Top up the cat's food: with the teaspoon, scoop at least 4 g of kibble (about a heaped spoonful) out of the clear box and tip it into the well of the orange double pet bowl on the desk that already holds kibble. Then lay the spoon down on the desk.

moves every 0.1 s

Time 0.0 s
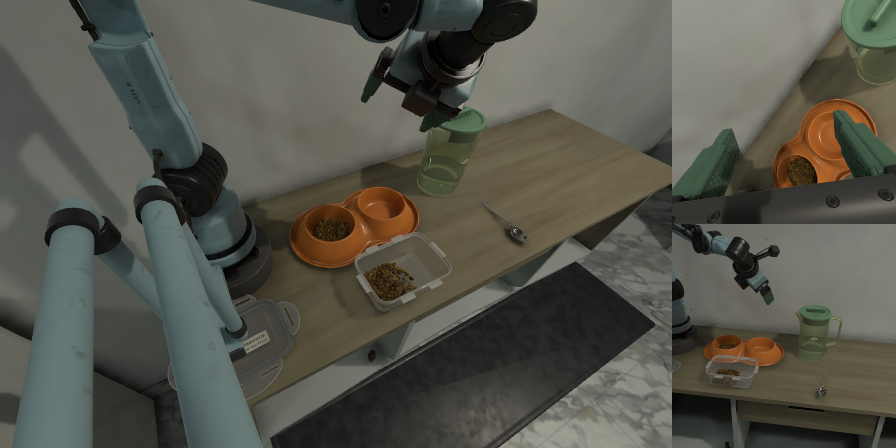C548 R522556361481574564591538483094

R500500500500500500460
R502501499500498498460
R506503497499494495460
R512506493498488491500
R517509490497481486460
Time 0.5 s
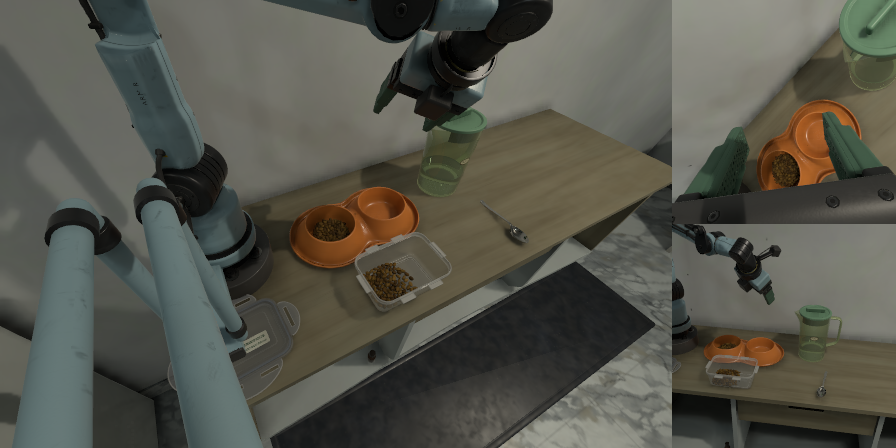C548 R526558359480577561596529494067

R523513487496474482468
R528515485495468480500
R530516485495465479500
R530517486495463480500
R529517488495462482500
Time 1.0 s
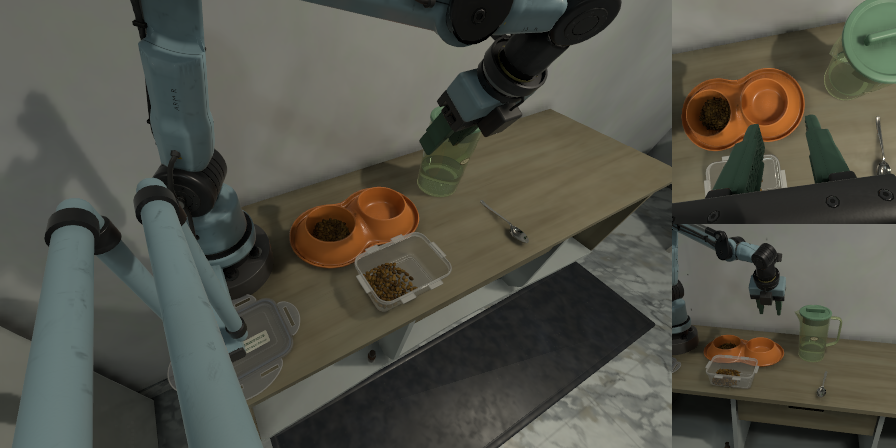C548 R541566351479589540585497552042

R529517490495462483500
R529517491495461484500
R528517492495460486500
R527517493495460488500
R527517494494460490500
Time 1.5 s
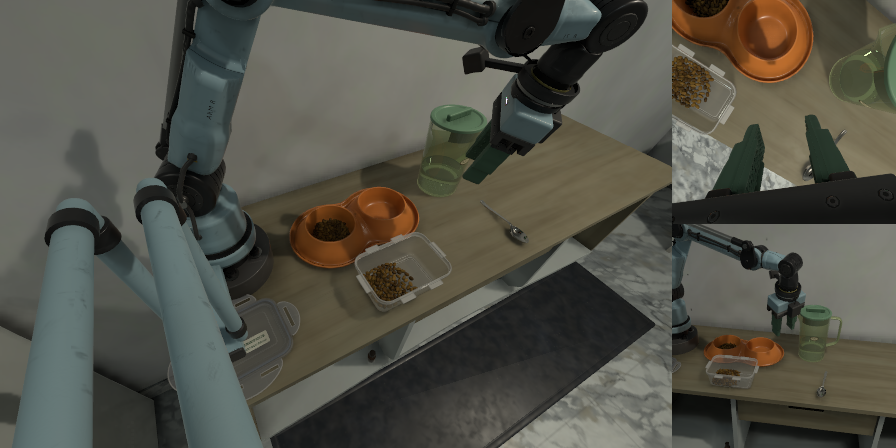C548 R556575347482597517526488596042

R527517496494459491500
R526516498494459492500
R525516499493459494500
R524516501493459496500
R523516502493459498500
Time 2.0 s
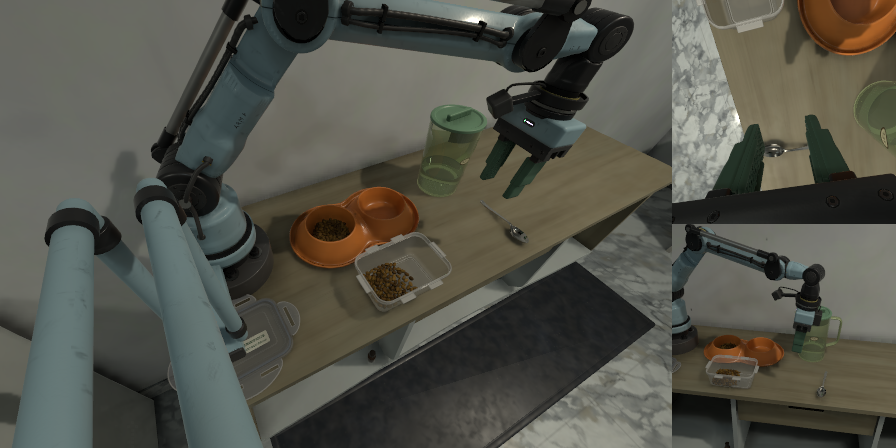C548 R569584346488599493452500588042

R523516503492459499500
R522516505491459500500
R521516507490458501500
R519515509490459503500
R518514510489460505500
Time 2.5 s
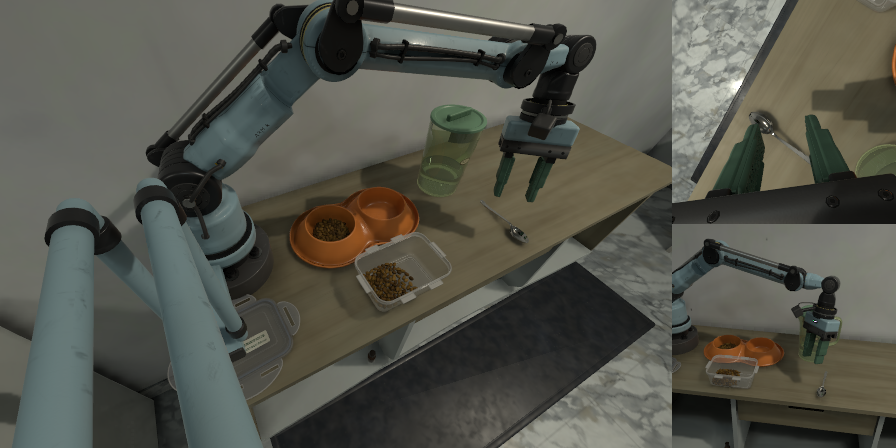C548 R581592350499596471405508529042

R516513511489463506500
R513511511490467506500
R510508509492475505500
R506505506495484503500
R503503504497491501500
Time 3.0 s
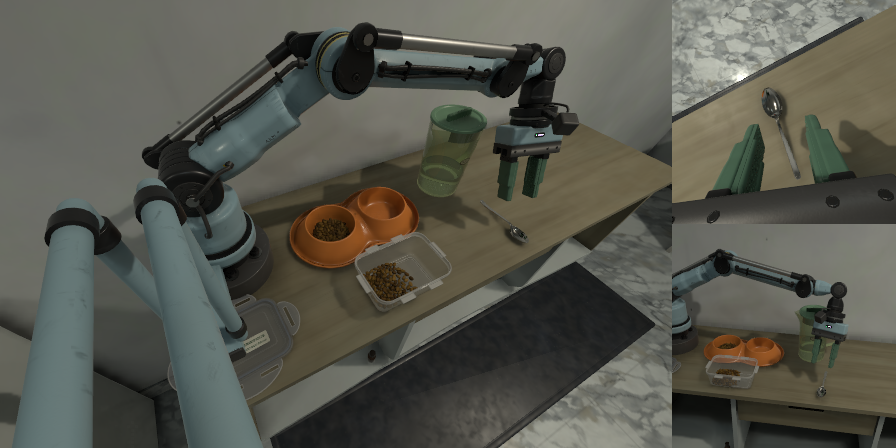C548 R586597354508591459402500482042

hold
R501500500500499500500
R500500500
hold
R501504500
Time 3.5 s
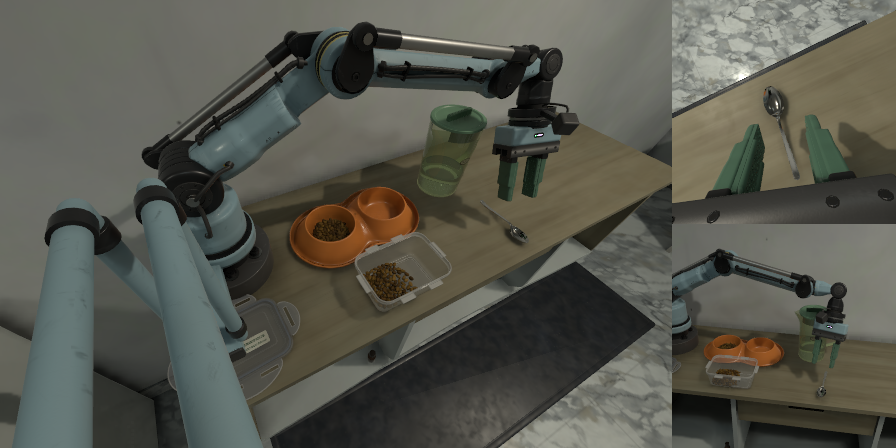C548 R586597354508591459402500480042

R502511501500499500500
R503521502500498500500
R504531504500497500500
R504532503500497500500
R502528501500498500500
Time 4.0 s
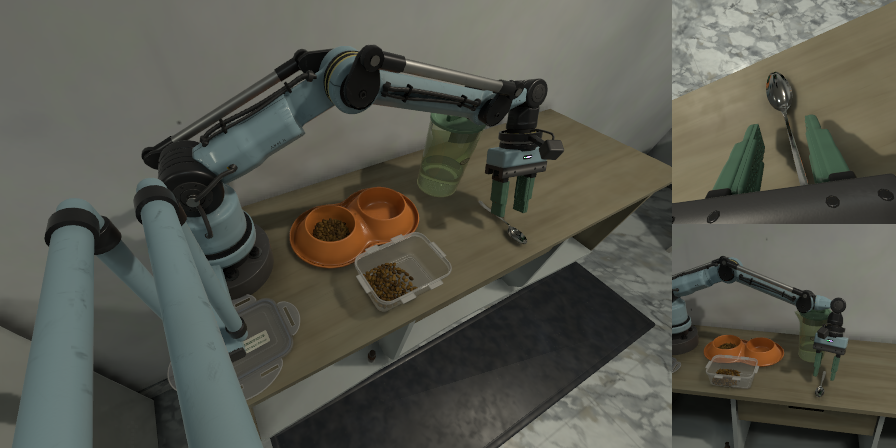C548 R588610356510591459403500476042

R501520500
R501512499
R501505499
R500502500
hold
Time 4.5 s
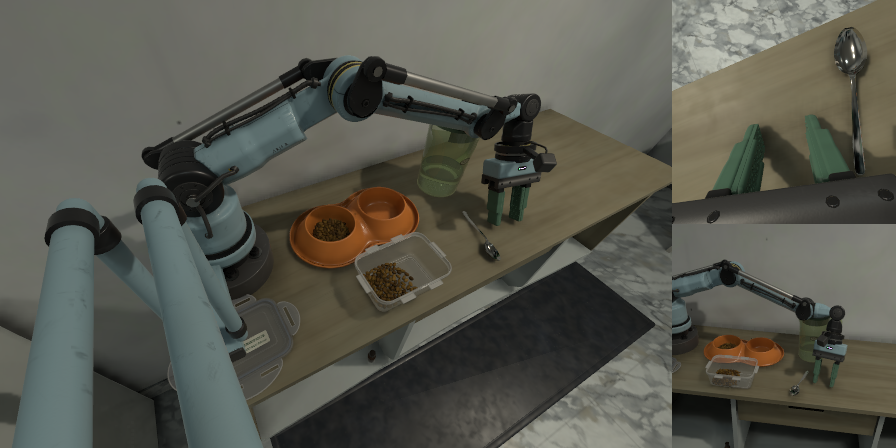C548 R588615355510591459403500476042

hold
R500498500
R500493500
R499487499
R494480495
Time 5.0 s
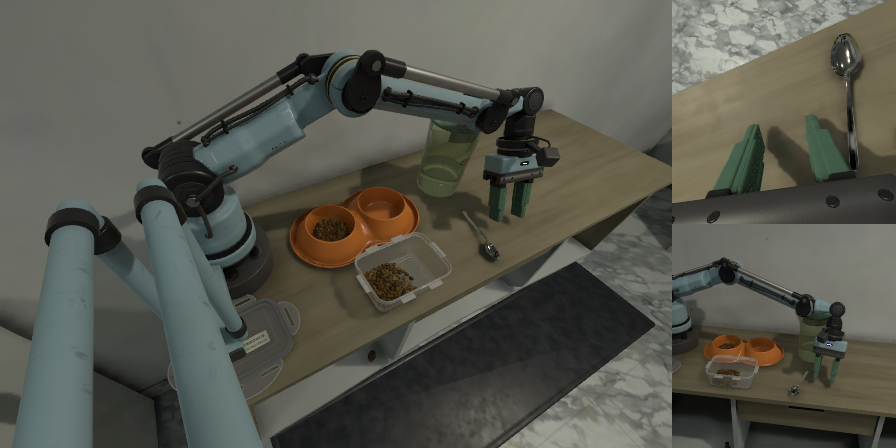C548 R588611355510591459403500476042

R487478490500501500500
R479485485500503500500
R474494482500504500500
R473505484500503500500
R477514488500503501500
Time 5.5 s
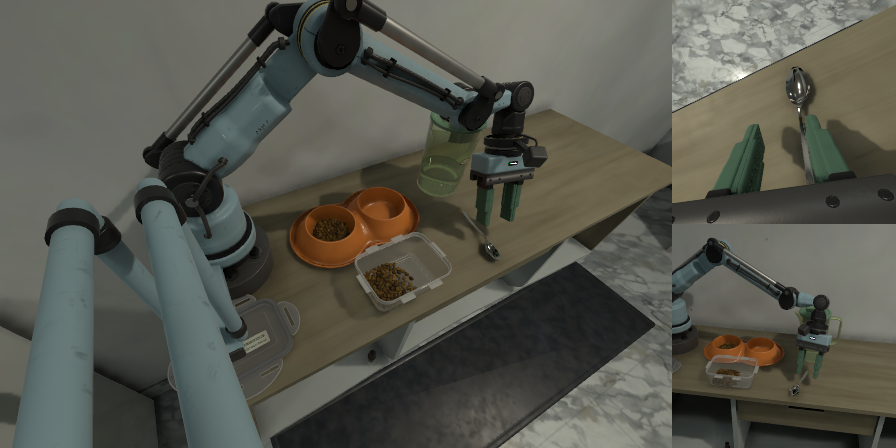C548 R576608347509591459402501480042

R486518492
R493518496
R498513499500500500500
R500508499
R500504499
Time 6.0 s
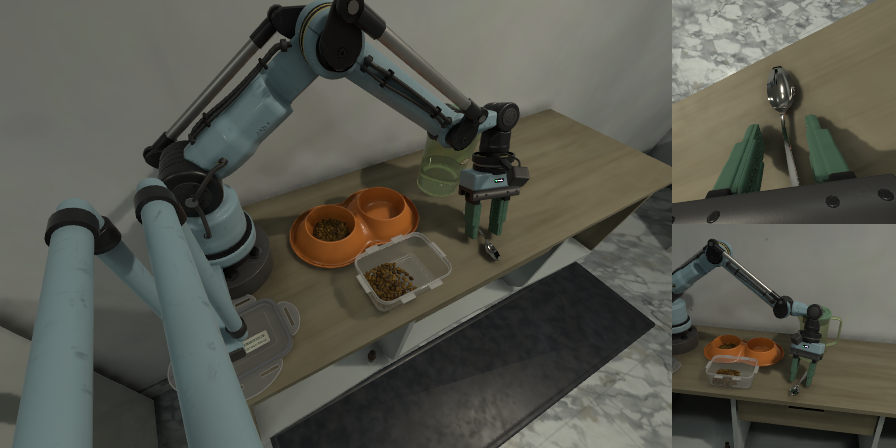C548 R573615345508591459402500482042

hold
hold
R500500500500500500479
hold
hold
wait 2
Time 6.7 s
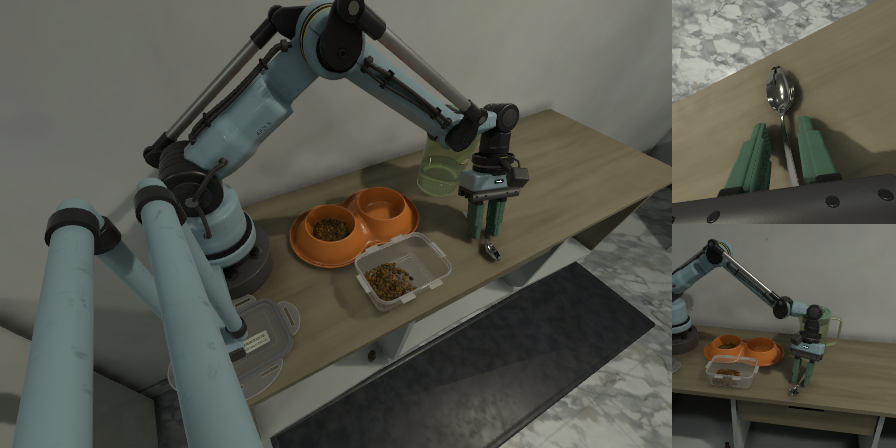C548 R573615345508591459402500482022

hold
R500500500500500501500
R501500500499501507500
R502499500497503513500
R500498500497504516500
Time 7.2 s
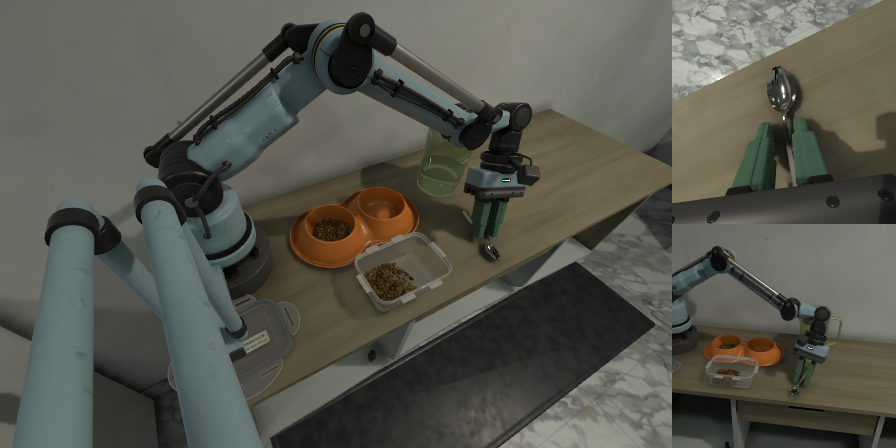C548 R574615346495590456402487484021

R498497500498503515500
R498498500499502509500
R499499500499500503500
hold
R500500500500500500500
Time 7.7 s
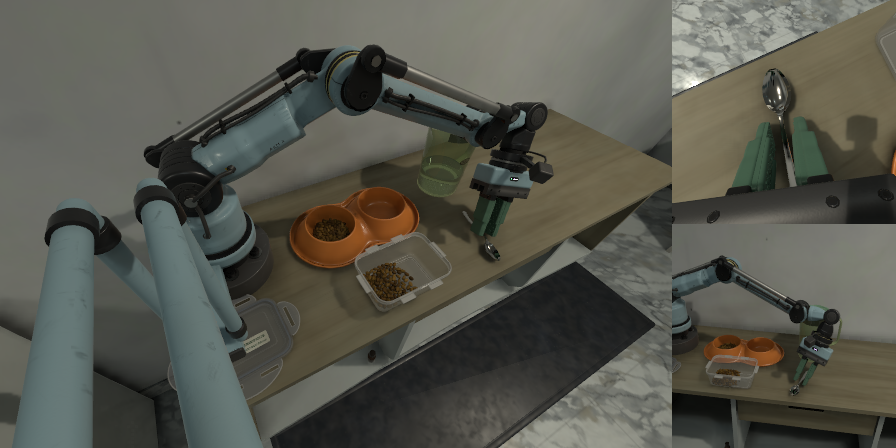C548 R573614345484588455404476487021

R500500500500500500479
hold
hold
hold
hold
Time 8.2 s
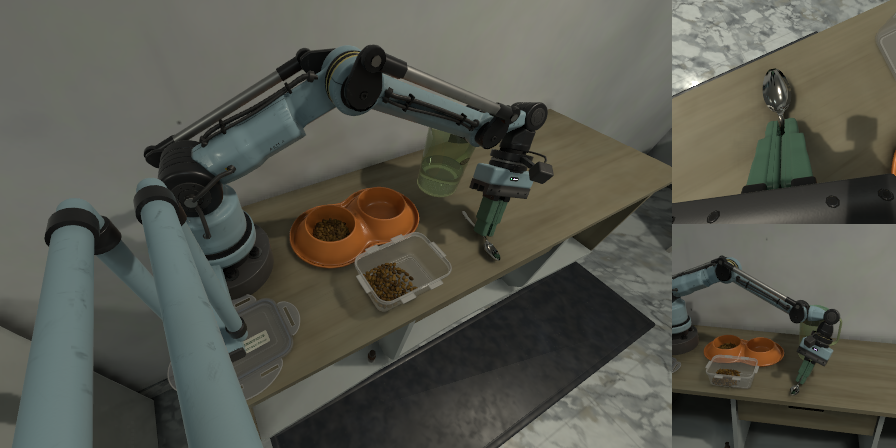C548 R573614345484588455404476487005

hold
hold
R500496500
R500491499500501499500
R499483497501506497500
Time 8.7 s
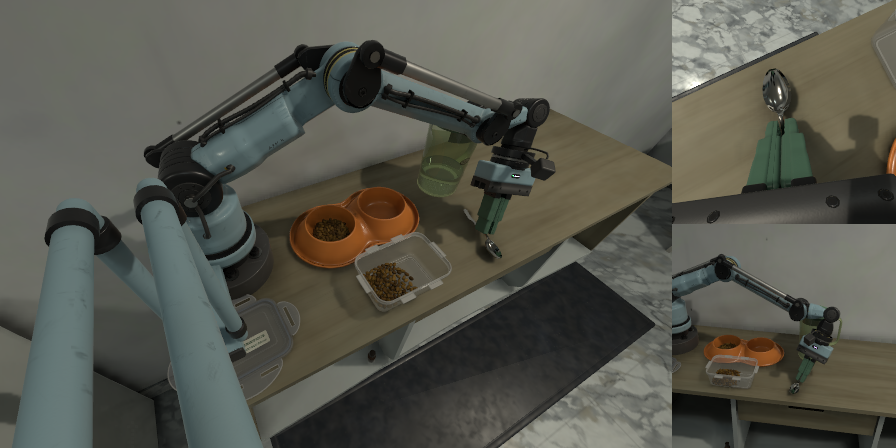C548 R573611345484588455403477488005

R497476493502512493500
R492472488504520489500
R488471485505527486500
R485474484506532485500
R482477483506533485500
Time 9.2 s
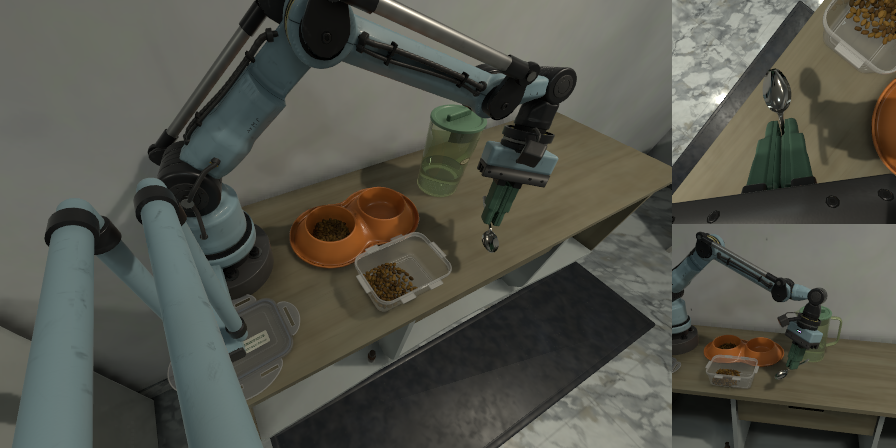C548 R567597338489595470405499531005

R480480484506534486500
R477483486506535487500
R475487487507535488500
R474490488507534489500
R473493489508535489500
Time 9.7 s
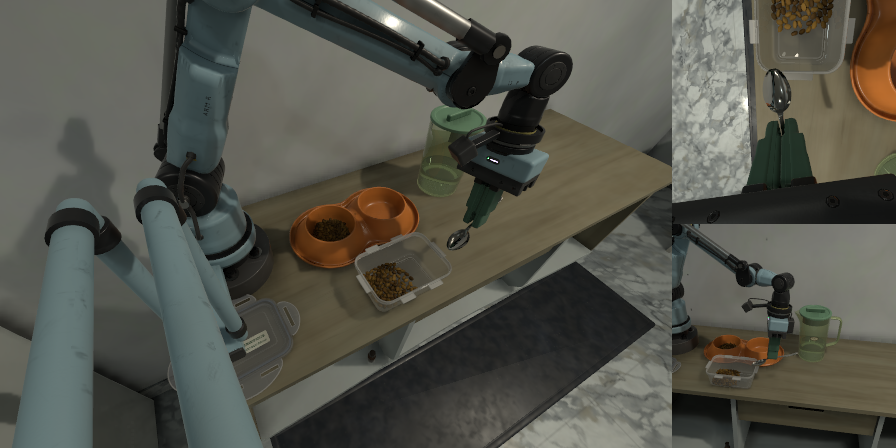C548 R554590331497599487444510582005

R472497491508535490500
R471500493509534492500
R473503495508531493500
R480503496506523495500
R488503498504514497500
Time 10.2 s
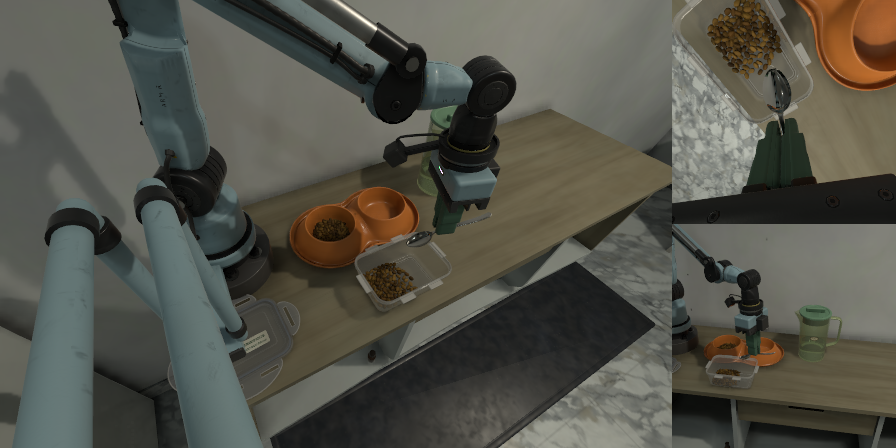C548 R541590328508600499494501600005

R494502499502507499500
hold
hold
hold
R500504500500500496500
R499509500501500491500
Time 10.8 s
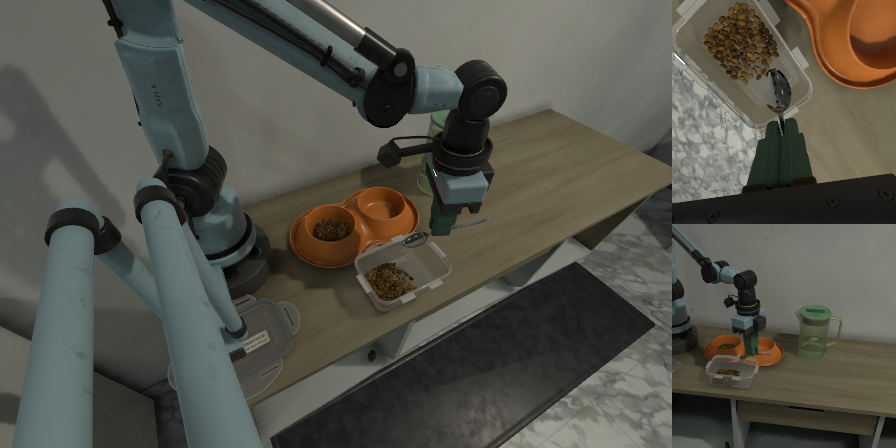C548 R540591328510599500499500600005

R497513500501499487500
R495516500500499484500
R494516500500500483500
R494515500500500485500
R495515499500500490500
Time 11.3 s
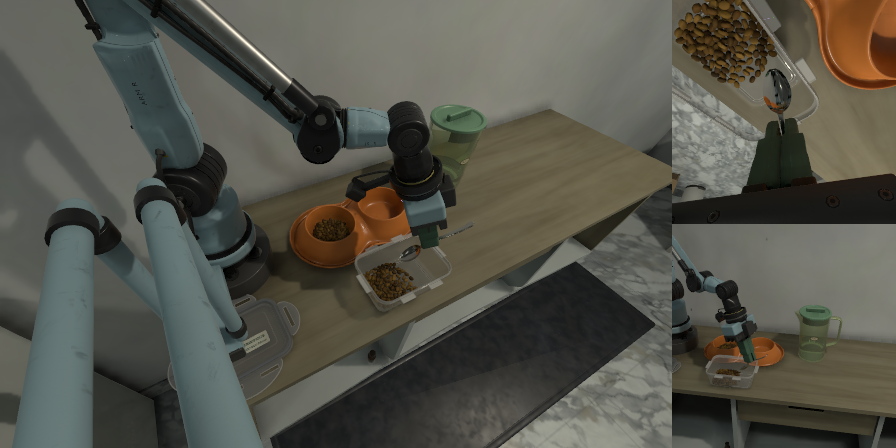C548 R538599328537593501498500600005

R495514499
R493509497500500502500
R490505495500500505500
R488503494500500506500
R486502495500500506500
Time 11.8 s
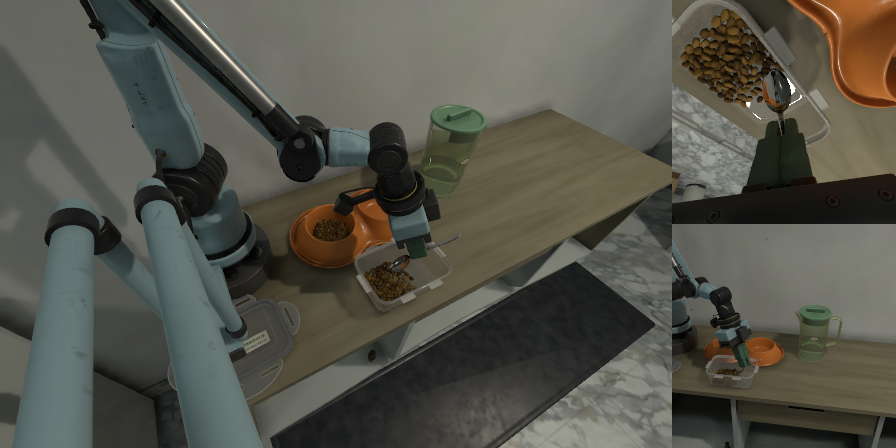C548 R534604326535594501498500600005

R486502494500500506500
R486502494500500506500
R487503494500500508500
R488504494499500510500
R489504493499500512500
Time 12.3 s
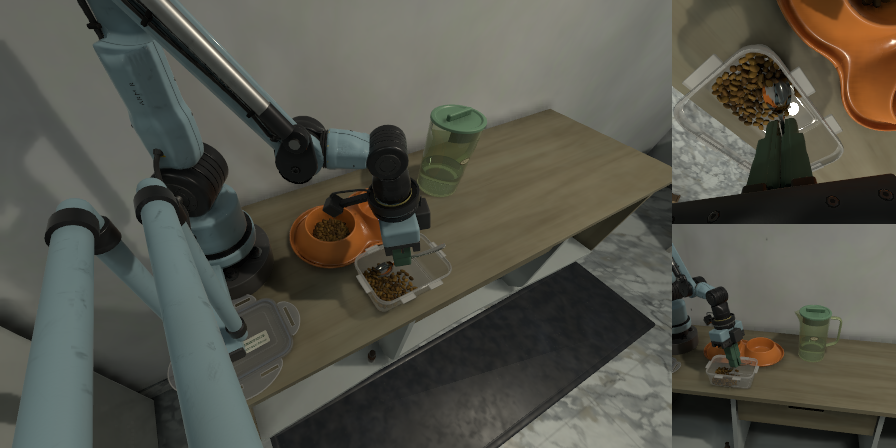C548 R526605323522598501498500600005

R489505494500500512500
R493505496500500514500
R497506498499500516500
R500506499499500518500
R501504500500500518500
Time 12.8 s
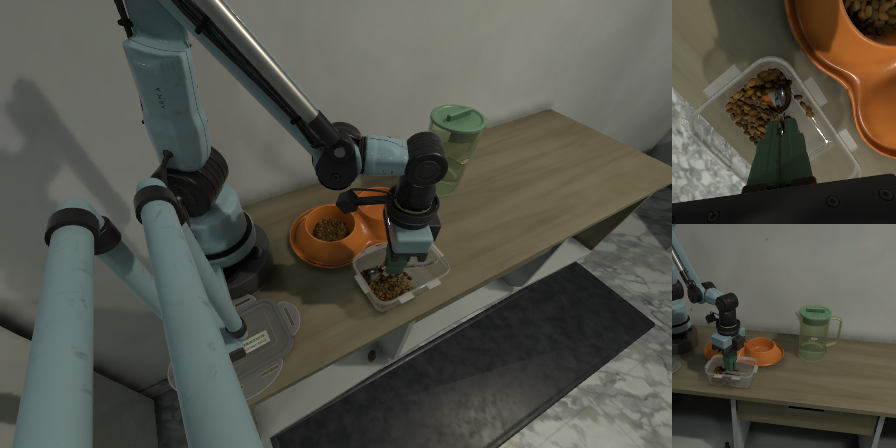C548 R523608321495600500498500600005

R501500501500500518500
R501495502499500518500
R501490502499500516500
R501485501500500513500
R503482500500500508500
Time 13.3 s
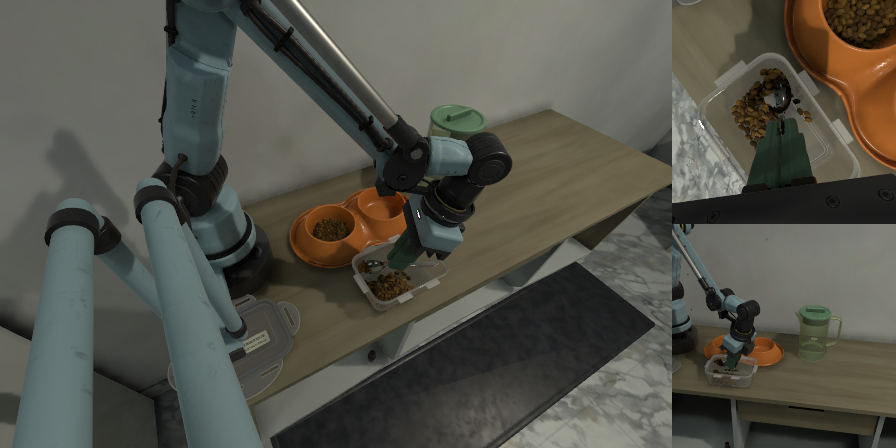C548 R524604322465594499498500600005

R505480500
R505483500
R505488499
R503494499
hold
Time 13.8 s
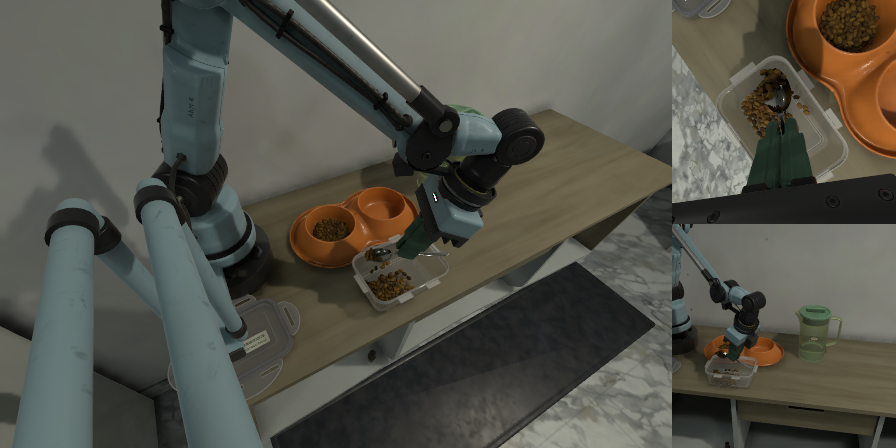C548 R526597321463593499498500600005

hold
R500500500
hold
R499500502500499500500
R497500506500497500500
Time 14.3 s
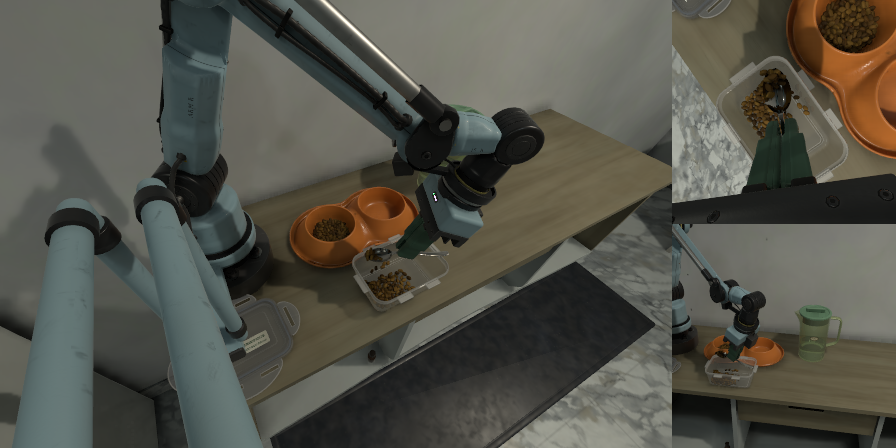C548 R526597322463593499497500600005

R494501513500493500500
R489502522500489500500
R484503529500485501500
R481504534501481501500
R478504537501479500500
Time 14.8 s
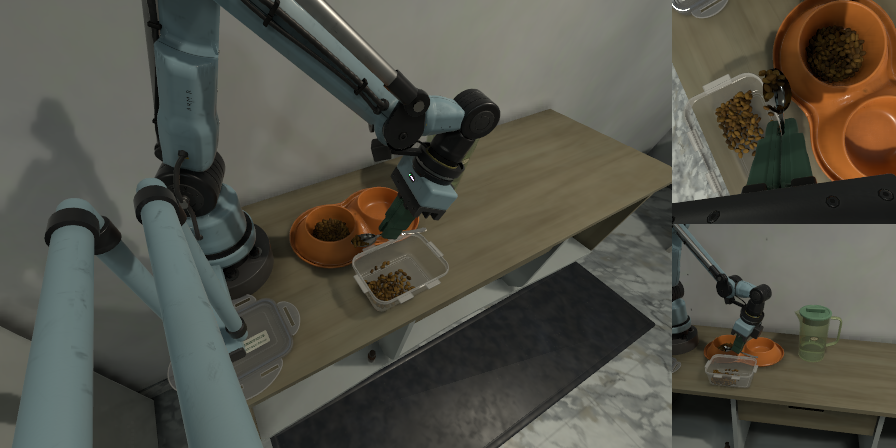C548 R520598334463593490474500597005

R477504538501480500500
R478504535500481501500
R479504532500483501500
R482503525501486500500
R488502516501491500500
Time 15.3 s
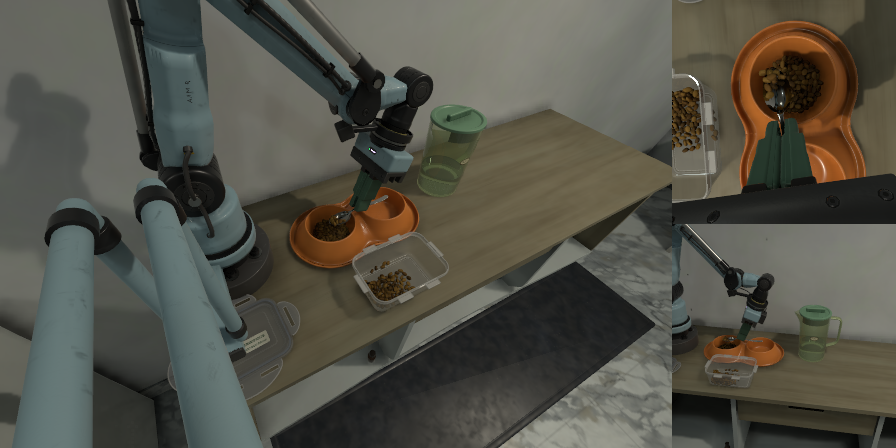C548 R508600351469593479444500583005

R493501509501495501500
R497500504500498501500
hold
hold
hold
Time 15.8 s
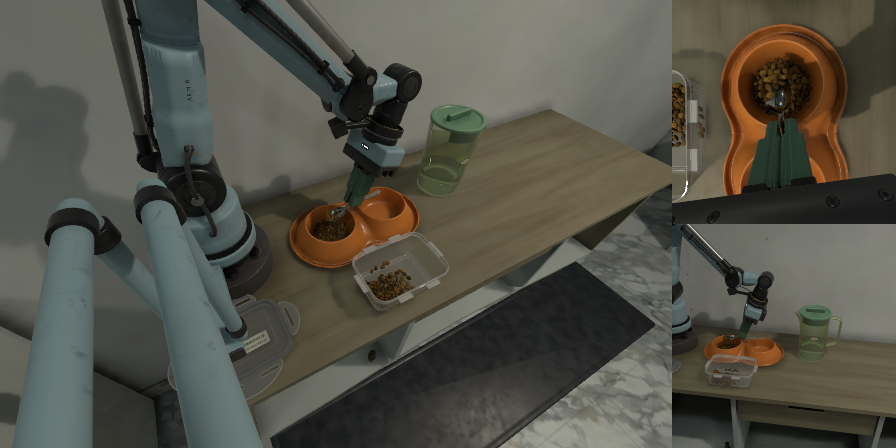C548 R506600354469592477440500580005

R500500500506502499500
R500499499513504498500
R499499498522506497500
R499498498530506495500
R499497498534506492500
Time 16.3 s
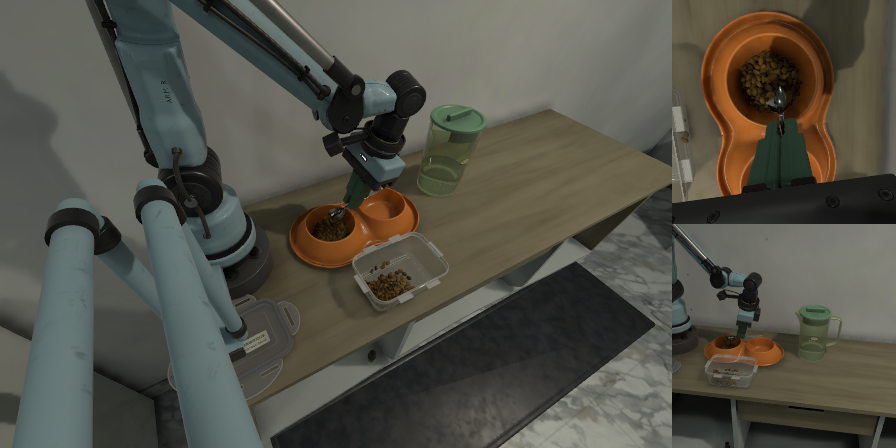C548 R506600353473596509446477581005

R499496497534504490500
R498496497533501487500
R497495497533499485500
R496494497530497482500
R495494497527495481500
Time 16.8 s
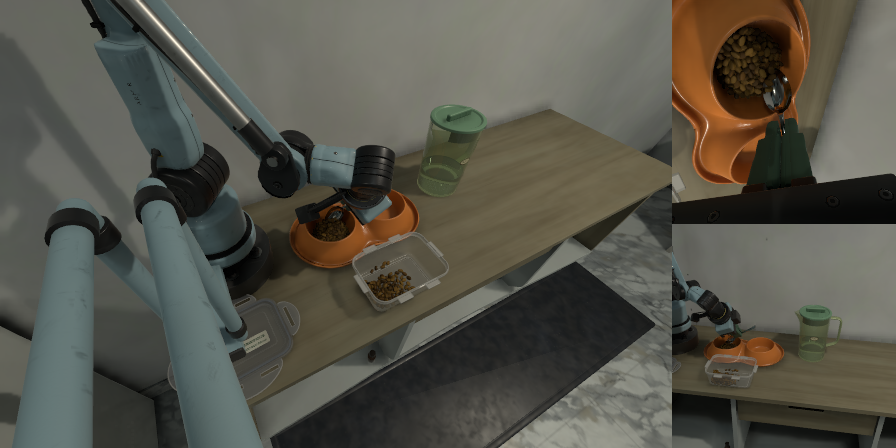C548 R505597351496576565436448557005

R495495498520494484500
R497496498513495488500
R498498499506498494500
R499500500502499498500
hold
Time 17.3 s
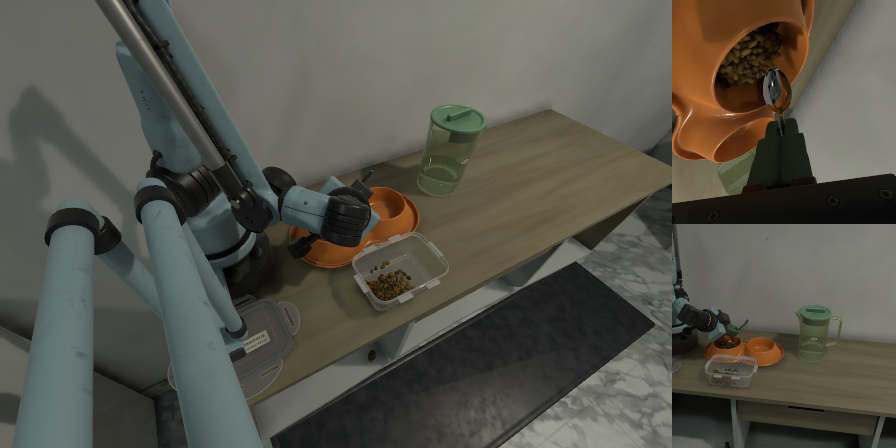C548 R503596351504561579424450542005

hold
hold
R505497496497502503500
R512493491493505507500
R520488485488509511500
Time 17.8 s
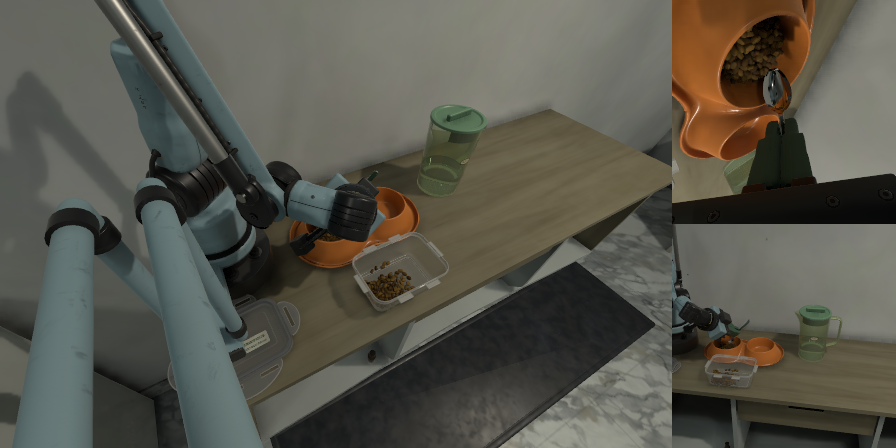C548 R506594349503565576428449546005

R526484479484513514500
R533482473479517516500
R538483469474521516500
R542490466471523513500
R545497464470525509500
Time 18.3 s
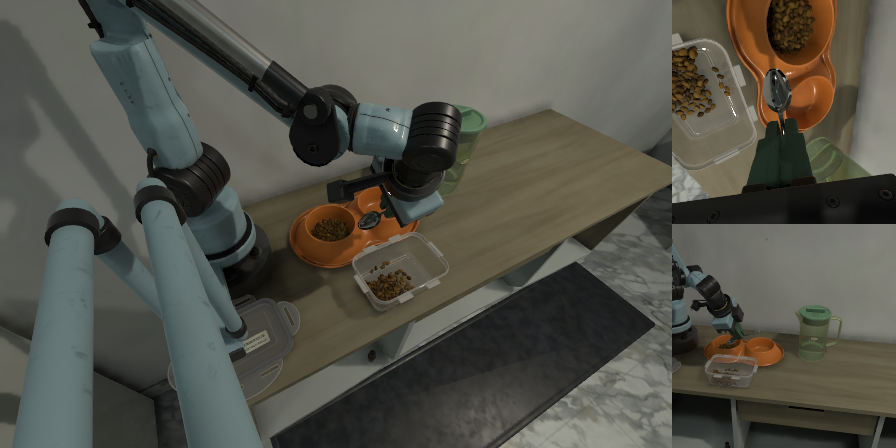C548 R523587334501590543462461584005

R545503467471525504500
R542508471474522500500
R532510479481517498500
R522509486487511497500
R511506493493505497500
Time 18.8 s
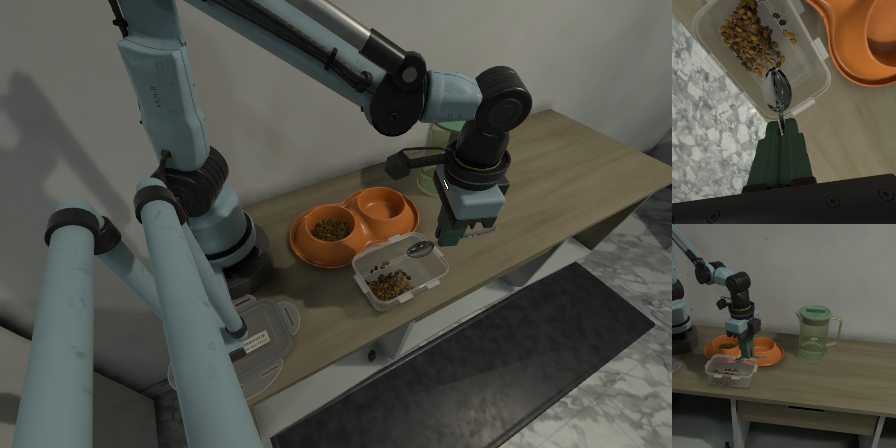C548 R542590321508600503496498600005

R504503498497502499500
hold
hold
R499505500501499496500
R499510500501499492500
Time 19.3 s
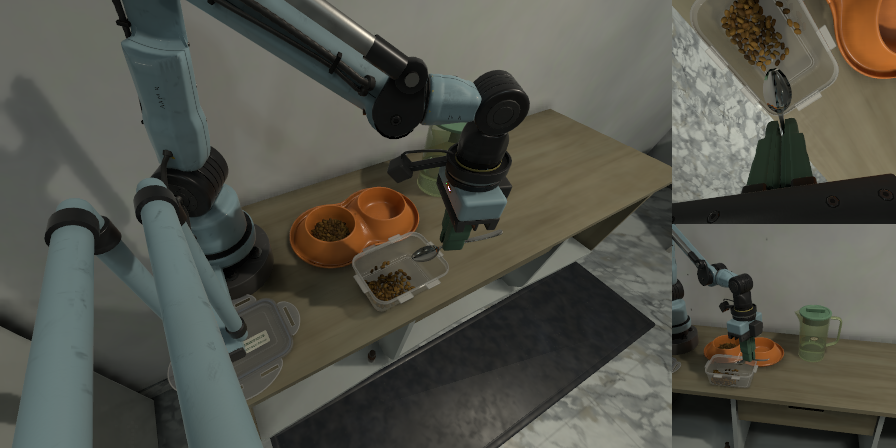C548 R543591321511599500497500600005

R497514500501500487500
R495516500501500483500
R493517500500500483500
R493516500500500486500
R494515500500500491500
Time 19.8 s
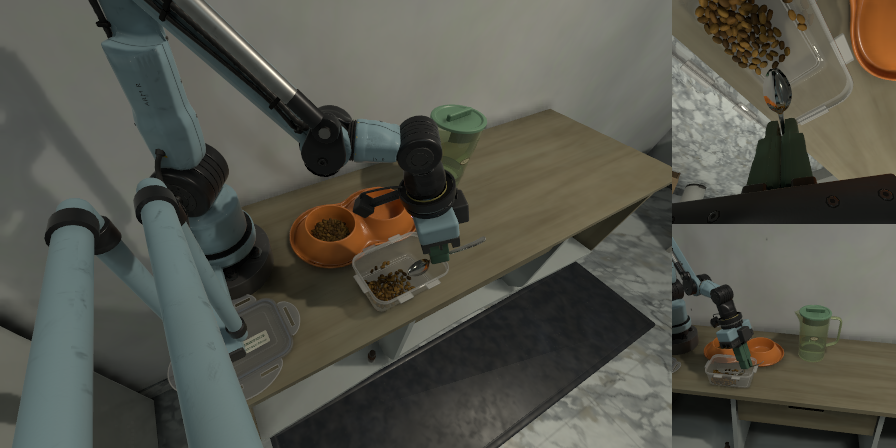C548 R540600321537593501497500600005

R495513499500500496500
R493509497500500501500
R489504495500500504500
R487502494
R485502494500500502500
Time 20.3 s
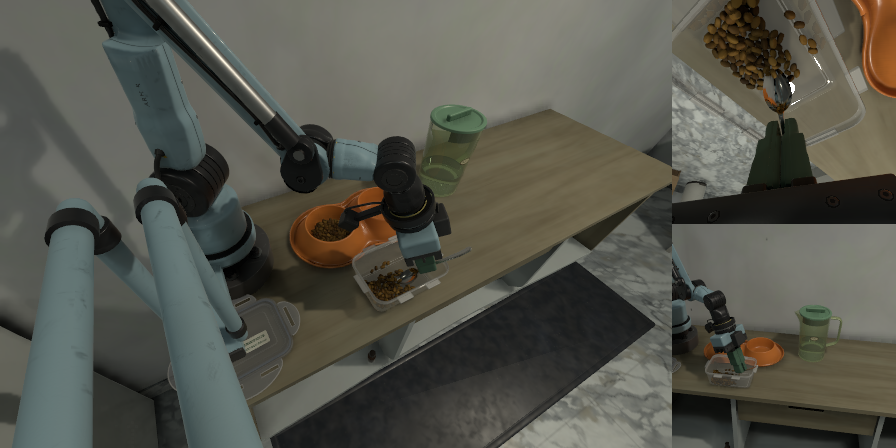C548 R536604319537593501497500600005

R484502495500500503500
R484502497500500504500
R485502498500500506500
R486502499499500507500
R487503501499500509500
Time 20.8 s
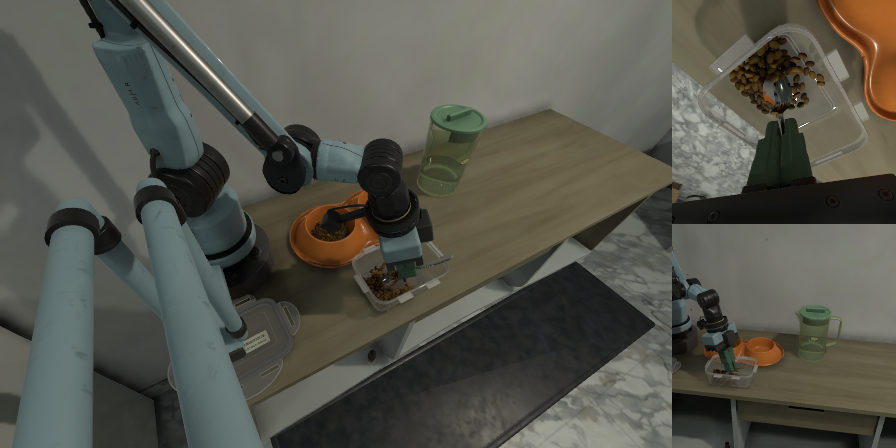C548 R528604317529596501497500600005

R487504504500500510500
R488504506500500511500
R490504508500500512500
R494505507500500514500
R498506505500500516500
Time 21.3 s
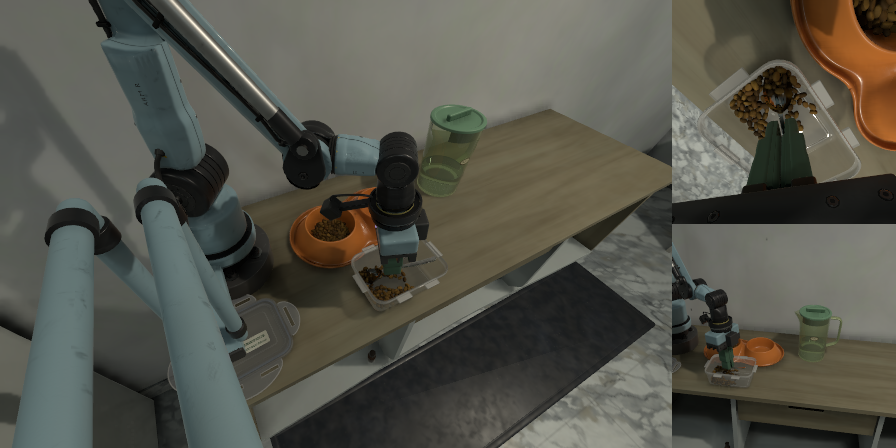C548 R522607320508600501497500600005

R501506503500500518500
R502505502499500519500
R502500502499500519500
R501495502500500518500
R500490501500500516500
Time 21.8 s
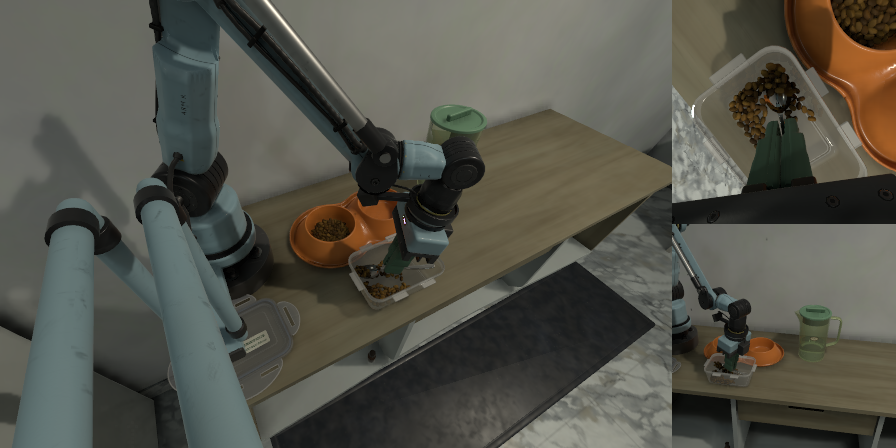C548 R523608321475597500497500600005

R500486501500500513500
R503482500500500508500
R505480500
R505483500
R505488500
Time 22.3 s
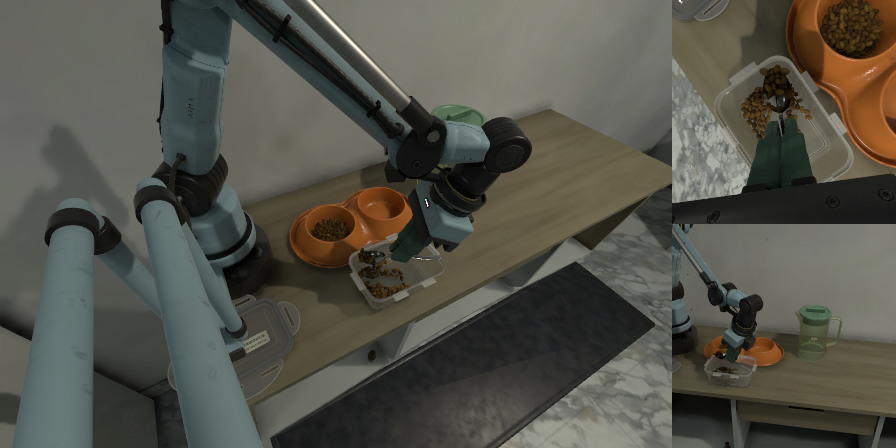C548 R524599322462593500498499600005

R503494499
R501498499
hold
hold
hold
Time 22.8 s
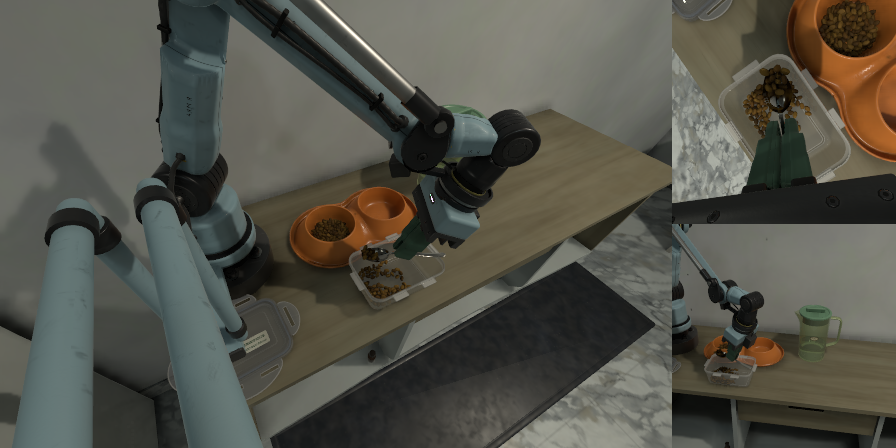C548 R525597321463593500497499600005

R498499505500498500500
R496498510500496500500
R491497518499493500500
R487497525500490501500
R483498532500488501500
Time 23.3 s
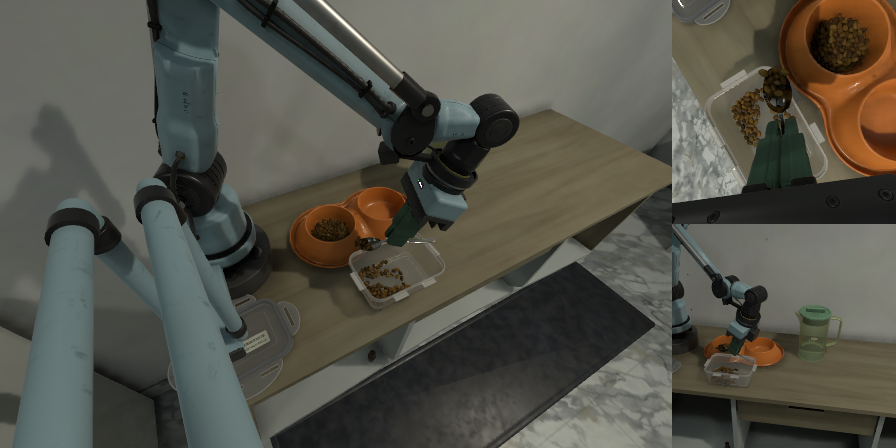C548 R521596329463593495487500599005

R481500535500486500500
R479504536500485500500
R479506536500486500500
R481507532500487500500
R484508527501489501500
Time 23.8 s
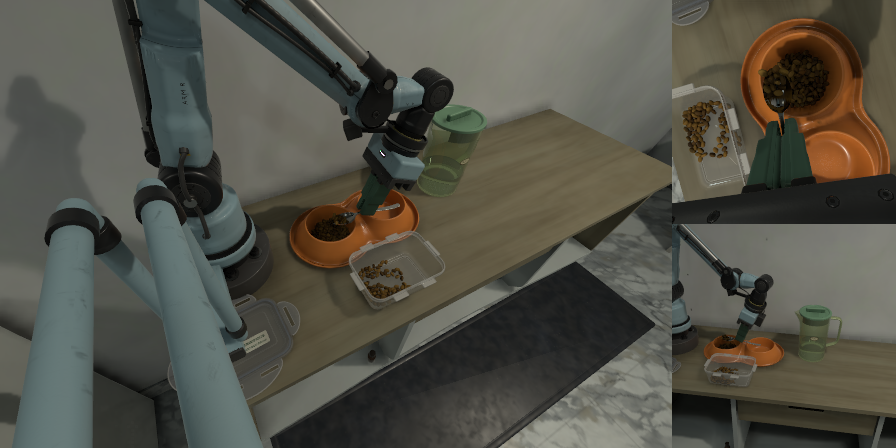C548 R511598347465593485462501593005

R488507518501493501500
R492505511500496500500
R496502505500498500500
R499501502
hold
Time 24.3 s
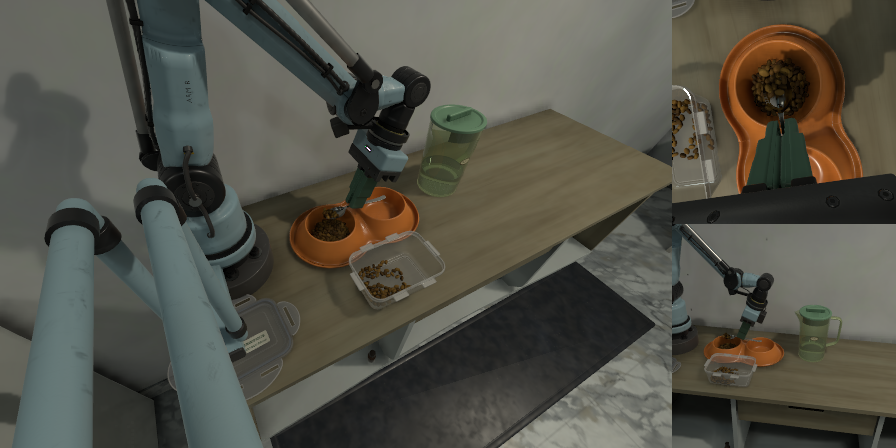C548 R507600353466592482455500589005

hold
hold
R501499499506501498500
R501499498513503497500
R500499497522505494500
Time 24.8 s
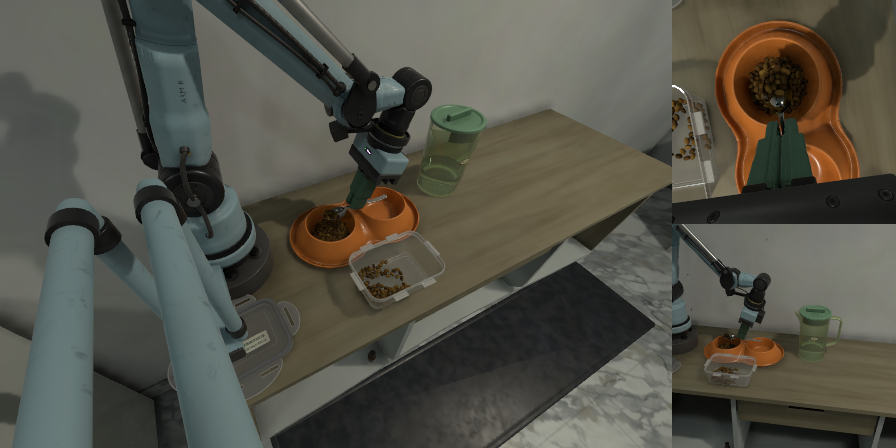C548 R507600352468594492457493590005

R499498497528507490500
R498497496532506486500
R498496496532504484500
R498496497531501482500
R497495497529499480500
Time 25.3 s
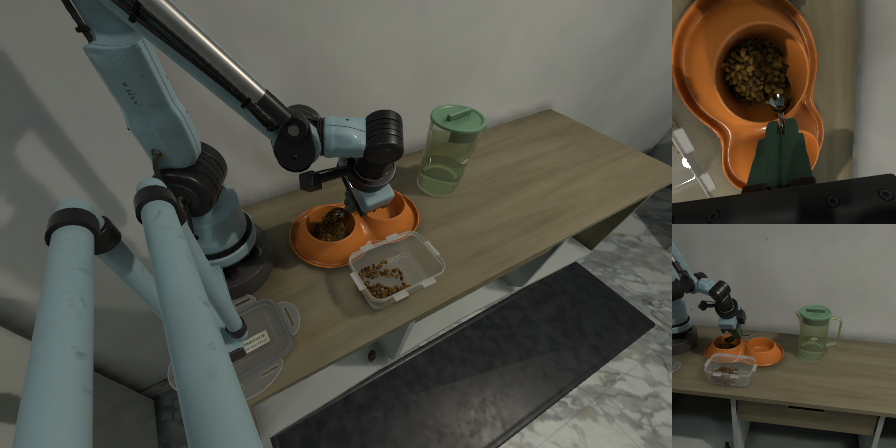C548 R507599350493588547457455578005

R496495497527497477500
R495495497524495476500
R495495498517494480500
R496496499510496486500
R498498500505498492500
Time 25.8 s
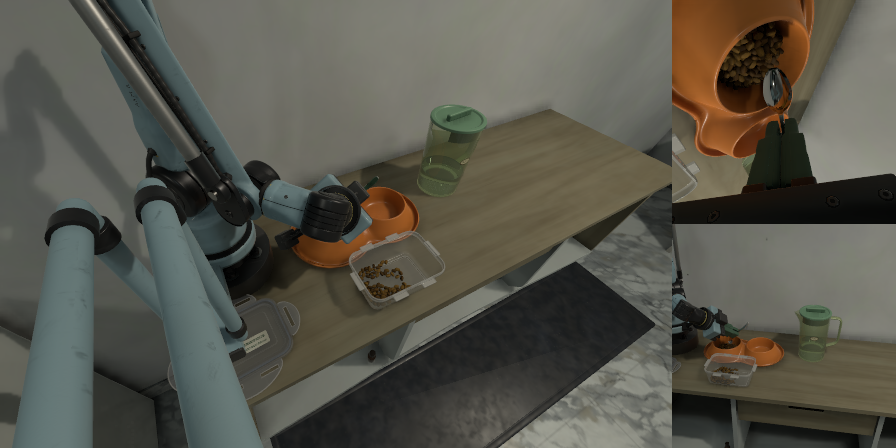C548 R504596349517562576433450555005

hold
hold
hold
hold
R505497495497499502500
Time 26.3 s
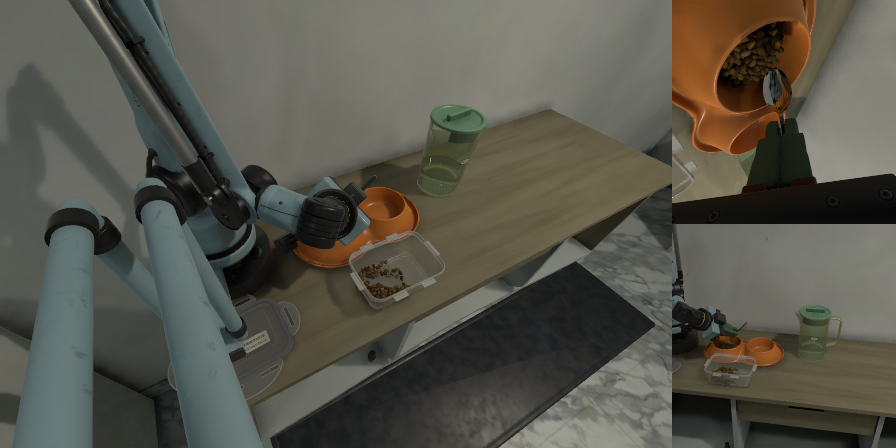C548 R504596349518561577432451554005

R512493491493498503500
R518488486488497504500
R522485483485497505500
R526484479481497505500
R535486474474495504500
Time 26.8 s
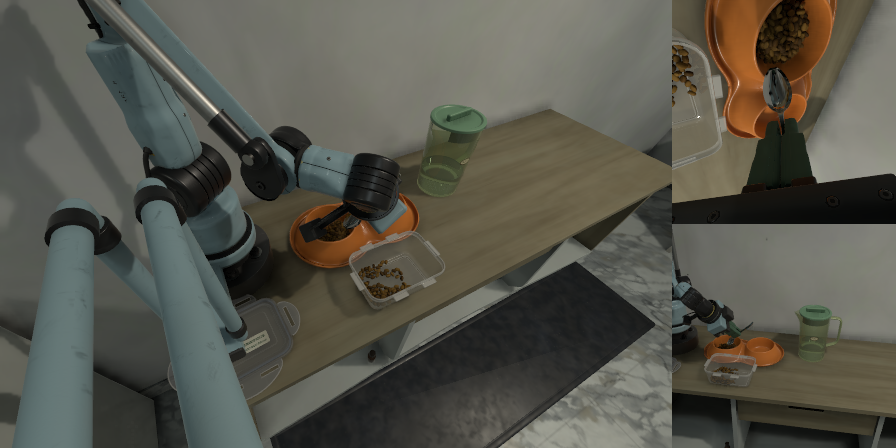C548 R514589341508578561433459561005

R545489469467493502500
R549497470465492500500
R546506476469492498500
R536510484477494497500
R522509491486496497500
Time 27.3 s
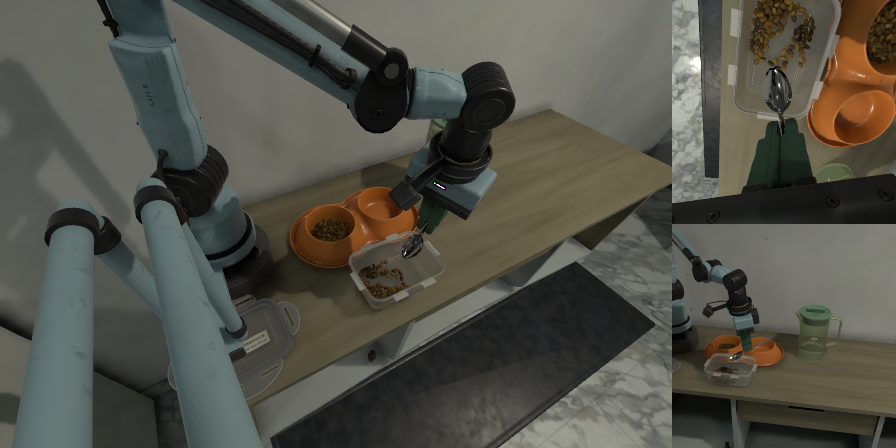C548 R537589328503599512424494565005

R510506496493498498500
hold
hold
R499501500501500499500
R499505499504500498500
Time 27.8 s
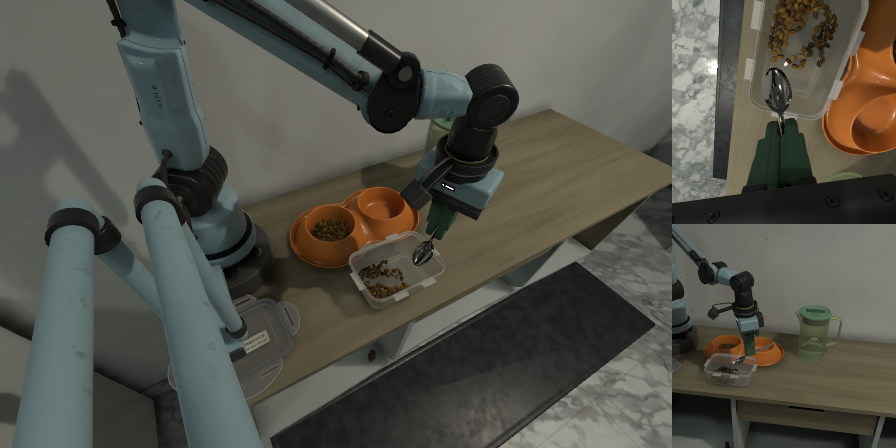C548 R539590327505600506423500564005

R498509498507500496500
R497514497511500492500
R496516496513500490500
R497516495513500489500
R497515496511500489500
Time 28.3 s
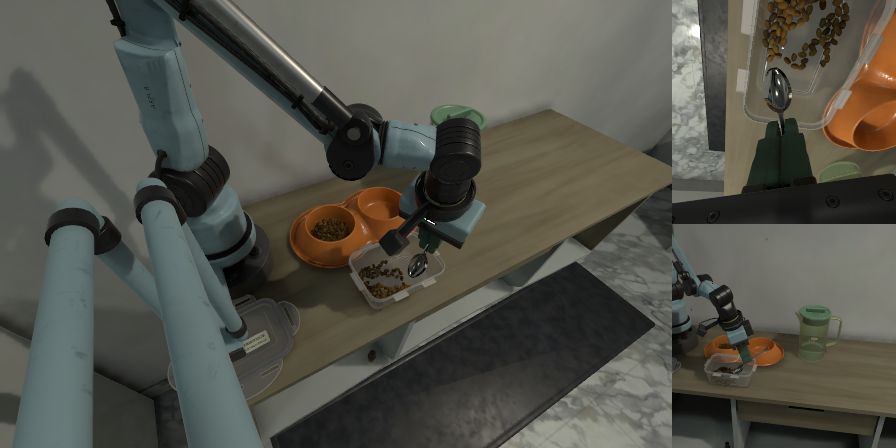C548 R538598325519595525423498563005

R497515497507500493500
R496514497503500497500
R494510496499500501500
R491506495496500503500
R488503494495500504500
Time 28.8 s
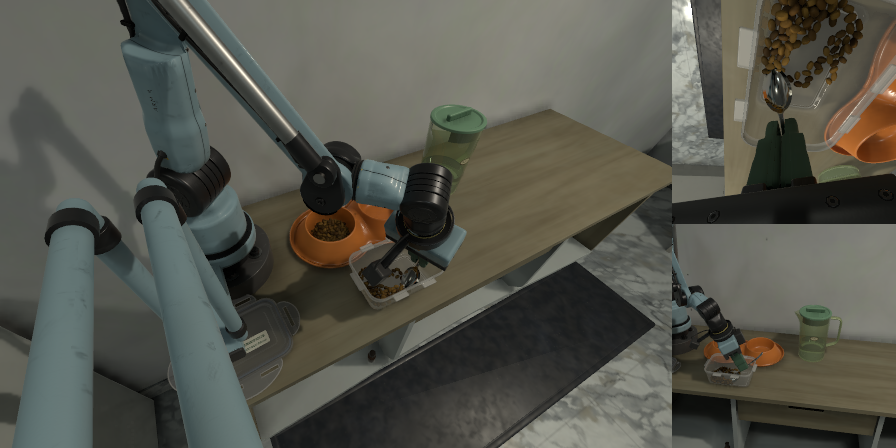C548 R535604323524593529423500563005

R487502493496500503500
R486502493496500503500
R486502493495500504500
R487503494493500506500
R488504494492500507500
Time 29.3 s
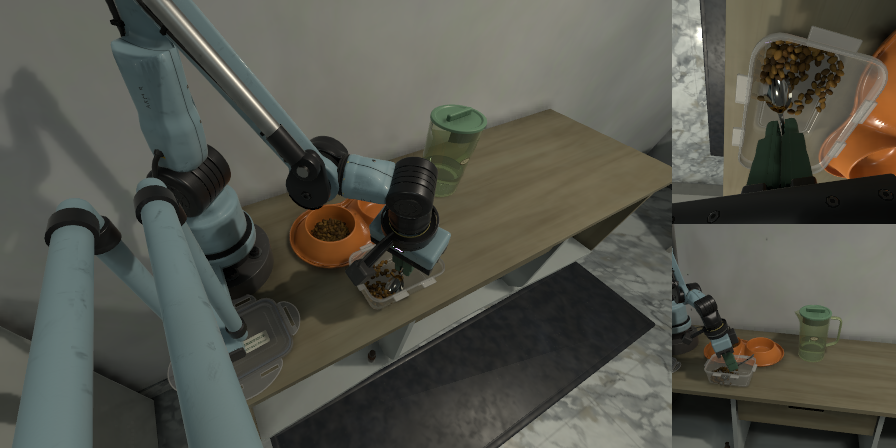C548 R527605319516597520423500563005

R488504495491500507500
R489504495491500508500
R492505497489500509500
R496506499488500510500
R500506500487500511500
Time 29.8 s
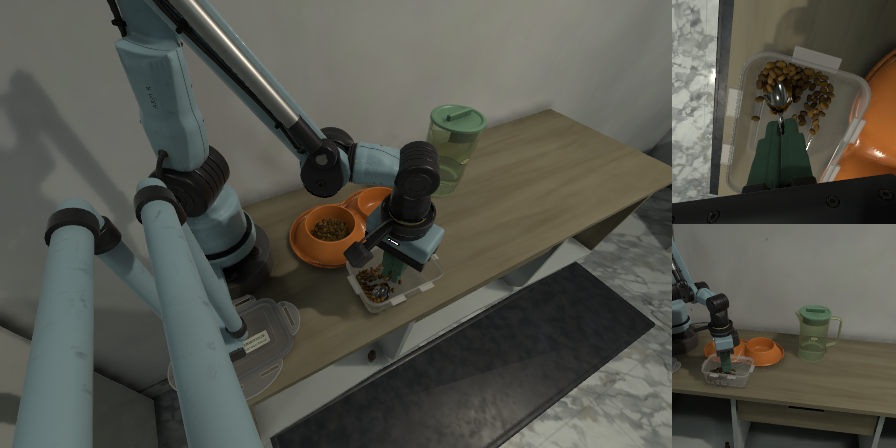C548 R523607317501600502423500564005

R502505501486500512500
R502500501485500512500
R501494500486500512500
R501489499488500510500
R501485500490500508500
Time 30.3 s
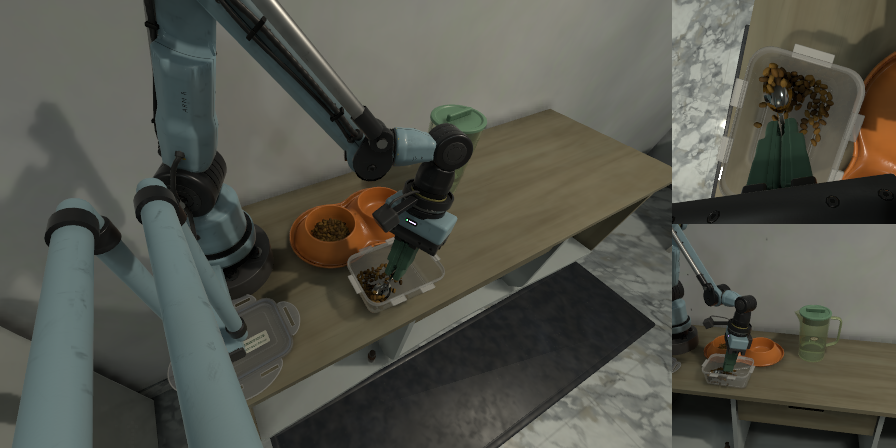C548 R523606317480595477423500564005

R502482502493500505500
R504481504496500503500
R503485505497500503500
R502490505497500503500
R502495503
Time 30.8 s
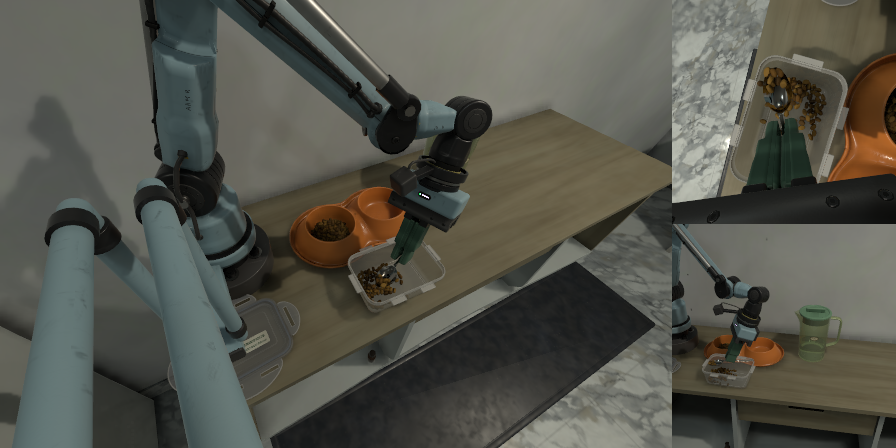C548 R525598319473591468423500564005

hold
R500500500
hold
hold
hold
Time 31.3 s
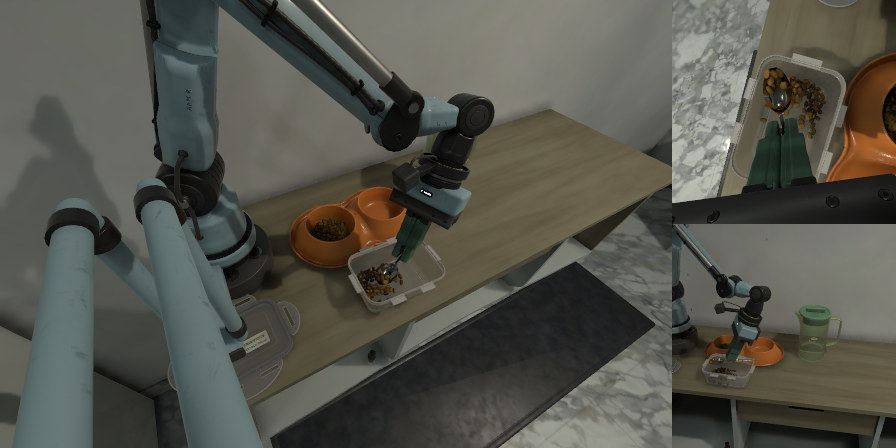C548 R525598320473591468423500564005

R497500505500499500500
R494500511500498500500
R489501521500496500500
R484502530500494500500
R479503537500492500500
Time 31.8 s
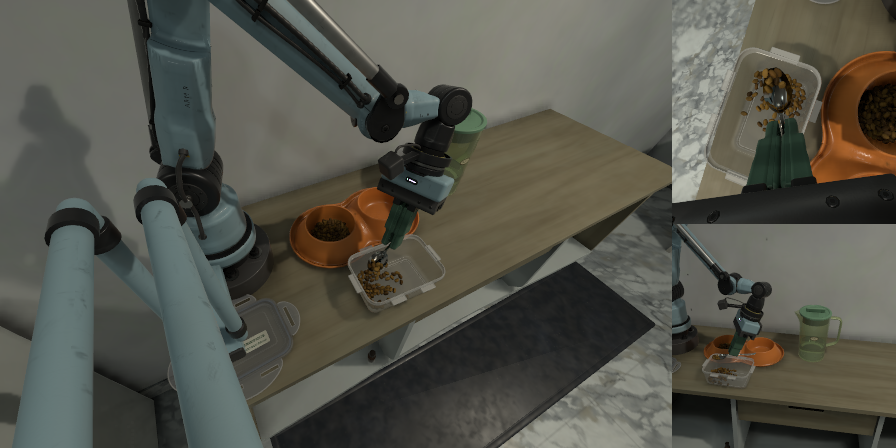C548 R520598328475591466419500559005

R476503541500491501500
R475503543500491501500
R475502543501491500500
R477502539501492500500
R479502533500493501500
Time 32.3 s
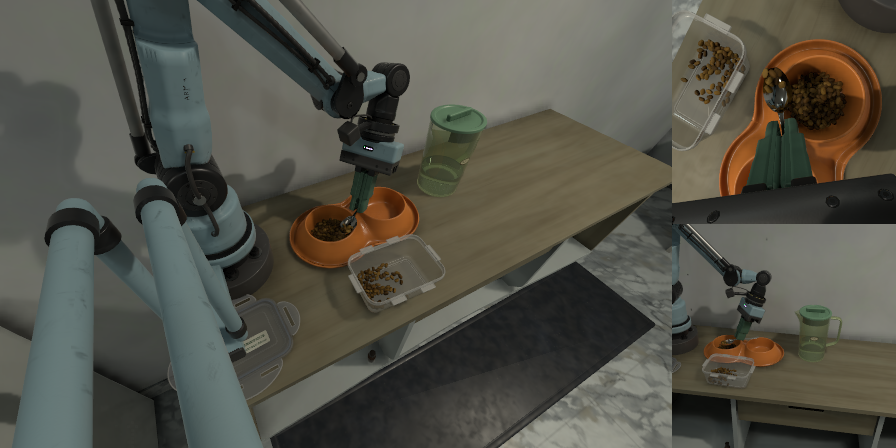C548 R508599350481591462411501545005

R485502524500495501500
R490501515501497500500
R496500507501499500500
hold
hold
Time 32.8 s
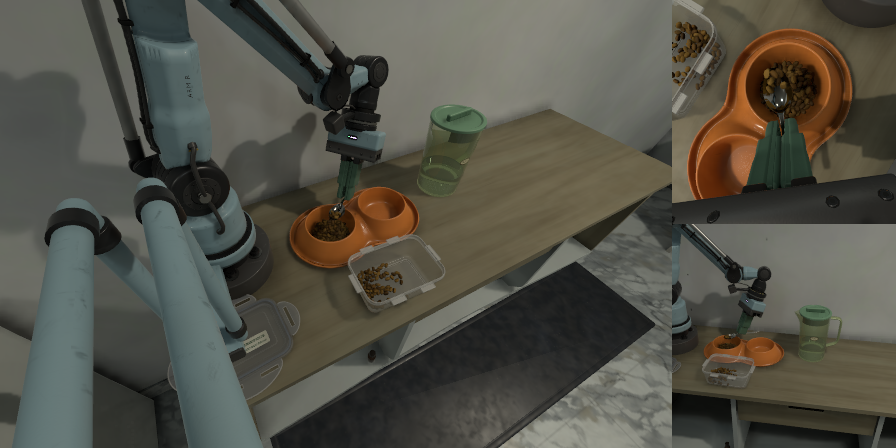C548 R503600357483591461408500540005

R500500500
R500500500501499500500
R500499500505499498500
R500498500512498496500
R498497500520497493500
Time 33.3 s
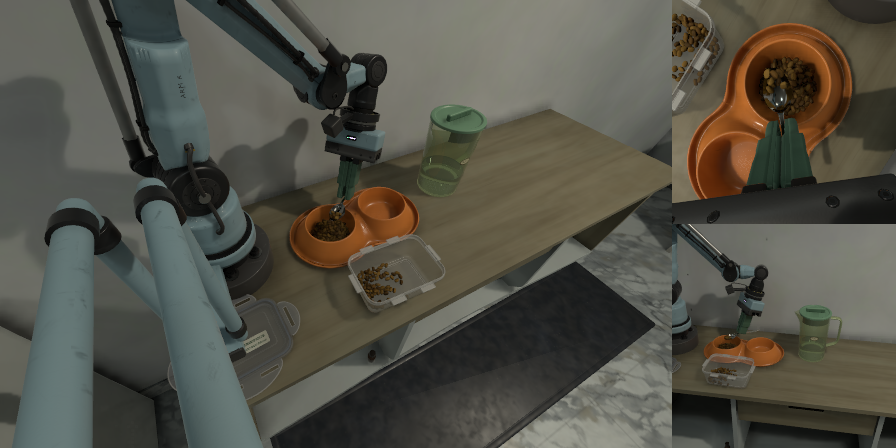C548 R503599357486594469408499538005

R497495500526496490500
R496494499530496489500
R496494497531496490500
R496495496531496490500
R496496495530496490500
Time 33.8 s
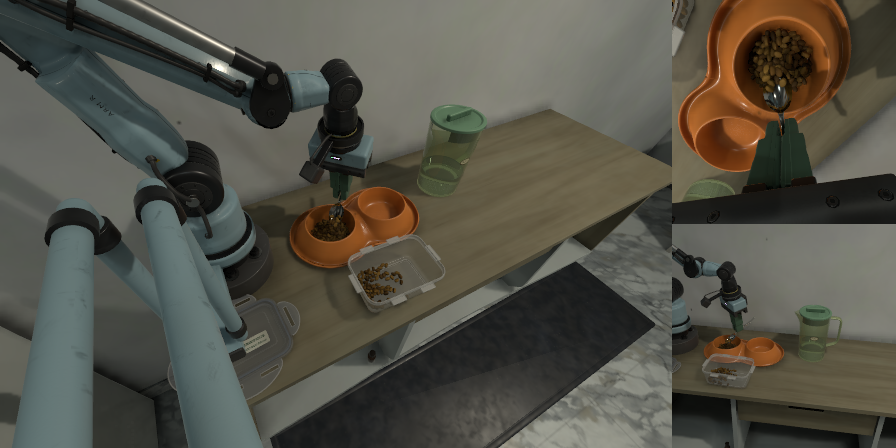C548 R501596356504597522405497531005

R497497495529497491500
R498496495528497492500
R499495494526497492500
R499495494523497492500
R498496495519497494500
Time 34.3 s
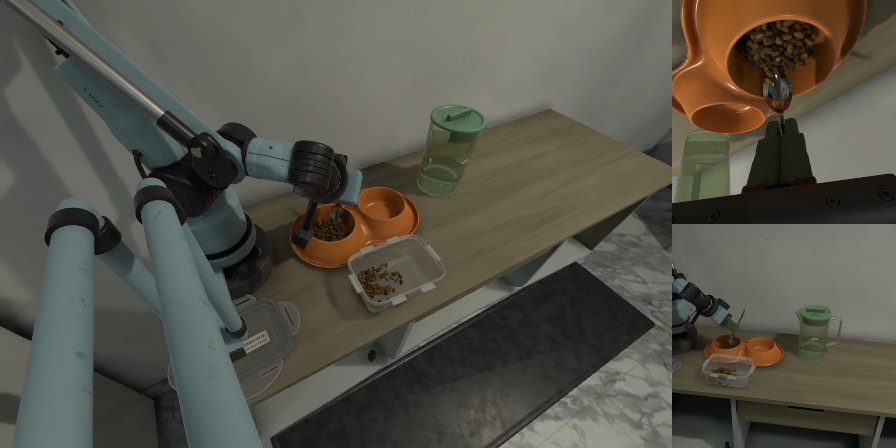C548 R500594353516573566403499525005

R498497497513498496500
hold
hold
hold
hold
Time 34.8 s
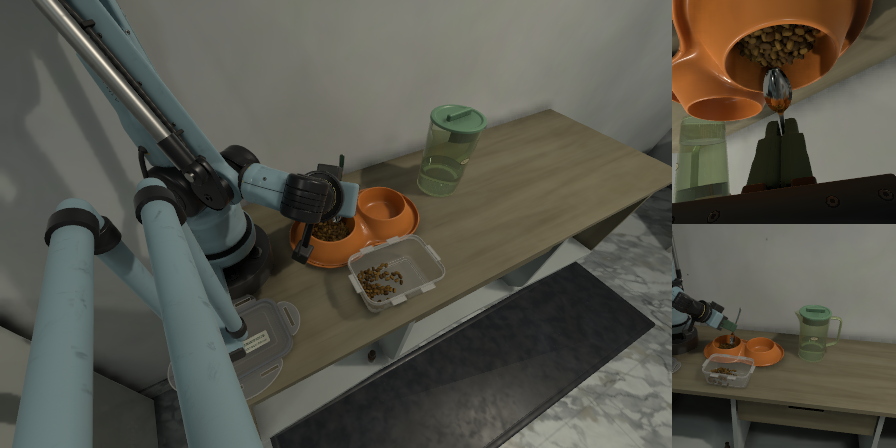C548 R500593353518565574403500523005

hold
R506495495496497498500
R513490490490494497500
R519485486484490495500
R524481482480486492500
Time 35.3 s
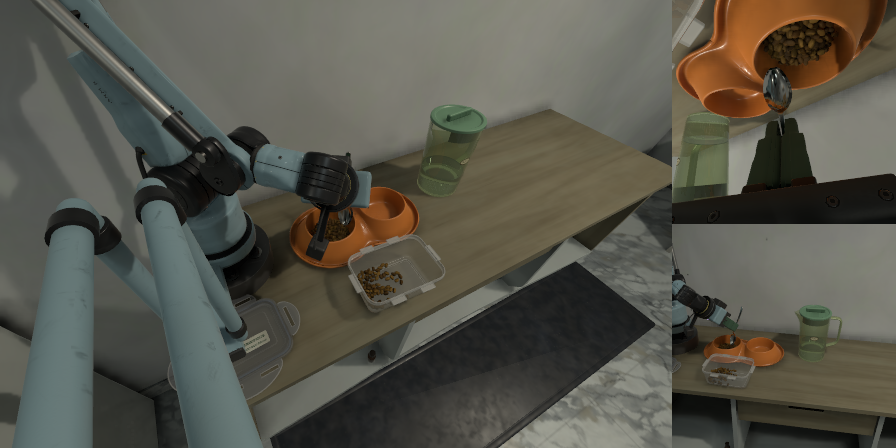C548 R504590349514574566401507514005

R531482479476482490500
R537487478473479489500
R542494479472477488500
R546501482472475487500
R549509486473474487500
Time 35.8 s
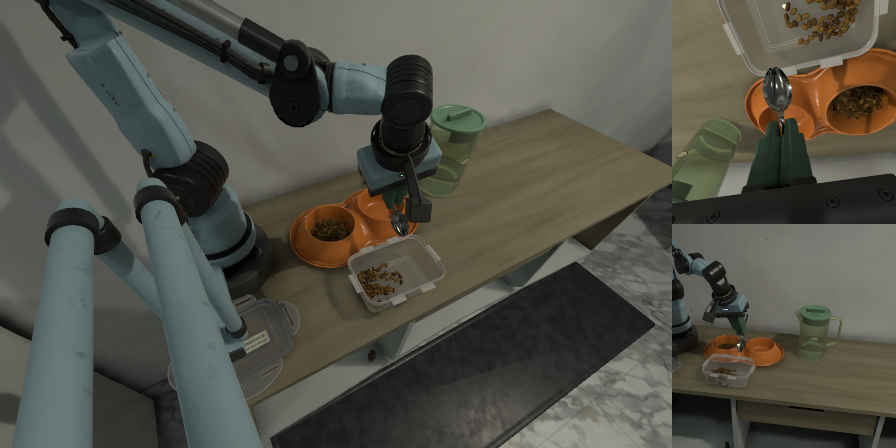C548 R524584338512595529408522467005

R550515490473473487500
R551521495474473487500
R552526500475473487500
R550532506476474488500
R545535510478476489500
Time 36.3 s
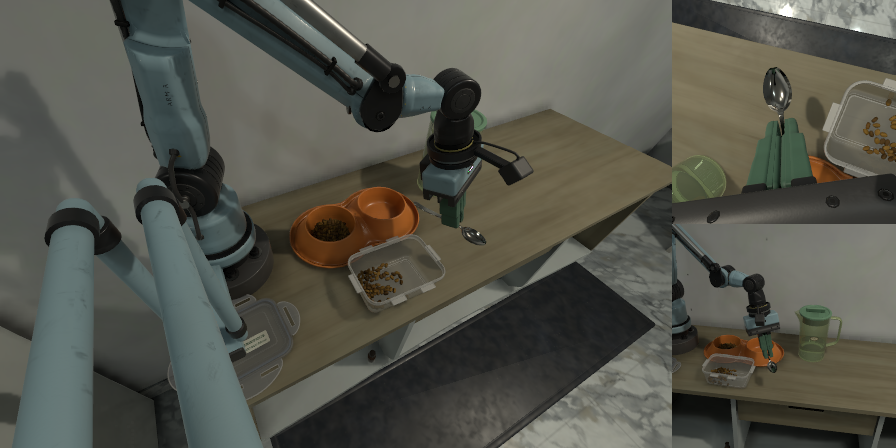C548 R552596336529596493442511419005

R534536510483481492500
R522535508489487495500
R510528504495494497500
R502520501
R499513500
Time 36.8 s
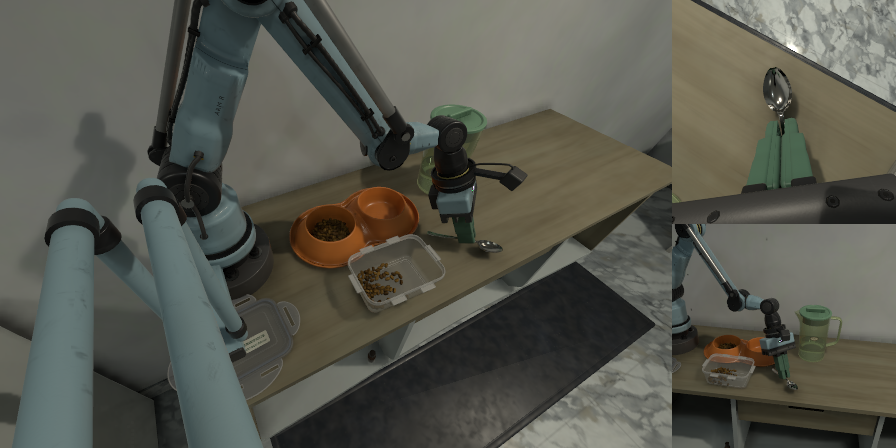C548 R562612340540590482460500408005

R500506500
R500502500
hold
hold
R500501500500500500533
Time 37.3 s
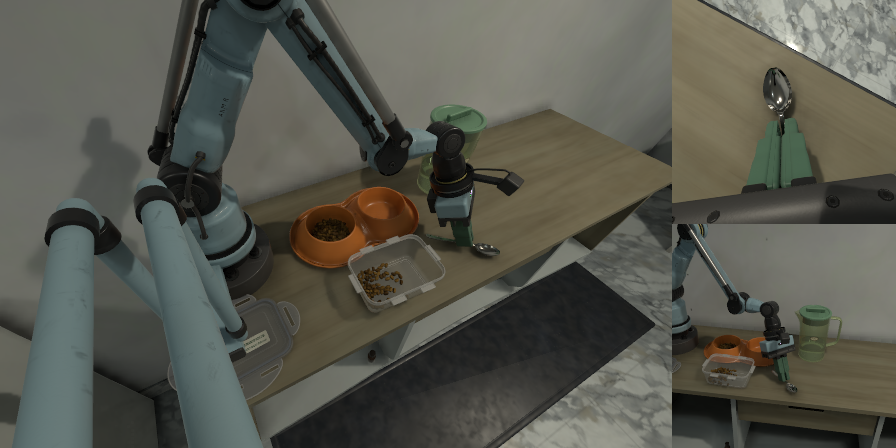C548 R562613340539590483460500408005

hold
hold
hold
hold
hold
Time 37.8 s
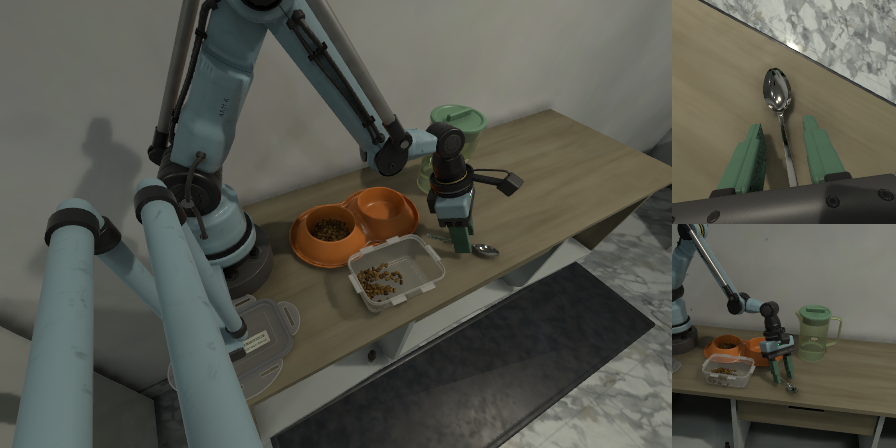C548 R562614340539590483460500408038

R500499500
R500495500
R499489501
R498479502
R496469503
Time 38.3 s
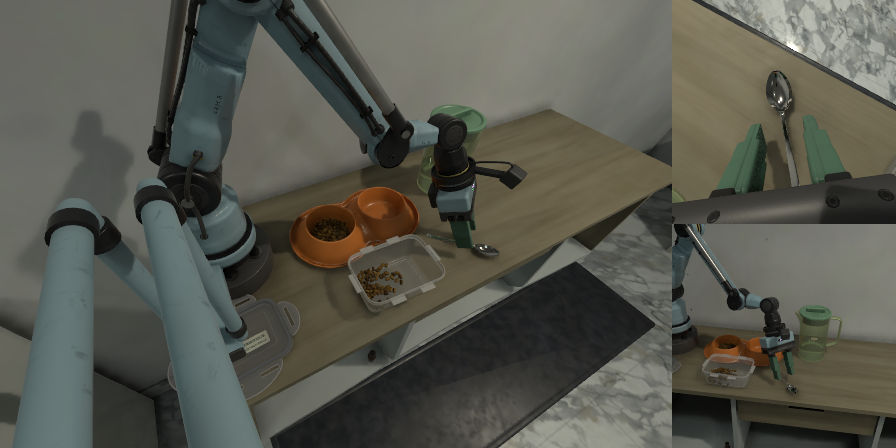C548 R562609340539590483460500408038

R492461504
R489459505
R489466504
R492477502
R496490501
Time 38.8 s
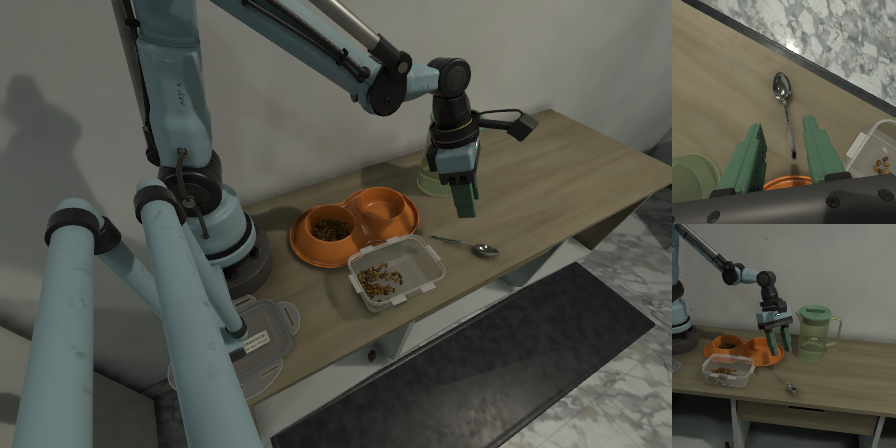C548 R557591342539590483460500408038

R499497501
hold
R500500500
hold
hold
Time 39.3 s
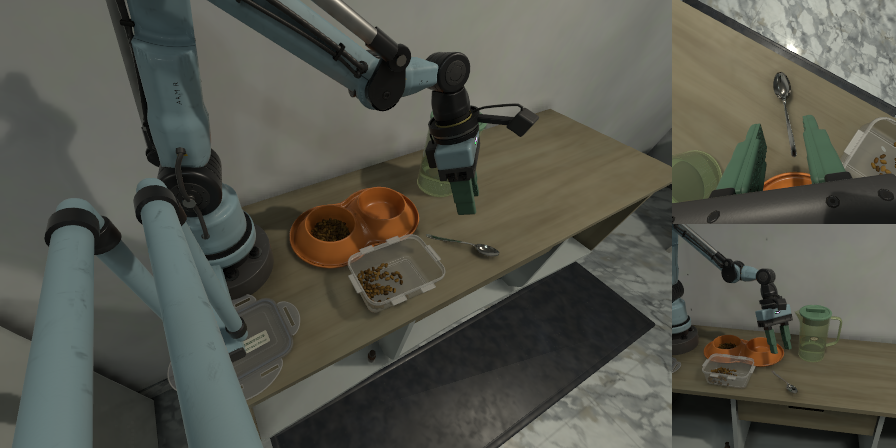C548 R557590342539590483460500408038

hold
hold
hold
hold
hold
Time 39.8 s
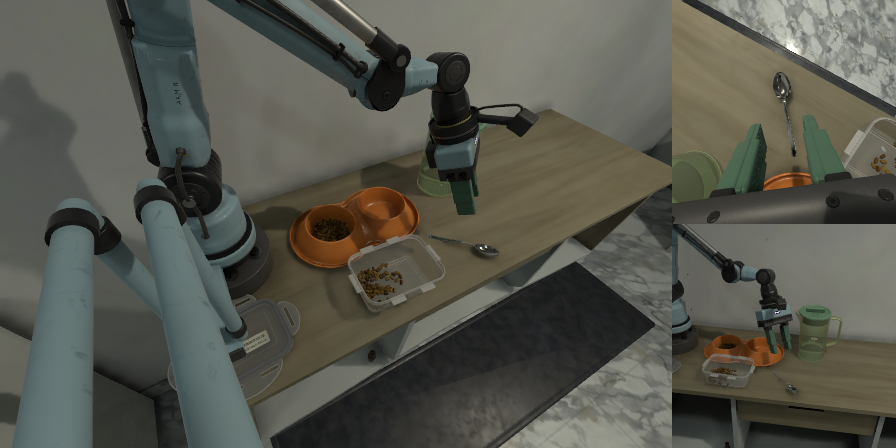C548 R557590342539590483460500408038

hold
hold
hold
hold
hold
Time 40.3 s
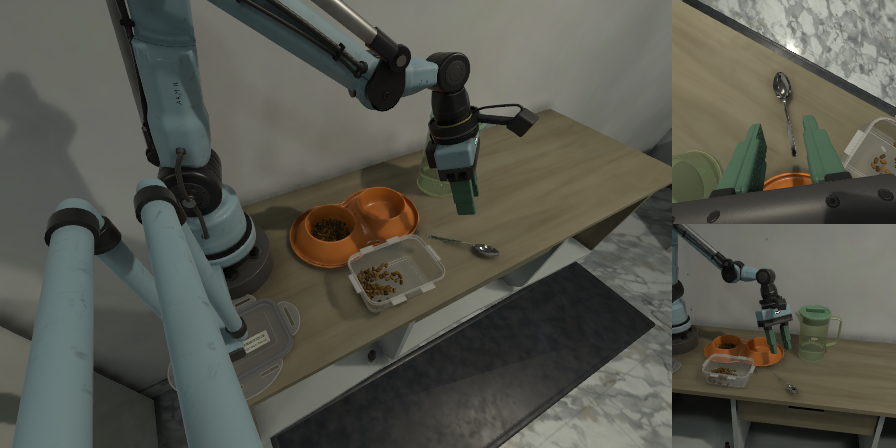C548 R557590342539590483460500408038

done
